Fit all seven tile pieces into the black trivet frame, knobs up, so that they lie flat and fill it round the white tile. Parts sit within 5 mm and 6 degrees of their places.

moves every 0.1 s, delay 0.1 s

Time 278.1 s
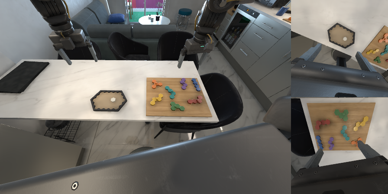C555 R560585360500600500402500479110e605501320 L425574352500600500598500521110e403495293

hold
R500498500 L500498500
R500493500e500493500 L500492500e500493500
R500485500e500485500 L500485500e500485500
R500477499e500478500 L500478499e500478500
R500473499e500475499 L500473499e501475499
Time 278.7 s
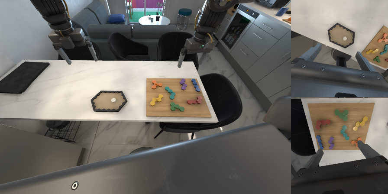C555 R560584360500600500402500479110e605499320 L425574352500600500598500521110e404494293

R500471499e500474499 L500471499e502474499
R500475500e500476500 L500475500e501476500
R500476500e500477500 L500477500e500477500
R500478500e500477500 L500478500e500478500
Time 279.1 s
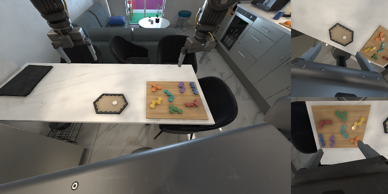C555 R560583360500600500402500479110e605499320 L425573352500600500598500521110e404493293

R500478500e500478500 L500478500e500478500
R500478500e500478500 L500478500e500478500
R500478500e500478500 L500478500e500478500
R500479500e500479500 L500479500e500479500
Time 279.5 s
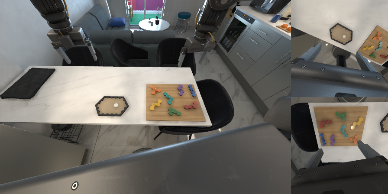C555 R560583360500600500402500479110e605499320 L425573352500600500598500521110e404493293

R500480500e500479500 L500480500e500480500
R500482500e500481501 L500482500e499481501
R500488500e501485502 L500488500e497485502
hold
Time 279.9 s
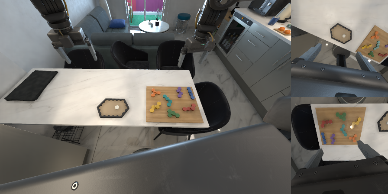C555 R560584360500600500402500479110e605500320 L425573352500600500598500521110e404494293

hold
hold
hold
hold
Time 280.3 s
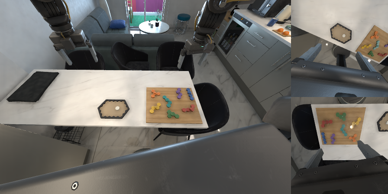C555 R560585360500600500402500479110e605501320 L425575352500600500598500521110e403496293

hold
B500500506
B500500518
R498500500 L499500499 B500500534
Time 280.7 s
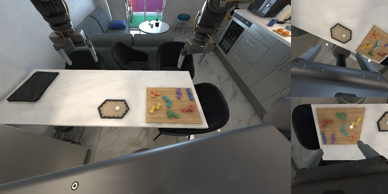C555 R560585360500600500402500479110e604501321 L425574352500600500598500521110e402496292

L497500499 B500500548
L496500499 B500500561
L496500499 B500500569
R498499500 B500500573
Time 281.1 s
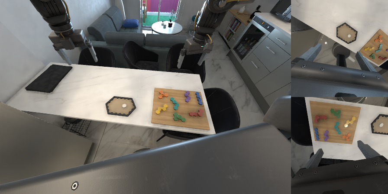C555 R559585360500600500402500479110e602501323 L425574352500600500598500521110e401496290

B500500574
B500500571
B500500567
B500500557
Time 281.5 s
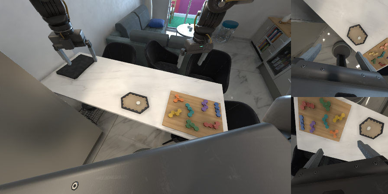C555 R559585361500600500402500479110e602501323 L424574352500600500598500521110e401496290

B500500544
B500500530
R503500499 L503499500 B500500515
R504500499 L504499501
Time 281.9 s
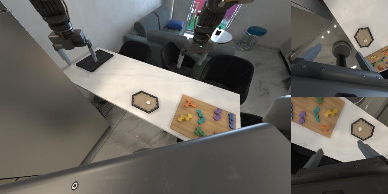C555 R559585361500600500402500479110e605501321 L425574352500600500598500521110e403496293

hold
hold
hold
hold
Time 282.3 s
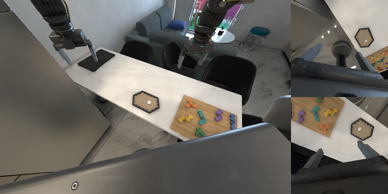C555 R560585360500600500402500479110e604501320 L425574352500600500598500521110e403496293

hold
hold
hold
R507507496500496500460
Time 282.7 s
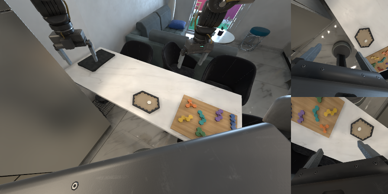C555 R560585360500600500402500479110e605501320 L425574352500600500598500521110e404496293

R514515491500491500460
R523526485500485500460
R529534481500482500460
R532541479500480500460
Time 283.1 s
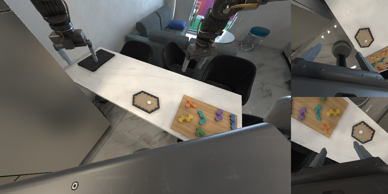C555 R566592356500600500406500465071e614507318 L425574352500600500598500521110e404496293

R531544480500480500466e533534493
R530546481500480500500
R529546481500481500500e532539490
R529546481500481500500e530539488
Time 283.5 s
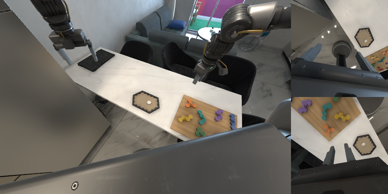C555 R579610348500600500420500440030e627521315 L425574352500600500598500521110e403495293

R529546481500481500500e526538487
R529546480500481500500e527540483
R529546480500481500500e525542481
R529546481500481500500e524540478
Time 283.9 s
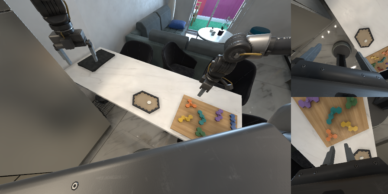C555 R590629341500600500439500421030e638538309 L425574352500600500598500521110e403496293

R529547481500481500500e521536477
R528547482501481500500e518533478
R527547482501482500500e513527479
R527548482500483500500e510524481
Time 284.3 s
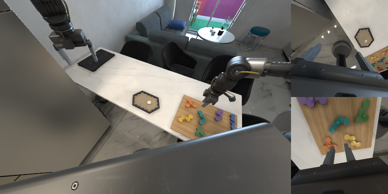C555 R602649333500600500462499407030e645551300 L425574352500600500598500521110e403496293

R525547484500484500500e508521485
R520540487501486500500
R515532490501490500500
R509520494501494500500
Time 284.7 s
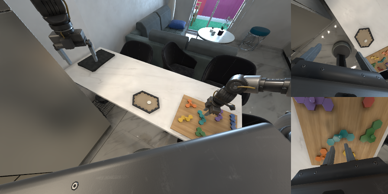C555 R611667327500600499482499402030e646558296 L425574352500600500598500521110e403496293

R505513497500497500500
R501509499
R500509499
R500508499e499507500
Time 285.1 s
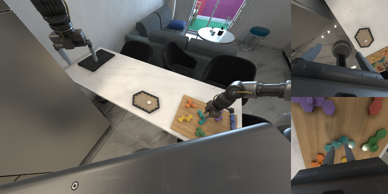C555 R613672326500600499486499401030e646560297 L425574352500600500598500521110e403496293

R500507500
R500504500
hold
hold
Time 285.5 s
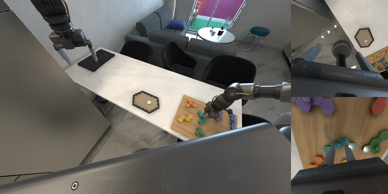C555 R613675326500600500486500401030e646561297 L425574352500600500598500521110e403496293

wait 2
R500504500501500500500
R500508500
R500510499
R499509500
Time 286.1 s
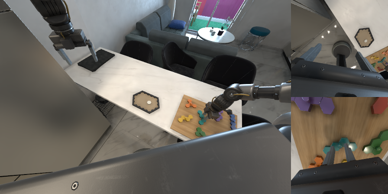C555 R613677326500600500486500401030e645563298 L425574352500600500598500521110e403496293

R500507500
R500504500
hold
hold
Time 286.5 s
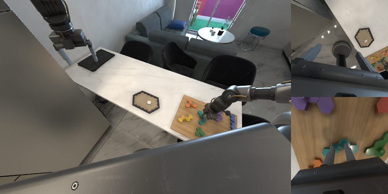C555 R613679326500600500486500401030e645564298 L425574352500600500598500521110e403496293

R500500500500500499470
hold
R499500500
hold
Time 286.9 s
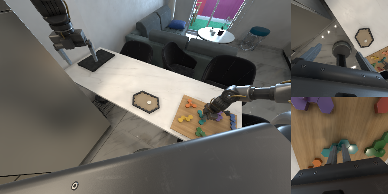C555 R613680326501600500486500401015e644564299 L425574352500600500598500521110e403496293

R499499500
R500495500
R500488500
R500480500
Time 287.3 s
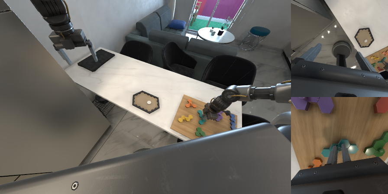C555 R613678326501600500486500401015e645563298 L425574352500600500598500521110e403496293

R498475500
R489479504
R477485508
R462489514500501500500
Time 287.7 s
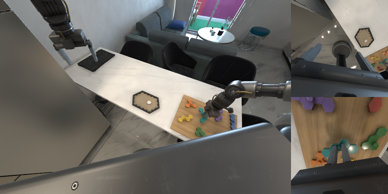C555 R609669328501600501486501401015e645560298 L425574352500600500598500521110e403496294

R451489518500502500500
R445491520e469503543
R445494519500502500500e464503544
R445496519e461504542
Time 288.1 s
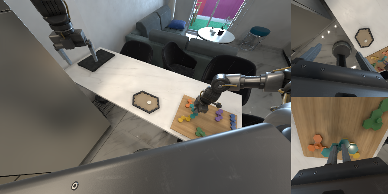C555 R588666335501600501484501401015e634561314 L425574352500600500598500521110e404496293

R445497519500502501500e457504540
R445499519
R445499519500502500500
R445499519500502500500
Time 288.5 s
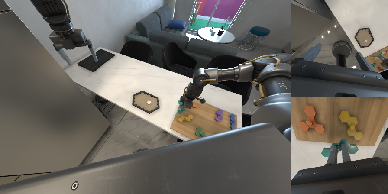C555 R566665342500600500481501402015e616564329 L425574352500600500598500521110e403496293

R445499519500502500500
R446500519500502500500
R445501519
R445504519500502500500e445505518
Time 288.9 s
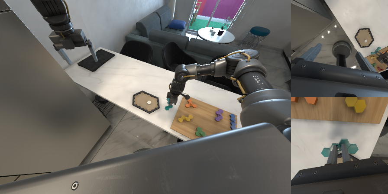C555 R544666350500600500478500402015e595566339 L425574352500600500598500521110e403496293

R447506518e446505514
R456507516501502500500
R466508512
R480507507
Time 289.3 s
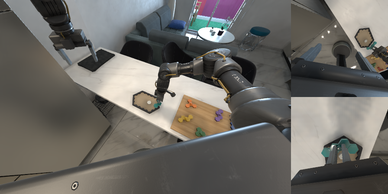C555 R525669357501600500476500403015e576569343 L425575352500600500598500521110e404496293

R490506503
R497506501
R499508501
R500508500
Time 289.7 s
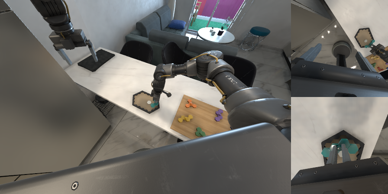C555 R522672358501600501476501403015e572572343 L425574352500600500598500521110e403496293

R500507500
R500504500
hold
hold
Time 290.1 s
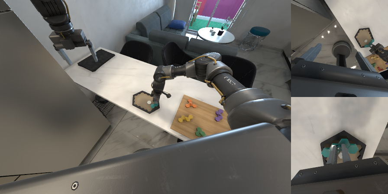C555 R522674358501600501476501403015e572573342 L425574352500600500598500521110e403496293

hold
R501500499
R501502499499501501500
R501505499
R501506499
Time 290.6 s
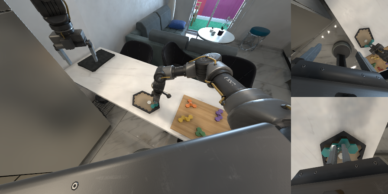C555 R523675357500600500475500403015e573574342 L425574352500600500598500521110e403496293

R500505500
R500505500
R500505500
R500505499
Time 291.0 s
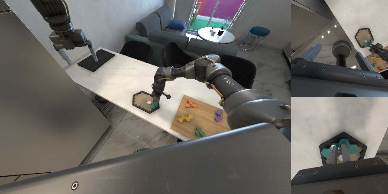C555 R523677357500600500475500403015e572575342 L425574352500600500598500521110e403496293

R500504500
R500503500
hold
R500501499
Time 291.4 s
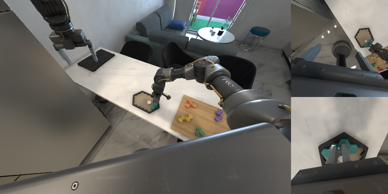C555 R523679357500600500475500403015e572576342 L425574352500600500598500521110e403496293

R500501499
R501503500
R501504500
R501505500
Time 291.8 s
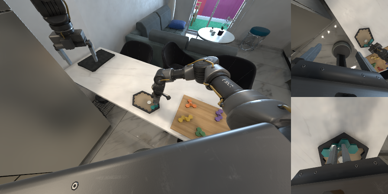C555 R523680357500600500475500403015e572577341 L425574352500600500598500521110e403496293

R501504500
hold
hold
R500500500
hold
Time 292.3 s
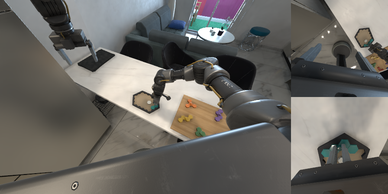C555 R523681357500600500475500403015e572578341 L425574352500600500598500521110e403496293

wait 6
R500500500500500500512
hold
hold
hold
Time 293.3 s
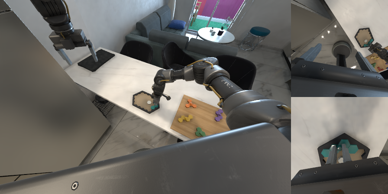C555 R523681357500600500475500403027e572578341 L425574352500600500598500521110e403496293

R500497499
R500488499
R502479498500500500503
R510480493500498500500
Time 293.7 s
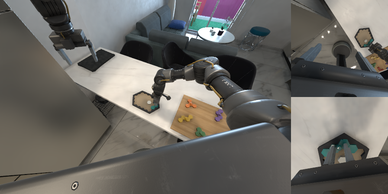C555 R523678357500600500475500403030e573575342 L425574352500600500598500521110e403496293

R521487486500495500500
R535491480500493500500
R544490475500491500500
R548491472499490500500
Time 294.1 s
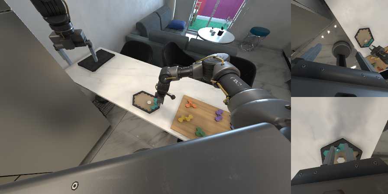C555 R533672351500600500482500402030e588571340 L425574352500600500598500521110e404496293

R547493471499490500500e548489486
R547495471499490500500e547490483
R546496472500490500500e545492480
R547496471500490500500
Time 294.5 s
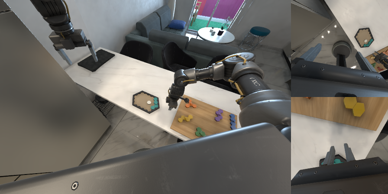C555 R553669340499600500497500400030e607568333 L425574352500600500598500521110e403496293

R547497472500490500500
R547498472499490500500
R548499471499489499500
R548498471500489499500
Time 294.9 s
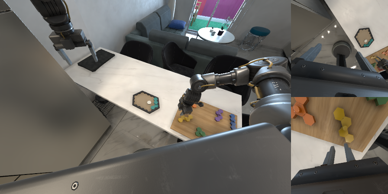C555 R572668328499600499511500401030e625566321 L425574352500600500598500521110e403496293

R547498471500490500500
R547498471500490500500
R547499471500490500500
R548499471500490500500
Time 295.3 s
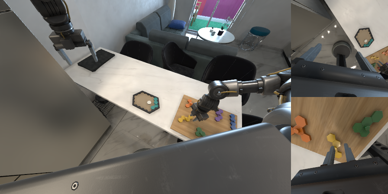C555 R591668317500600500526500403030e642562302 L425574352500600500598500521110e403496293

R548499472500490500500
R547499472500489500500
R547499472500489500500
R547501471500490500500
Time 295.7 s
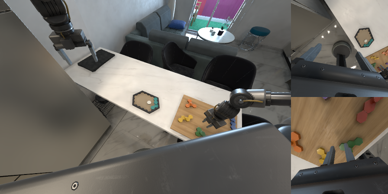C555 R611667306500600500540500408030e654557280 L425574352500600500598500521110e403496293

R547502471500490500500
R547504472500490500500e509488452
R545506473500490500500e506491458
R537506478500492500500
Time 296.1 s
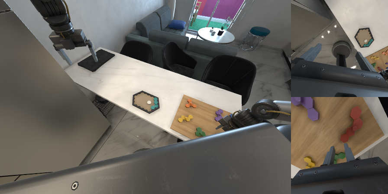C555 R630668294500600499552500415030e658553261 L425574352500600500598500521110e403496293

R529506483500494500500
R518505490500496500500
R509505494500498499500
R503506498e500500507
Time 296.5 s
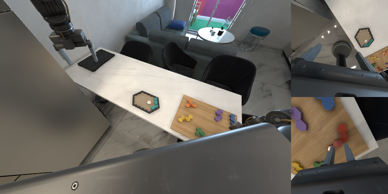C555 R640671288499600499559500419030e658551256 L425574352500600500598500521110e403496293

R501508500e499500512
R500508500e500501512
R499507500e499501510
R499504500
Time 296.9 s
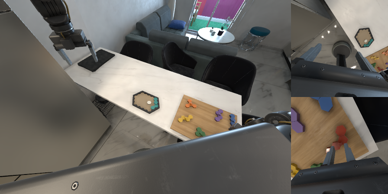C555 R641674288500600499559499419030e658551260 L425574352500600500598500521110e403496293

hold
hold
R500501500
R501505500
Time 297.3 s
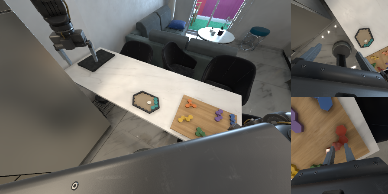C555 R641675288500600499559499419030e658552261 L425575352500600500598500521110e403496293

R502509500501499500500
R502510500
R501509500
R500506501
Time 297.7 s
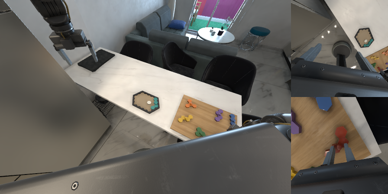C555 R641679288500600500560500420030e658553264 L425575352500600500598500521110e403496293

R499504500e500501508
hold
hold
hold
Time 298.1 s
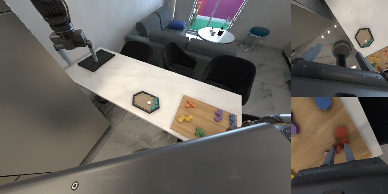C555 R641680288500600500560500420030e657553266 L425575352500600500598500521110e403496293

R500500500500500501470
hold
hold
R500499500
hold
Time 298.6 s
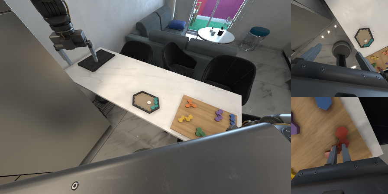C555 R641680288499600500560501420015e657553266 L425575352500600500598500521110e403496293

hold
R500499500
R500494500
R500488500
R500481500
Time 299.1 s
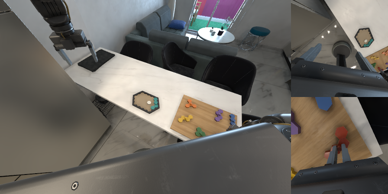C555 R641678288499600500560501420015e657552264 L425575352500600500598500521110e403496293

R498476501500501499500
R488480505500503500500
R477488511500505500500
R463492518500507500500
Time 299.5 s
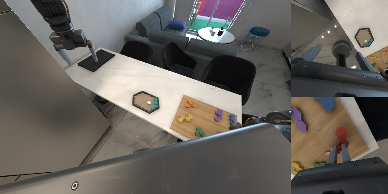C555 R637670290500600501556501417015e658550261 L425575352500600500598500521110e403496294

R454492523500509500500
R448493526500510500500
R447494525499510500500
R447495525500510500500
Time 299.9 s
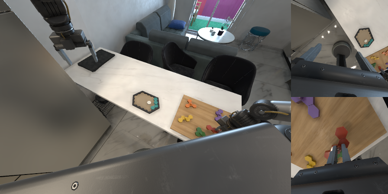C555 R617668299500600500545500411015e655556274 L425575352500600500598500521110e403496293

R447496525500511500500
R448497525500511500500
R447498526500511500500
R448498526500511500500
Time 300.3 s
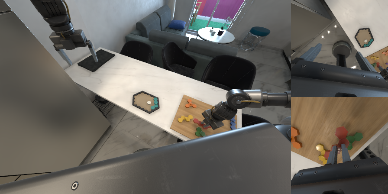C555 R596666310500600501531501405015e646564295 L425575352500600500598500521110e403496293

R447498525500511500500
R447498525500510500500e457513553
R447499525500510500500e453511550
R448499525500511500500e452508545
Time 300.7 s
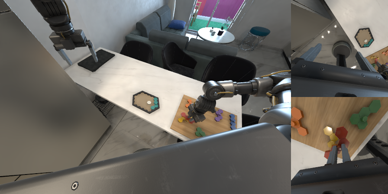C555 R575666320500600500517500401015e629570316 L425574352500600500598500521110e403496293

R447499525500511500500e451508540
R448500525500510500500e449505536
R447499525500510500500
R447499525500511500500e448498529
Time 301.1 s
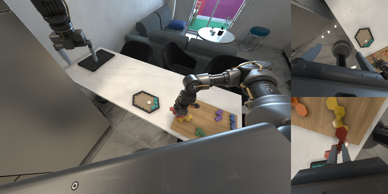C555 R553666330500600500502500400015e608572331 L425574352500600500598500521110e403496293

R448499525500511500500e446494526
R448499525501510500500e449496521
R448499525501510501500e449499516
R447499525501511501500
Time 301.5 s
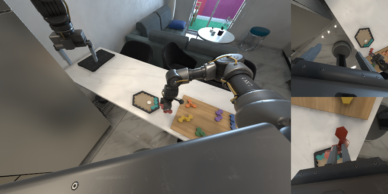C555 R532666340500600500487500401015e587571340 L425575352500600500598500521110e403496293

R448500525500511500500
R448501525500510500500
R448501525501510500500
R448502525501510500500
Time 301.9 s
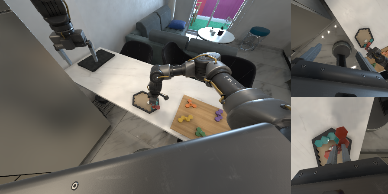C555 R510666350500600500472500404015e565573343 L425575352500600500598500521110e403496293

R448504524501510500500
R448505525501511501500
R449506525501511501500
R457506521501509500500
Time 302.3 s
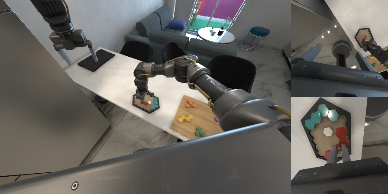C555 R489668360500600500458500409015e541575339 L425575352500600500598500521110e403496293

R467505516501506500500
R480504510501503500500
R490504506501502500500
R497506503
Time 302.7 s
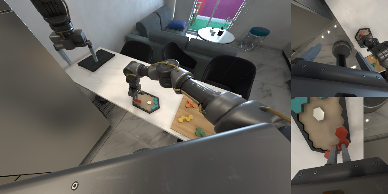C555 R480670365500600500452500412015e525576333 L425575352500600500598500521110e404496293

R500508501
R501509500
R500507500
R500504500
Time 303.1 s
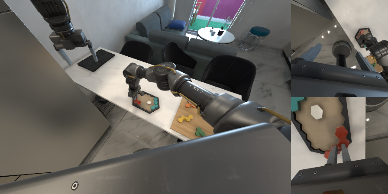C555 R479674365500600501452501412015e523578332 L425575352500600500598500521110e403496293

hold
hold
hold
R500501500
R500503499499500500500
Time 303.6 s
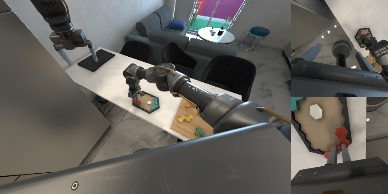C555 R479674365500600501452501412015e523579331 L425575352500600500598500521110e403496293

R500505498
R500505499
R500505500
R500505500
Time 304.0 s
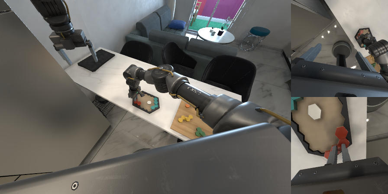C555 R479676365500600500452500412015e521580330 L425575352500600500598500521110e403496293

R500505499
R500505499
R500505500
R500503501
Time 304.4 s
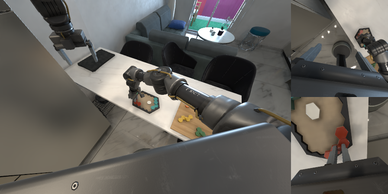C555 R479679365500600500452500412015e520582328 L425575352500600500598500521110e403496293

hold
R500500499
R500501498
R500503500
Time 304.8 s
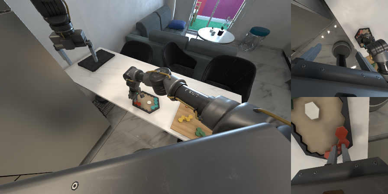C555 R479679365500600500452500412015e519582328 L425575352500600500598500521110e403496293

R499504500
R499506500
R499504500
hold
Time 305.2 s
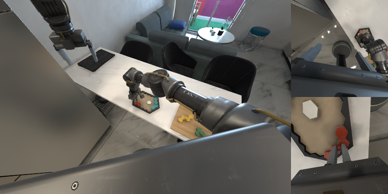C555 R479681365500600500452500412015e517584326 L425575352500600500598500521110e403496293

hold
hold
R500501500500500500512
hold
hold
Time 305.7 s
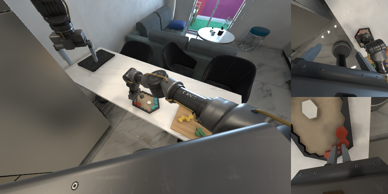C555 R479681365500600500452500412015e516584325 L425575352500600500598500521110e403496293

hold
hold
hold
R501493499
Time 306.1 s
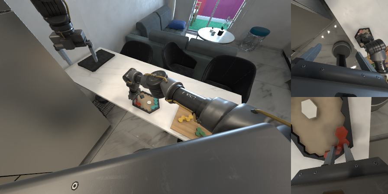C555 R479682365500600500452500412027e516584325 L425575352500600500598500521110e403496293

R500483499
R506479499500500500503
R517484496e540487523
R532490492e554490526
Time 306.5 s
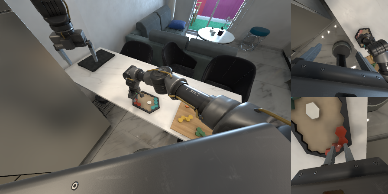C555 R480676364500600500452500412027e526579333 L425575352500600500598500521110e404496293

R545492489
R552492487499499501500
R555492486
R554494486
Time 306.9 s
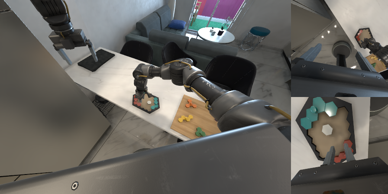C555 R498672360500600500453500412030e553577341 L425574352500600500598500521110e403496293

R554495486
R554496486e555493500
R555497486499499499500e555493496
R555497486e553494493
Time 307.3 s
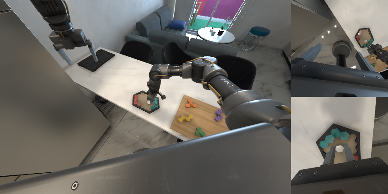C555 R520670355500600500453500412030e577575341 L425574352500600500598500521110e403496293

R554498486499499500500
R554498487
R554498487
R555498486500499500500
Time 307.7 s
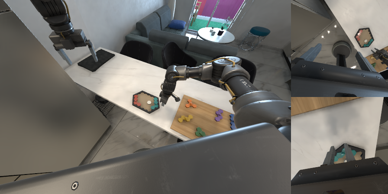C555 R542669349500600500454499411030e598573336 L425574352500600500598500521110e403496293

R555499486
R555499486e547491475
R554499486e543489474
R554498486500499500500
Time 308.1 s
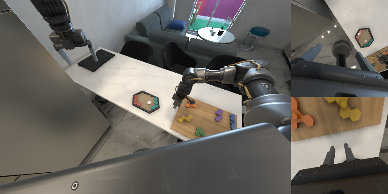C555 R565668344500600500455500411030e618570326 L425574352500600500598500521110e403496293

R554499486
R554499487
R554499486
R555498486499499500500
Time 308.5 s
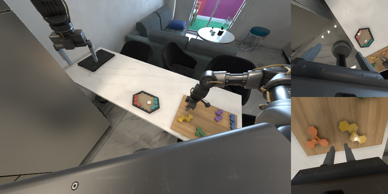C555 R587668339499600500456500410030e635566312 L425574352500600500598500521110e403496293

R554498487
R554499487
R553499487
R554499486501499499500
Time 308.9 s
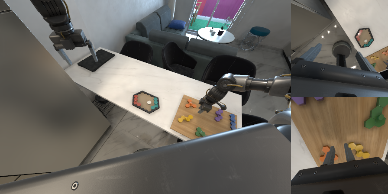C555 R609668333499600499457499410030e646562297 L425574352500600500598500521110e403496293

R554500487
R554501486500499500500
R554501486
R554501486
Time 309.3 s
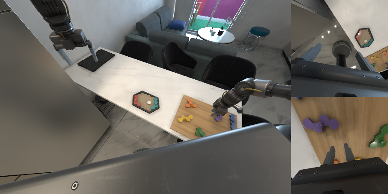C555 R631668328499600500458499409030e652559285 L425574352500600500598500521110e403496293

R554502486
R554503487500499499500
R554505487
R549505488
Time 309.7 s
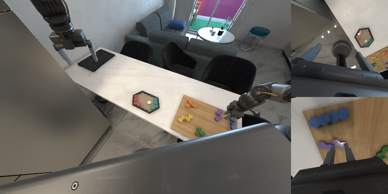C555 R653669323500600499459499409030e654557278 L425574352500600500598500521110e403496293

R539505490
R527504493
R516504496
R507505498
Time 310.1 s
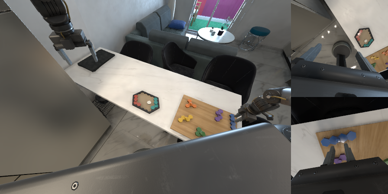C555 R668671319500600499459499409030e654557278 L425574352500600500598500521110e403496293

R502507500
R500508500
R499508500
R500506500
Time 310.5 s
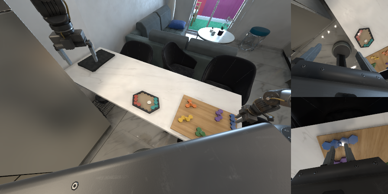C555 R669674319500600499459499409030e654559279 L425574352500600500598500521110e403496293

hold
hold
hold
R501504500501499500500
R502508500
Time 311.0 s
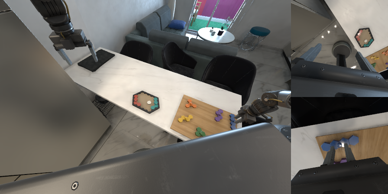C555 R669675319500600499459500409030e654559280 L425574352500600500598500521110e403496293

R501510499
R500509500
R500507500
R500504500
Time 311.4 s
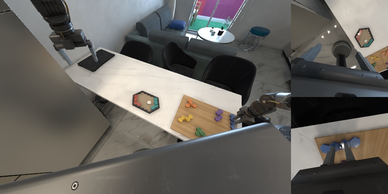C555 R669679319500600500460500408030e653561282 L425574352500600500598500521110e403496293

hold
hold
R500500500500500500470
hold
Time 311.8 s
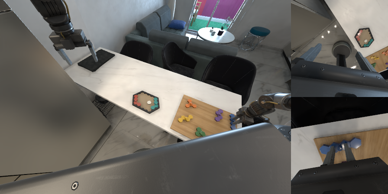C555 R669680319500600500460500409030e653562282 L425574352500600500598500521110e403496293

hold
hold
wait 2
R499499500
R499494500
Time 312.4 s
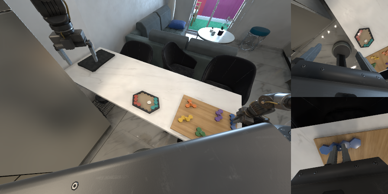C555 R669680319500600500460500409015e653562282 L425574352500600500598500521110e403496293

R500488500
R500480500
R498476500
R488480504500497500500
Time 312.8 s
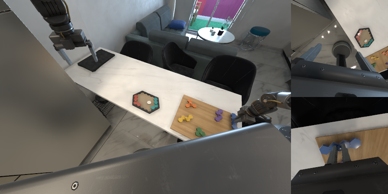C555 R669674319500600500460500408015e654558278 L425574352500600500598500521110e403496293

R477487508500494500500
R462492514500491501500
R453492518500488501500
R446492521500486500500
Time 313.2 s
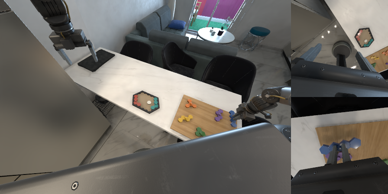C555 R658669323500600501468500405015e654557278 L425574352500600500598500521110e403496293

R446493520500486500500
R446495520500487500500
R447496520500487500500
R447498520499486500500
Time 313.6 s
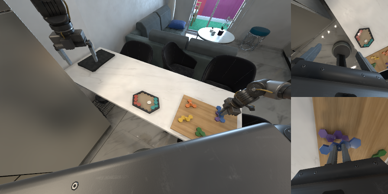C555 R637667331500600501487501401015e651560286 L425574352500600500598500521110e403496293

R446498521500486501500e484508533
R445498520500486501500
R446498520500487500500
R446499519500486500500
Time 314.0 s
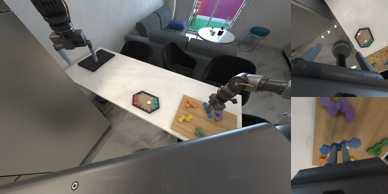C555 R615666339499600500507500400015e644564300 L425575352500600500598500521110e403496293

R447499521500486500500
R447499520500486500500
R447499520500487500500
R446499520500487500500
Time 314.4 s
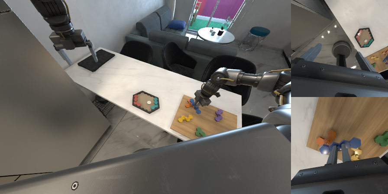C555 R593666347500600500526500404015e632568314 L425575352500600500598500521110e403496293

R446499520500486500500e461504536
R446499520500486500500
R446499520500486500500
R447499520500487500500
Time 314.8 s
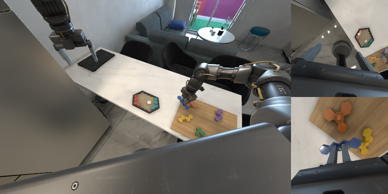C555 R571665355500600500544500410015e615570328 L425574352500600500598500521110e403496293

R447499520501487500500
R447499520501487500500
R446500520500486500500
R446501520500486500500
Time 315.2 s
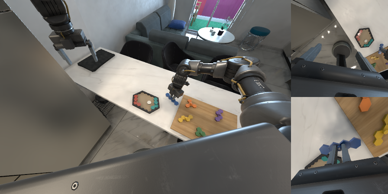C555 R549665363500600500560500420015e595572338 L425574352500600500598500521110e403496293

R446502520500486500500
R447502520501486500500
R447503520501486500500
R447504519501487500500
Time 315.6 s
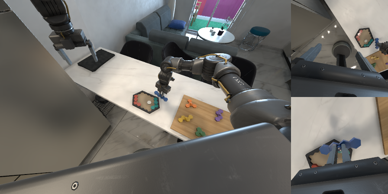C555 R528666371500600500575500434015e571573342 L425574352500600500598500521110e403496293

R448506519500487500500
R456506517501489501500
R466505513501491501500
R481504508501495500500
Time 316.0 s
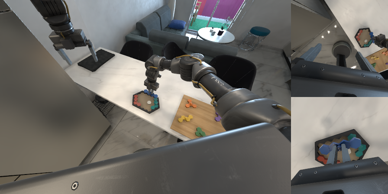C555 R508669379499600500585500448015e547574341 L425574352500600500598500521110e404496293

R489504504
R497506502500499500500
R499508500
R501508500
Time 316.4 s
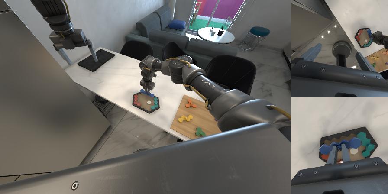C555 R504671380500600500587500451015e540576339 L425574352500600500598500521110e403496293

R500508499
hold
hold
hold
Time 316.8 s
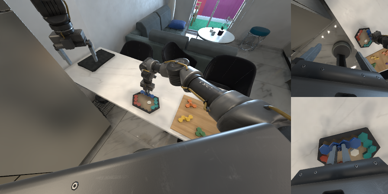C555 R504674380500600500587500451015e539577338 L425574352500600500598500521110e404496293

hold
R500500500
R501502501
R501504501
R501505501
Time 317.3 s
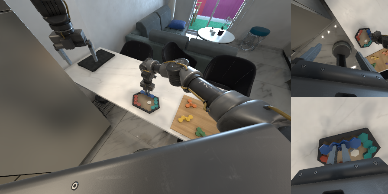C555 R504675380500600500587500451015e539578338 L425574352500600500598500521110e403496293

R500505500
R500506500
R500506499
R500505500
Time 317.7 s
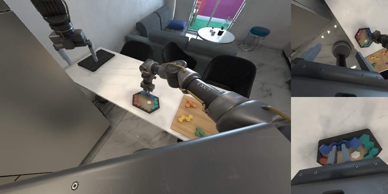C555 R504677380499600500587500451015e537580337 L425574352500600500598500521110e403496293

R500504500
R499503500
R499502500
R500501500
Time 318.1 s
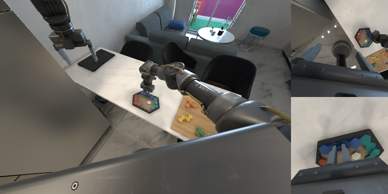C555 R504679381500600500587500451015e535581336 L425574352500600500598500521110e403496293

R501501499
R501502500
R500503501
R500504501
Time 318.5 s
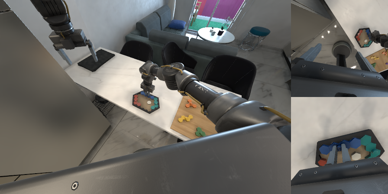C555 R504680381499600500587500451015e534582335 L425574352500600500598500521110e403496293

R500505501501500499500
hold
R500501500
hold
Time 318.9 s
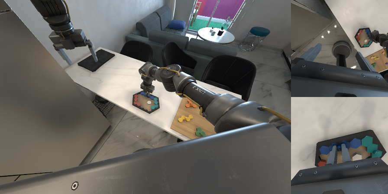C555 R504681381500600500587500451015e532583334 L425574352500600500598500521110e404496293

hold
hold
R500501500500500500512
hold
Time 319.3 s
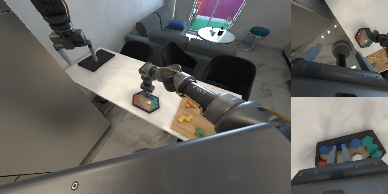C555 R504681381500600500587500451015e532583334 L425574352500600500598500521110e403496293

hold
hold
R500494500
R499483499
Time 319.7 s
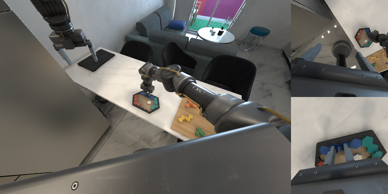C555 R504681381500600500587500451027e533583334 L425574352500600500598500521110e403496293

R505478497500500500503
R516482492
R530488485e558486515
R541489479
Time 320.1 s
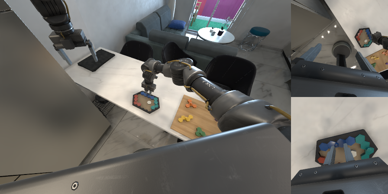C555 R510673378500600501587500451027e550576341 L425574352500600500598500521110e404496293

R549490474
R549492472499501501500
R549493470
R549495469
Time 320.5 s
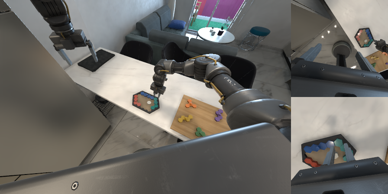C555 R529670367500600501587501450030e577574342 L425575352500600500598500521110e403496293

R547497467
R547498466
R545498465
R545498464
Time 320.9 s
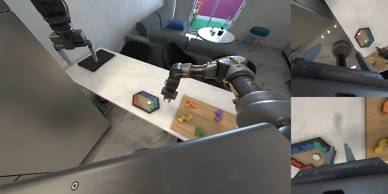C555 R548669354500600501587501450030e600573335 L425575352500600500598500521110e403496293

R543499462e546494478
R542499461
R541498460
R540498460
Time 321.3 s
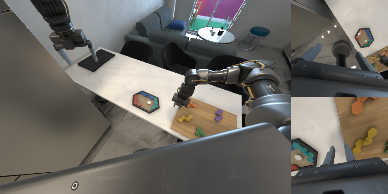C555 R566668338500600500587501450030e618570326 L425574352500600500598500521110e403496293

R539499458
R537499457500501500500
R536500456
R535501455
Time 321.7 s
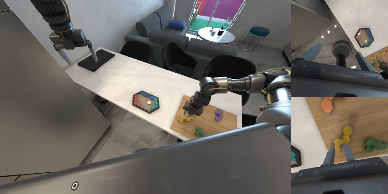C555 R581667321500600501586501449030e634569311 L425574352500600500598500521110e403496293

R534503454
R532505453
R529506457
R522507465
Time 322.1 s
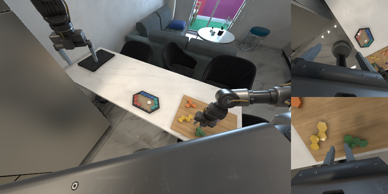C555 R594669303500600501586501449030e646566294 L425574352500600500598500521110e403496293

R515506476
R508505486
R504505494
R501508498
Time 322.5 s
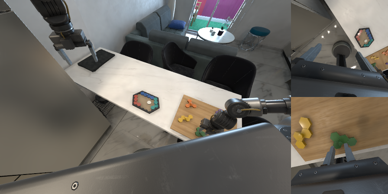C555 R599672296500600500586501450030e650565288 L425574352500600500598500521110e403496293

R500509499
R500508500
R500505500
R500503500
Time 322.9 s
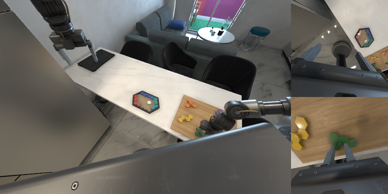C555 R599675296500600500586501449030e649567289 L425574352500600500598500521110e403496293

hold
hold
hold
R501504500499500499500
R502508500e496503507
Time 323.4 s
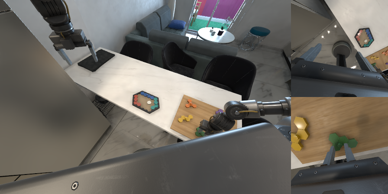C555 R599675296500600500586500449030e649567289 L425574352500600500598500521110e403496293

R501511500
R501509501
R500507500
R500504500
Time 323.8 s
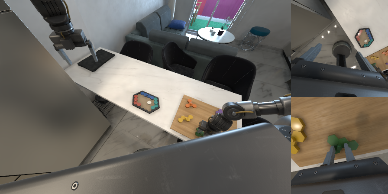C555 R599679296501600499586499449030e648569291 L425574352500600500598500521110e403496293

hold
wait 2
R500500500500500500470
hold
hold
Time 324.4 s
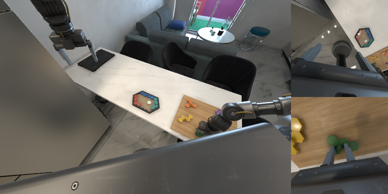C555 R599680296501600500586499449023e648569291 L425574352500600500598500521110e403496293

hold
hold
hold
R500497500
R500492500
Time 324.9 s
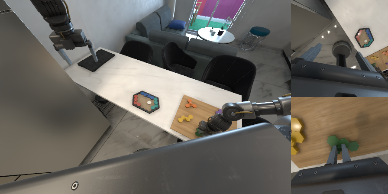C555 R599680296501600499586499449015e648569291 L425574352500600500598500521110e403496293

R500484500
R499477500
R496476505
R491483515500498500500
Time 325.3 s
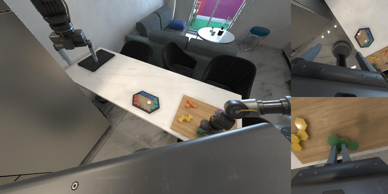C555 R599672297500600500586500449015e649565289 L425574352500600500598500521110e403496293

R483490527500497500500
R475492539500495500500
R469492545500494500500e472506544
R467493546500494499500e469503547
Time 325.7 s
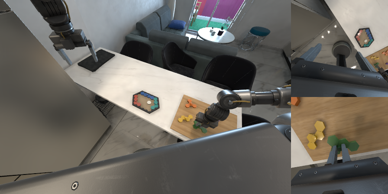C555 R590668311500600500589500455015e642567301 L425574352500600500598500521110e403496293

R466494545500494499500
R464495543500494500500
R463496542500493500500
R461498541500493500500
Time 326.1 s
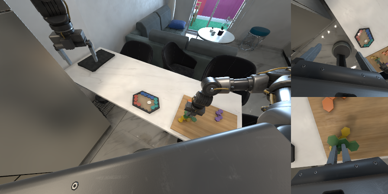C555 R576666328500600499593499463015e628569318 L425574352500600500598500521110e403496293

R460498540501493500500
R458499538501494500500
R457499537501494500500
R456499535500493500500e454499527
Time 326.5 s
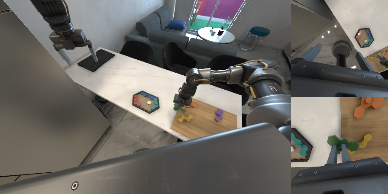C555 R559666344501600500596499472015e611570330 L425574352500600500598500521110e403496293

R455498533500493500500
R453498531500494500500
R452499529501494500500
R451499528501493500500
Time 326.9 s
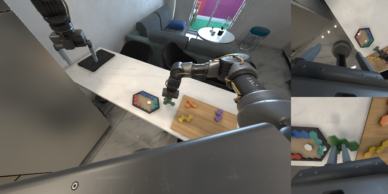C555 R540666357501600499598499481015e591570339 L425575352500600500598500521110e403496293

R450500526501493500500
R449500524501494500500
R448501522500494500500
R448502521500494500500
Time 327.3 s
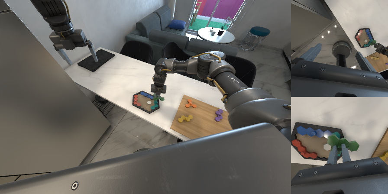C555 R519666367501600499599499490015e567571343 L425575352500600500598500521110e403496293

R447504519501493500500
R447506517501494500500
R451507514501494500500
R461506510501496500500
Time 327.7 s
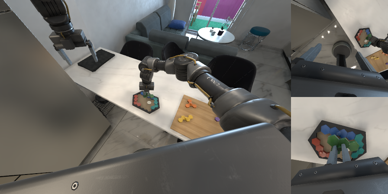C555 R498668374501600499600499499015e540573339 L425575352500600500598500521110e403496293

R474506507501497500500
R485505504
R493505503
R498507501
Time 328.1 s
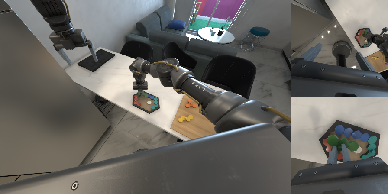C555 R490671376501600500600499501015e526576334 L425575352500600500598500521110e404496293

R500508500
R501508500
R500506500500499500500
hold
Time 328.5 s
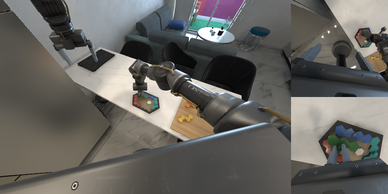C555 R490674376501600500600499502015e523578331 L425575352500600500598500521110e403496293

hold
hold
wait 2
R500502500500501501500
R500504500
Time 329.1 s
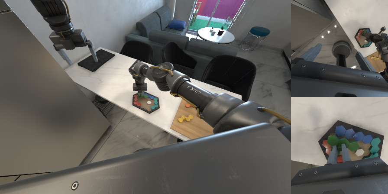C555 R490674376500600500600500502015e523579331 L425575352500600500598500521110e403496293

R500506499
R499506499
R500506500
R499504500
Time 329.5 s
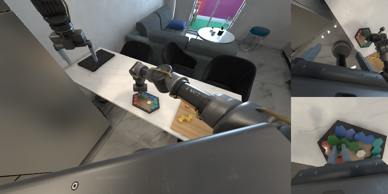C555 R490677376500600500600500501015e521581329 L425575352500600500598500521110e403496293

R500504500e498503498
R500504500e499502499
R501504501e500501499
R500502501
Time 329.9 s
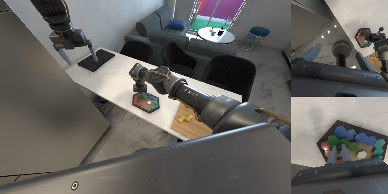C555 R490678376500600500600500501015e520582329 L425574352500600500598500521110e403496293

R500502500
R499501499
R499502499
R500503500
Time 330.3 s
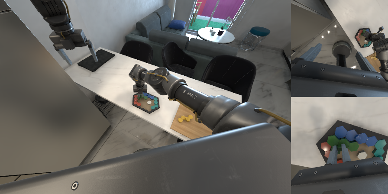C555 R490679376500600500600500501015e519582328 L425574352500600500598500521110e403496293

R500505500
R500505501
hold
hold
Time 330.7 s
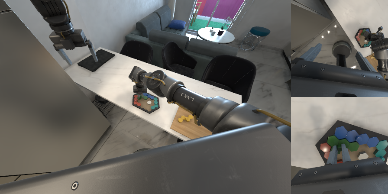C555 R490681376500600500600500501015e517585326 L425574352500600500598500521110e403496293

R500501500
hold
hold
R500500500
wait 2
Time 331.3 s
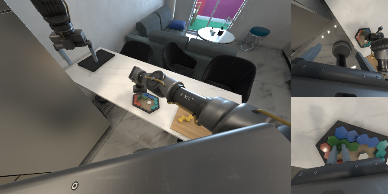C555 R490681376500600500600500501015e517585326 L425574352500600500598500521110e403496293

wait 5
R500500500500500500512
hold
hold
hold
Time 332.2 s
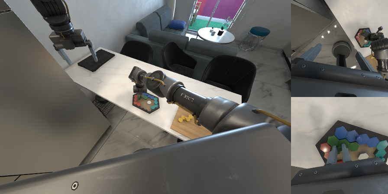C555 R490681376500600500600500501027e517585326 L425574352500600500598500521110e403496293

R501498499
R500489499e513485514
R502480497500501500503e526477524
R511479493
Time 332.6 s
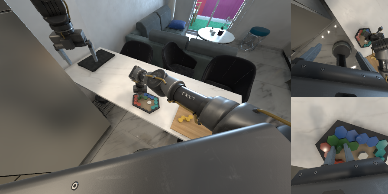C555 R490678376500600500600500501030e523580331 L425574352500600500598500521110e404496293

R522484487499499500500
R534487481
R543488475500498501500
R547490472
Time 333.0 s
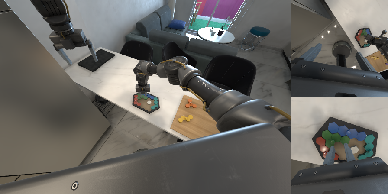C555 R499672370500600500600500502030e548573341 L425574352500600500598500521110e403496293

R549493471499499500500
R549496470498499500500
R549497471499498500500
R549498471
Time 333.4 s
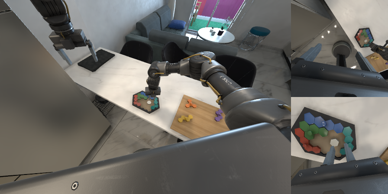C555 R519669359499600501600501504030e573572343 L425574352500600500598500521110e403496293

R550499470499498499500
R549499471e549495489
R549499471e548493487
R548498472499499500500
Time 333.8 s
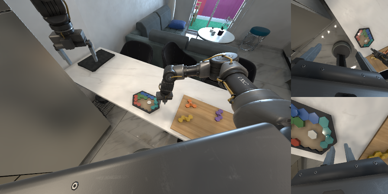C555 R538668348500600501600500506030e594570338 L425574352500600500598500521110e403496293

R548499471499498500500
R548499471499498500500
R548501471499498500500
R547504472
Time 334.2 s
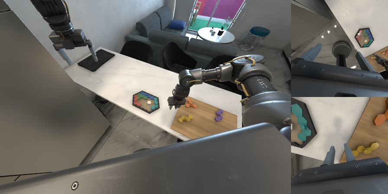C555 R558667336499600500600501509030e614568329 L425574352500600500598500521110e403496293

R545506473500499500500
R538507478500499500500
R528507483500499500500
R518506490
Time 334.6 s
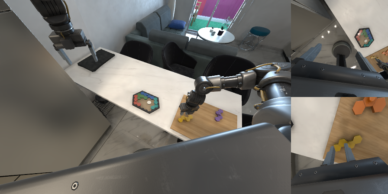C555 R575670327499600500599501510030e628569318 L425574352500600500598500521110e403496293

R509505494
R503507498
R501508500
R500509500
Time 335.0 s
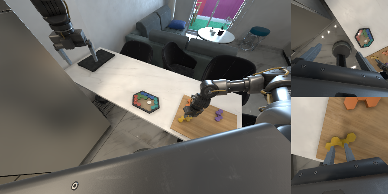C555 R579672324499600500599501511030e630570316 L425574352500600500598500521110e403496293

R500507500
hold
R499501500
hold
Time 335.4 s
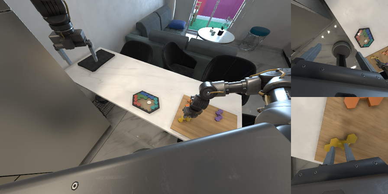C555 R579675324499600500599501511030e630571316 L425574352500600500598500521110e403496293

hold
R500500500
R501504501
R502509502500499499500
R502511502
R500509501e496503503
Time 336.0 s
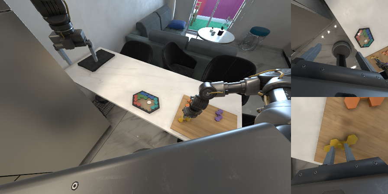C555 R579677325500600500599500511030e629573316 L425574352500600500598500521110e403496293

R500506500e496501503
R500504500
hold
hold
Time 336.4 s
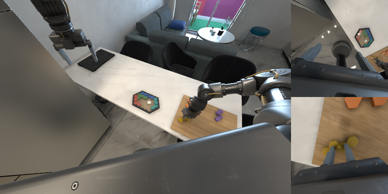C555 R579680325500600500599500511030e628573317 L425574352500600500598500521110e403496293

hold
R499500500500501500470
hold
R500500500500500500500
hold
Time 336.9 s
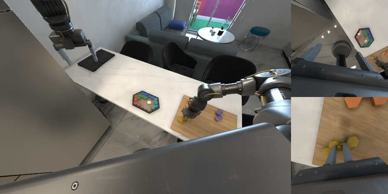C555 R579680325500600500599500511015e628573317 L425574352500600500598500521110e403496293

hold
hold
R500497500
R500491500
R500484500
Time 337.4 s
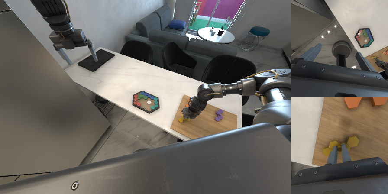C555 R579679325500600500599500511015e628572317 L425574352500600500598500521110e403496293

R500477500
R494477502500502500500
R484482506500506500500
R470487511500511500500
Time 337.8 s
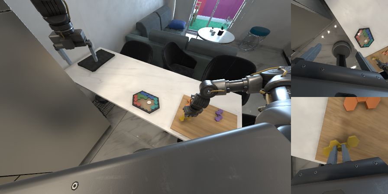C555 R578671326500600500600500509015e628568318 L425574352500600500598500521110e403496293

R458489516499516500500
R450490519499518500500
R449493520500519499500e452500533
R449495519500520499500
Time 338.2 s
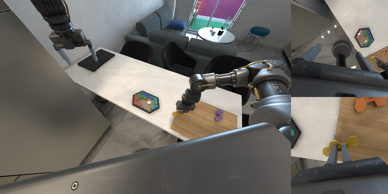C555 R561667332500600499599500487015e612569330 L425574352500600500598500521110e403496293

R450497519501520500500
R449498519501519500500
R448498520500519500500
R449499520500519500500
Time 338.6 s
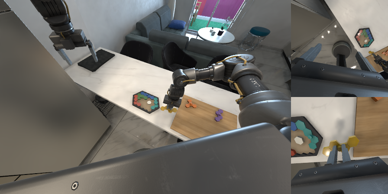C555 R540666340500600500592499460015e592571339 L425574352500600500598500521110e403496293

R449499520500520500500
R449500519501520500500e451502509
R450500519501519501500e449495508
R449502519501519501500e446495505
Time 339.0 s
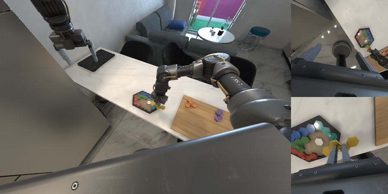C555 R519666348500600500577499436015e571572343 L425574352500600500598500521110e403496293

R450504520500519500500
R454507518500517500500
R464508514501514500500
R475508509501510500500
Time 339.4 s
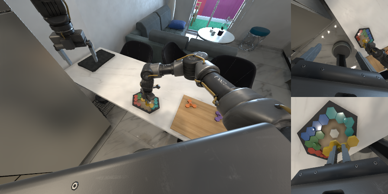C555 R500668355500600499559499419015e551574342 L425575352500600500598500521110e404496293

R486506505501506500500
R494506503
R498507501
R500509500
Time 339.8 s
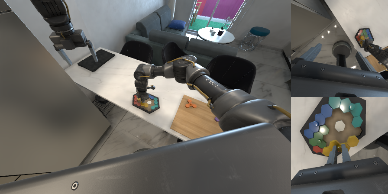C555 R494671358500600500552500415015e545576340 L425575352500600500598500521110e403496293

R500508500
R500506500
hold
hold
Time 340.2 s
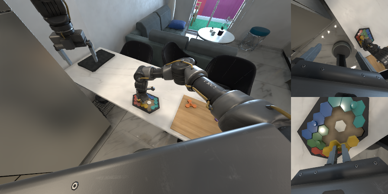C555 R494674357500600500552500415015e545578339 L425575352500600500598500521110e403496293

hold
R501500499500501501500
R501502499500502501500
R501504499
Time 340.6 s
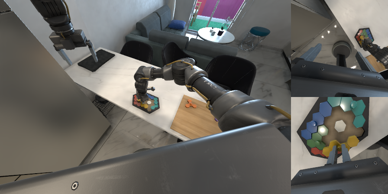C555 R494675357499600500551500414015e546578340 L425575352500600500598500521110e403496293

R500505499
R500505499
R500506499
R500505499
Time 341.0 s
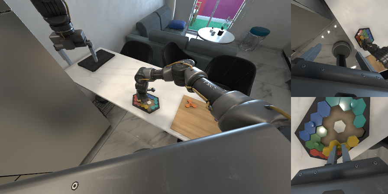C555 R494677357499600500551500414015e545579339 L425575352500600500598500521110e403496293

R500505500
R500504500
R501503500
hold
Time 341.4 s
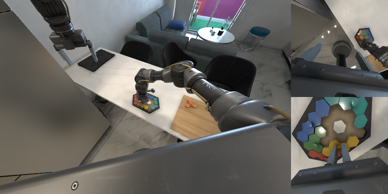C555 R494679357499600500551500414015e545581339 L425575352500600500598500521110e403496293

R500501501
hold
R499503499
R500504499
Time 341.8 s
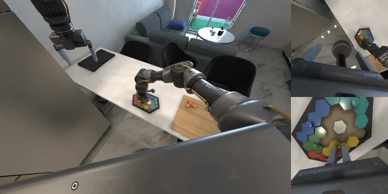C555 R494680357499600500551500414015e545581338 L425575352500600500598500521110e403496293

R500506499
R500504500
R499502499
hold
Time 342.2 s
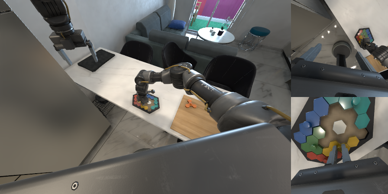C555 R494681357500600500551500414015e544582338 L425575352500600500598500521110e403496293

hold
hold
R500500500500500500512
hold
hold
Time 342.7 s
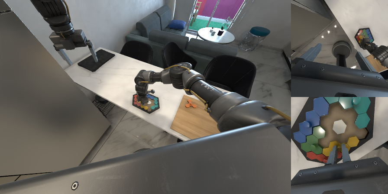C555 R494681357500600500551500414023e544582338 L425575352500600500598500521110e403496293

hold
R500494499
R500483499
R506477499500500500503
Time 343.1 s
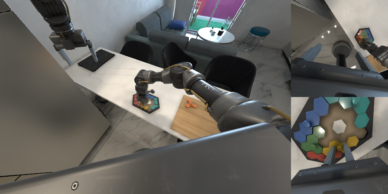C555 R494678357500600500551500414027e545581338 L425575352500600500598500521110e403496293

R517482500
R532487500500499500500
R544489500500497500500e545488508
R553489500499497500500e553486506
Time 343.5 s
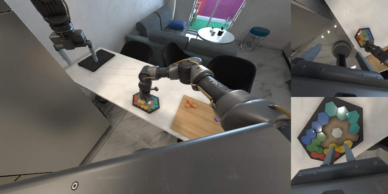C555 R506672357500600500553501415030e558576342 L425575352500600500598500521110e404496293

R555491500499497500500e554489502
R556493500499497500500e555491498
R554495500500496500500e552491495
R555497500500496500500e551491492
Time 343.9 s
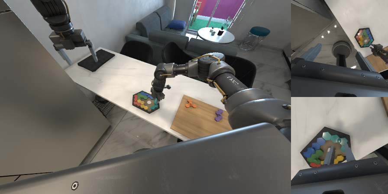C555 R528669357499600500556500417030e580571342 L425574352500600500598500521110e403496293

R555498499500497500500
R556497500500497500500
R556497500500497499500
R556498500499497499500
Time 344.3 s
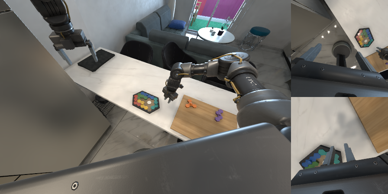C555 R550668357499600500560501420030e599569337 L425574352500600500598500521110e403496293

R554498499499497500500
R554498500500496500500
R555500500500496500500e538490478
R556502500500497500500e533491479
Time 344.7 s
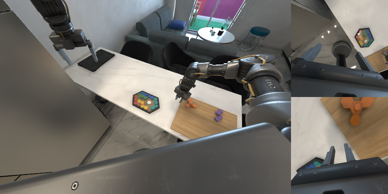C555 R573667357499600500564500424030e616566329 L425574352500600500598500521110e403496293

R556504500500497500500
R549506500500497500500
R540507499
R527507499500499500500
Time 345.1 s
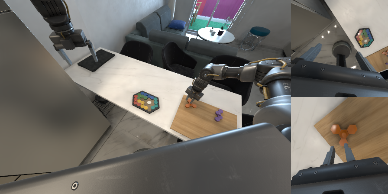C555 R593670357499600499567500426030e626564321 L425574352500600500598500521110e403496293

R516506500500499500500
R507506501
R502507500
R500508499
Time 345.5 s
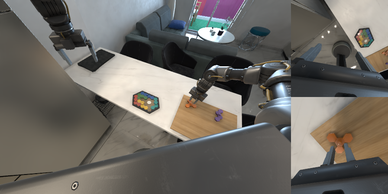C555 R597672357499600499568500427030e627565319 L425575352500600500598500521110e403496293

R500508500
R500506500
hold
hold
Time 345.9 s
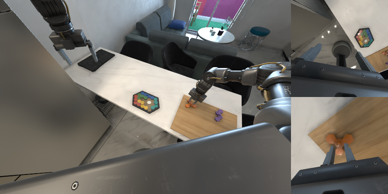C555 R597675357499600499568500427030e627567320 L425575352500600500598500521110e403496293

hold
hold
R501505501501500499500
R502509502
R501511501
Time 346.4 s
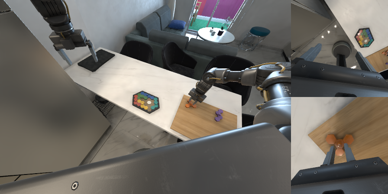C555 R597677358500600500568500427030e626568320 L425575352500600500598500521110e403496293

R500509501
R500507500
R500504499
R500502499
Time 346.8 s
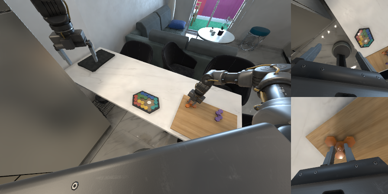C555 R598680358500600500568500427030e625570320 L425575352500600500598500521110e403496293

hold
R500500500500500499470
hold
R500500500500500500500
hold
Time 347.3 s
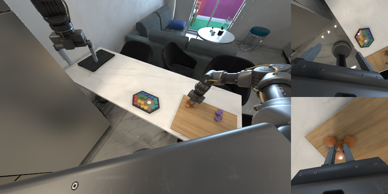C555 R598680358501600500568500427015e625570320 L425575352500600500598500521110e403496293

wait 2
R500499500
R500494500
R500488500
R500480500
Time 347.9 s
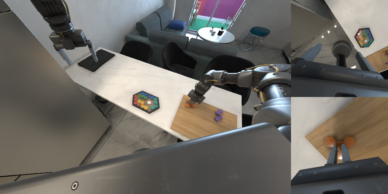C555 R598679358500600500568500427015e626569320 L425575352500600500598500521110e403496293

R498475500500499500500
R489478499500496500500
R477484499500492500500e493489509
R462489499500487500500
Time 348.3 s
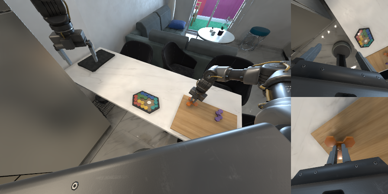C555 R595670357500600500570500429015e626564321 L425574352500600500598500521110e403496293

R452489499500483500500
R446491497499481500500
R446494497499481500500
R446497497500481500500
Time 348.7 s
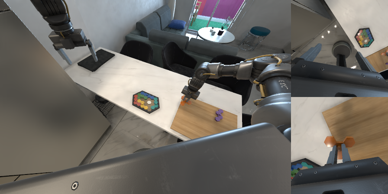C555 R576666356500600500585500448015e616563329 L425574352500600500598500521110e404495293

R447498498500481500500
R447498498500481500500
R446498498500481500500e457500520
R446499497500481500500e456498518
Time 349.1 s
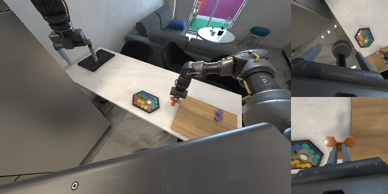C555 R554665356500600500596500472015e599564337 L425574352500600500598500521110e403495293

R446499497500481500500
R446500497500481501500
R446501498500481501500
R447504498500481500500
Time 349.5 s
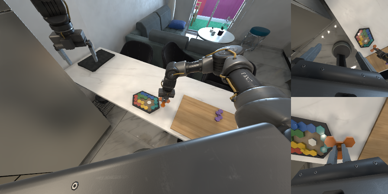C555 R532666354500600500600500499015e581565343 L425575352500600500598500521110e403496293

R448506498501482500500
R456508498501485500500
R467508498500489500500
R480507498500493500500
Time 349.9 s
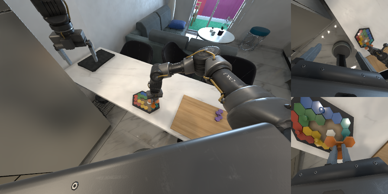C555 R513668354500600501597500522015e563568344 L425575352500600500598500521110e404496293

R490506499500496501500
R497507500
R499508500
R500508500
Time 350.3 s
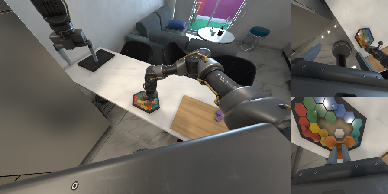C555 R509672353500600500596500527015e560570343 L425574352500600500598500521110e403496293

R500507500
hold
hold
hold
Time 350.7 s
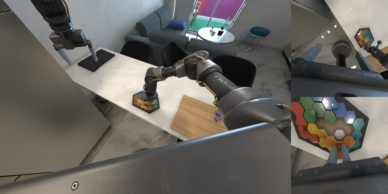C555 R509674353500600500596500527015e559572343 L425574352500600500598500521110e403496293

R500500500
R499502500
R499504500500500499500
R499505499
R500505499
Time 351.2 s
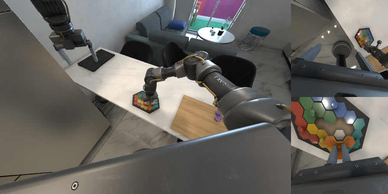C555 R508675353500600500596500527015e558573343 L425574352500600500598500521110e403496293

R500505500
R500505500
R500505500
R500505499
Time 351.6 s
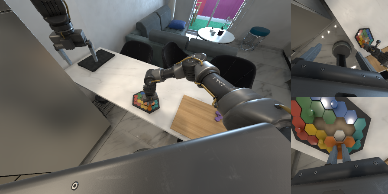C555 R508677353500600500596500527015e558574342 L425574352500600500598500521110e403496293

R499504499
hold
R500501500
R502501501
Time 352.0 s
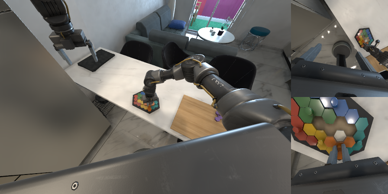C555 R508679353500600500596500527015e557575342 L425574352500600500598500521110e403496293

hold
R500501501
R500501500
R500501499
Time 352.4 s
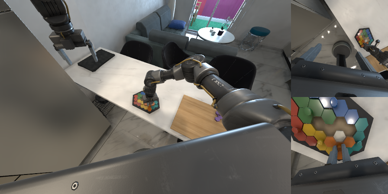C555 R508680353500600500596500527015e557576342 L425574352500600500598500521110e403496293

R500501499
R500502499
R500503500
R500504500
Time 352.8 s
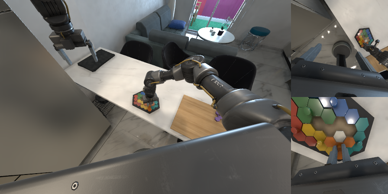C555 R508680353500600500596500527015e557576342 L425574352500600500598500521110e403496293

hold
R500501499
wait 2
R500501500500500500512
hold
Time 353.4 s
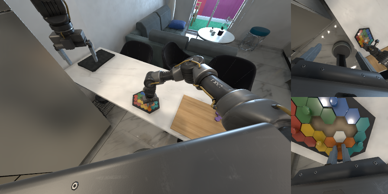C555 R508681353500600500596500527015e557577342 L425574352500600500598500521110e403496293

hold
hold
R500494499e500492502
R499482499
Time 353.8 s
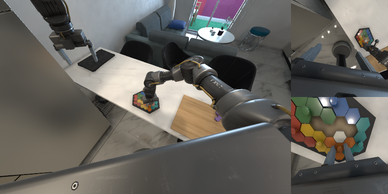C555 R508681353500600500596500527027e557576342 L425575352500600500598500521110e403496293

R505477498500499500503
R517482497500498500500
R533489495500496500500
R546490493499495500500
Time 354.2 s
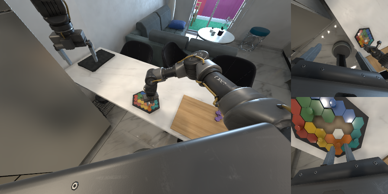C555 R513674352500600501596499529030e565570344 L425575352500600500598500521110e404496293

R554490492499494500500
R556491491500494500500
R556494490500494500500
R556495491500494500500
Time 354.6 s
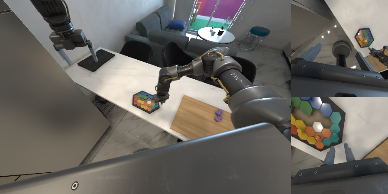C555 R534670349500600501593500537030e586566341 L425575352500600500598500521110e403496293

R556496492499494500500e551489485
R556497491499494500500e550488482
R557498490500494500500e548489479
R557498491500493500500e548492475
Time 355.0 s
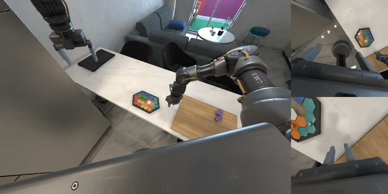C555 R557669346500600500589500545030e607561334 L425574352500600500598500521110e403496293

R556498491500493500500e545492473
R557498491500494500500e547497467
R556498492500494500500e544502464
R556498491500494499500
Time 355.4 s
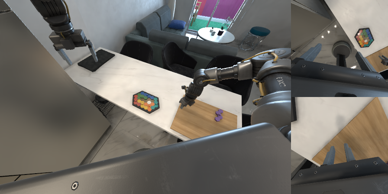C555 R580668342500600500585500553030e626560322 L425574352500600500598500521110e403496293

R557498491500494499500
R556499491500494500500
R556499491500494500500
R556499491500494500500
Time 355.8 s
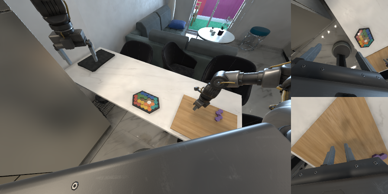C555 R603667339500600500580500560030e640558306 L425574352500600500598500521110e403496293

R556500491500494500500
R556501492500494500500
R556503492500494500500
R556505491500494499500
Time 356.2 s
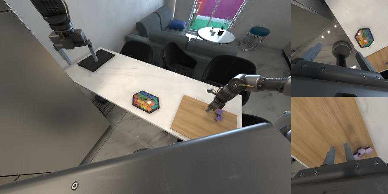C555 R626667336500600500575500567030e648557294 L425574352500600500598500521110e403496293

R550506492500494499500
R540506494500495500500
R528505496500497500500
R517505497
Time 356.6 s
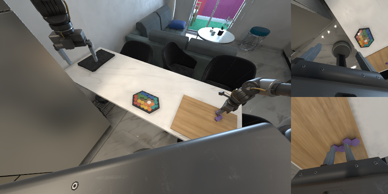C555 R644670333499600500569500572030e650557289 L425574352500600500598500521110e403496293

R508505499
R502507499
R500508499500499500500
R500508500
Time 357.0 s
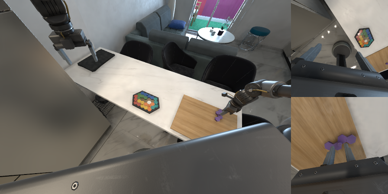C555 R648673332500600500569500573030e650558289 L425574352500600500598500521110e403496293

R500506501
hold
hold
hold
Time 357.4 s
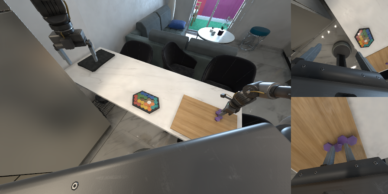C555 R648675332500600500568500573030e649559290 L425574352500600500598500521110e403496293

hold
R501504500
R501509501
R501511501
R500509501
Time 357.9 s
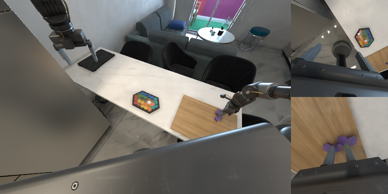C555 R648677333500600500568500573030e648561292 L425574352500600500598500521110e403496293

R500507500
R500504500
hold
hold
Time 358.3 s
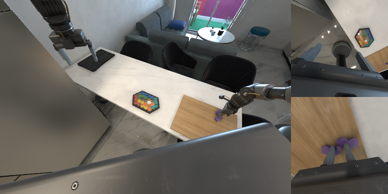C555 R648680333500600500568500573030e648562293 L425574352500600500598500521110e403496293

R500500500501500500470
hold
hold
hold
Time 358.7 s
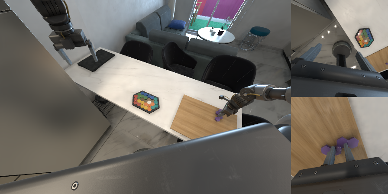C555 R648680333500600501568500573015e648561293 L425574352500600500598500521110e403496293

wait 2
R500498500
R500494500
R500488500
R499481499
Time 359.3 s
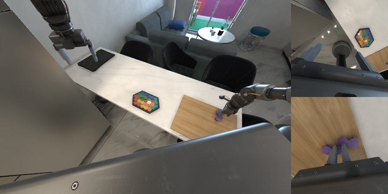C555 R648678333500600501568500573015e649560291 L425574352500600500598500521110e403496293

R497476500
R489480502499503500500
R477487506499505500500
R462491510500508500500
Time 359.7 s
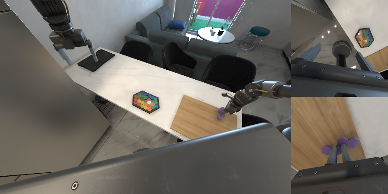C555 R645670334500600501570500571015e650558289 L425574352500600500598500521110e403496293

R452491513500510499500
R447492514500511500500
R446493513500511500500
R446495513500511500500
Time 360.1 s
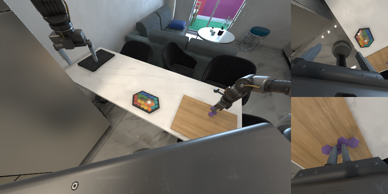C555 R626667338500600501579499561015e646558297 L425574352500600500598500521110e403496293

R446496513500511500500
R446498513500511501500
R446498513499511500500
R446498514500511500500
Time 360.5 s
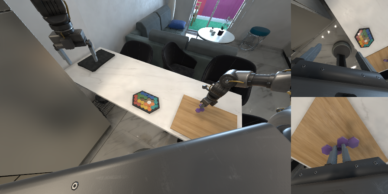C555 R605666343500600501588500548015e638561309 L425574352500600500598500521110e403496293

R446498514500512500500
R446499513500512500500
R446499513500511500500e463505533
R446499514500511500500e460505532
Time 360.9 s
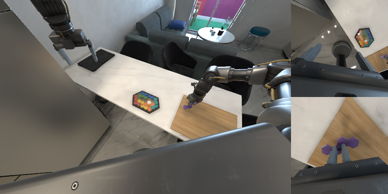C555 R583665349501600500594499533015e624564323 L425574352500600500598500521110e403496293

R446499514500511500500e459506529
R446499513500511500500e457506527
R447499513500511500500
R447499514500511500500
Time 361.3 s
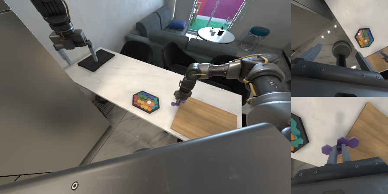C555 R561665354501600500598499518015e606566334 L425574352500600500598500521110e403496293

R447500513500511500500
R446501513501511500500
R447501513501511500500
R446502513501512500500
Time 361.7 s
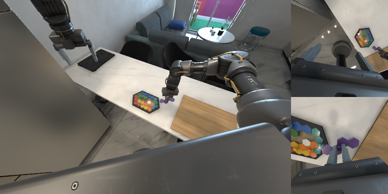C555 R539666359501600500600499502015e586570341 L425574352500600500598500521110e403496293

R447503513500512500500
R446505513500511500500
R448506513501510501500
R457506511501509501500
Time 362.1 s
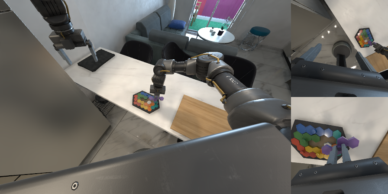C555 R517668365501600499599499485015e564573343 L425574352500600500598500521110e403496293

R468505508501507500500
R480504505501504500500
R489505502500502500500
R496507501
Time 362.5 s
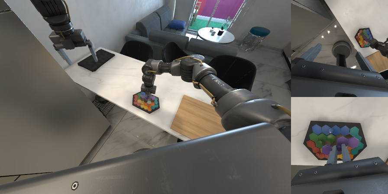C555 R505670368501600500597500477015e553575342 L425574352500600500598500521110e404496293

R499508501
R500508500
R500507500
hold
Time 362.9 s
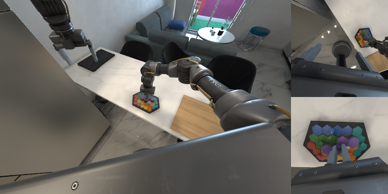C555 R505673368500600500597499476015e551577341 L425574352500600500598500521110e403496293

hold
hold
R501501500
R500503500500501501500
R500505500
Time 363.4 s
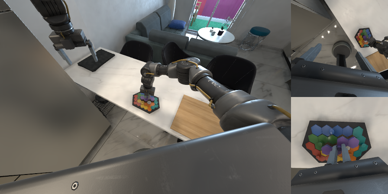C555 R505674368500600500597500477015e551578341 L425574352500600500598500521110e403496293

R500505500
R500505499
R500505499
R500505500
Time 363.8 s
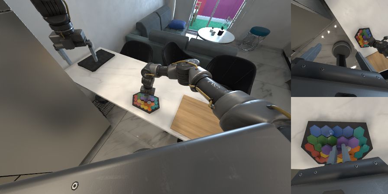C555 R505676368500600500597500476015e551579340 L425574352500600500598500521110e403496293

R500505500
R500504500
R500503501
R500502500
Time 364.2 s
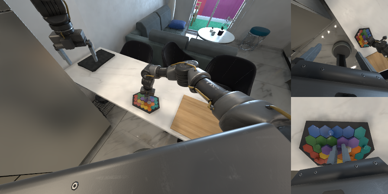C555 R505678368500600500597500476015e550581339 L425574352500600500598500521110e403496293

R500501499
hold
R501500499
R501501500
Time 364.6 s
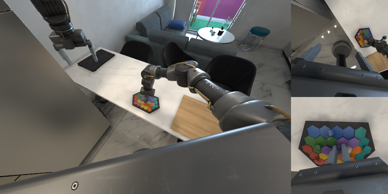C555 R505679368500600500597500476015e550581339 L425574352500600500598500521110e403496293

R500501500
R499501500
R499501500
R500503500
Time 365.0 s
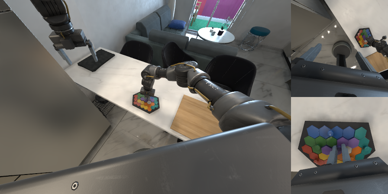C555 R504680368500600500597500476015e549581339 L425574352500600500598500521110e403496293

R501504500
R501504499
hold
hold
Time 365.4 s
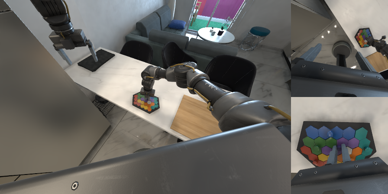C555 R505681368500600500597500476015e549582339 L425574352500600500598500521110e403496293

R500501500500500500512
hold
hold
hold
R499498500
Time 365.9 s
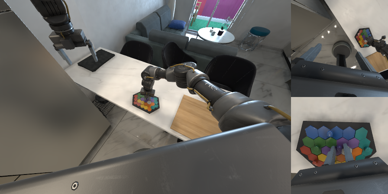C555 R505681368500600500597500476027e549582339 L425574352500600500598500521110e403496293

R500488499
R501477498
R509476496e519482508
R517480492500500500540
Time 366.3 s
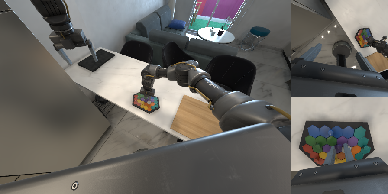C555 R505675367500600500597500476027e553578341 L425574352500600500598500521110e404496293

R529482487500499500540
R537480484500499500540
R541480481499499500540
R543480480499498500540
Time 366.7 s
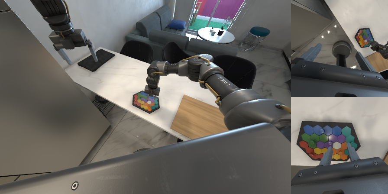C555 R517668362500600501597500477059e571573343 L425574352500600500598500521110e404496293

R542482480500498500540
R543483481500498500538e545479495
R542483480e543476493
R542484481499498500500
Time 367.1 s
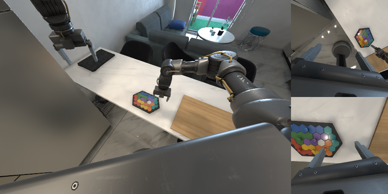C555 R534660355499600501598501479108e590565341 L425574352500600500598500521110e403496293

R538488482
R534491485
R525495488499499500500
R517498492
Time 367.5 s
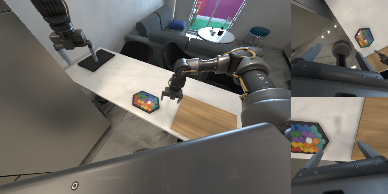C555 R549656348499600501598501481110e605562335 L425574352500600500598500521110e403496293

R508499496
R503500499500500499500
hold
hold
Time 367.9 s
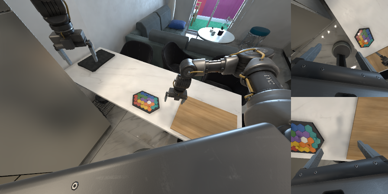C555 R552655346500600500598500482110e606562335 L425574352500600500598500521110e403496293

hold
hold
hold
hold
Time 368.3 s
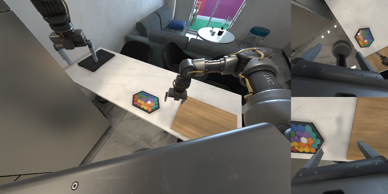C555 R552655346500600500598500482110e606562335 L425574352500600500598500521110e403496293

hold
hold
hold
hold
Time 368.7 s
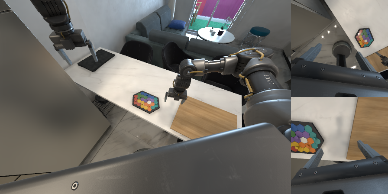C555 R552655346500600500598500482110e606562335 L425574352500600500598500521110e403496293

done
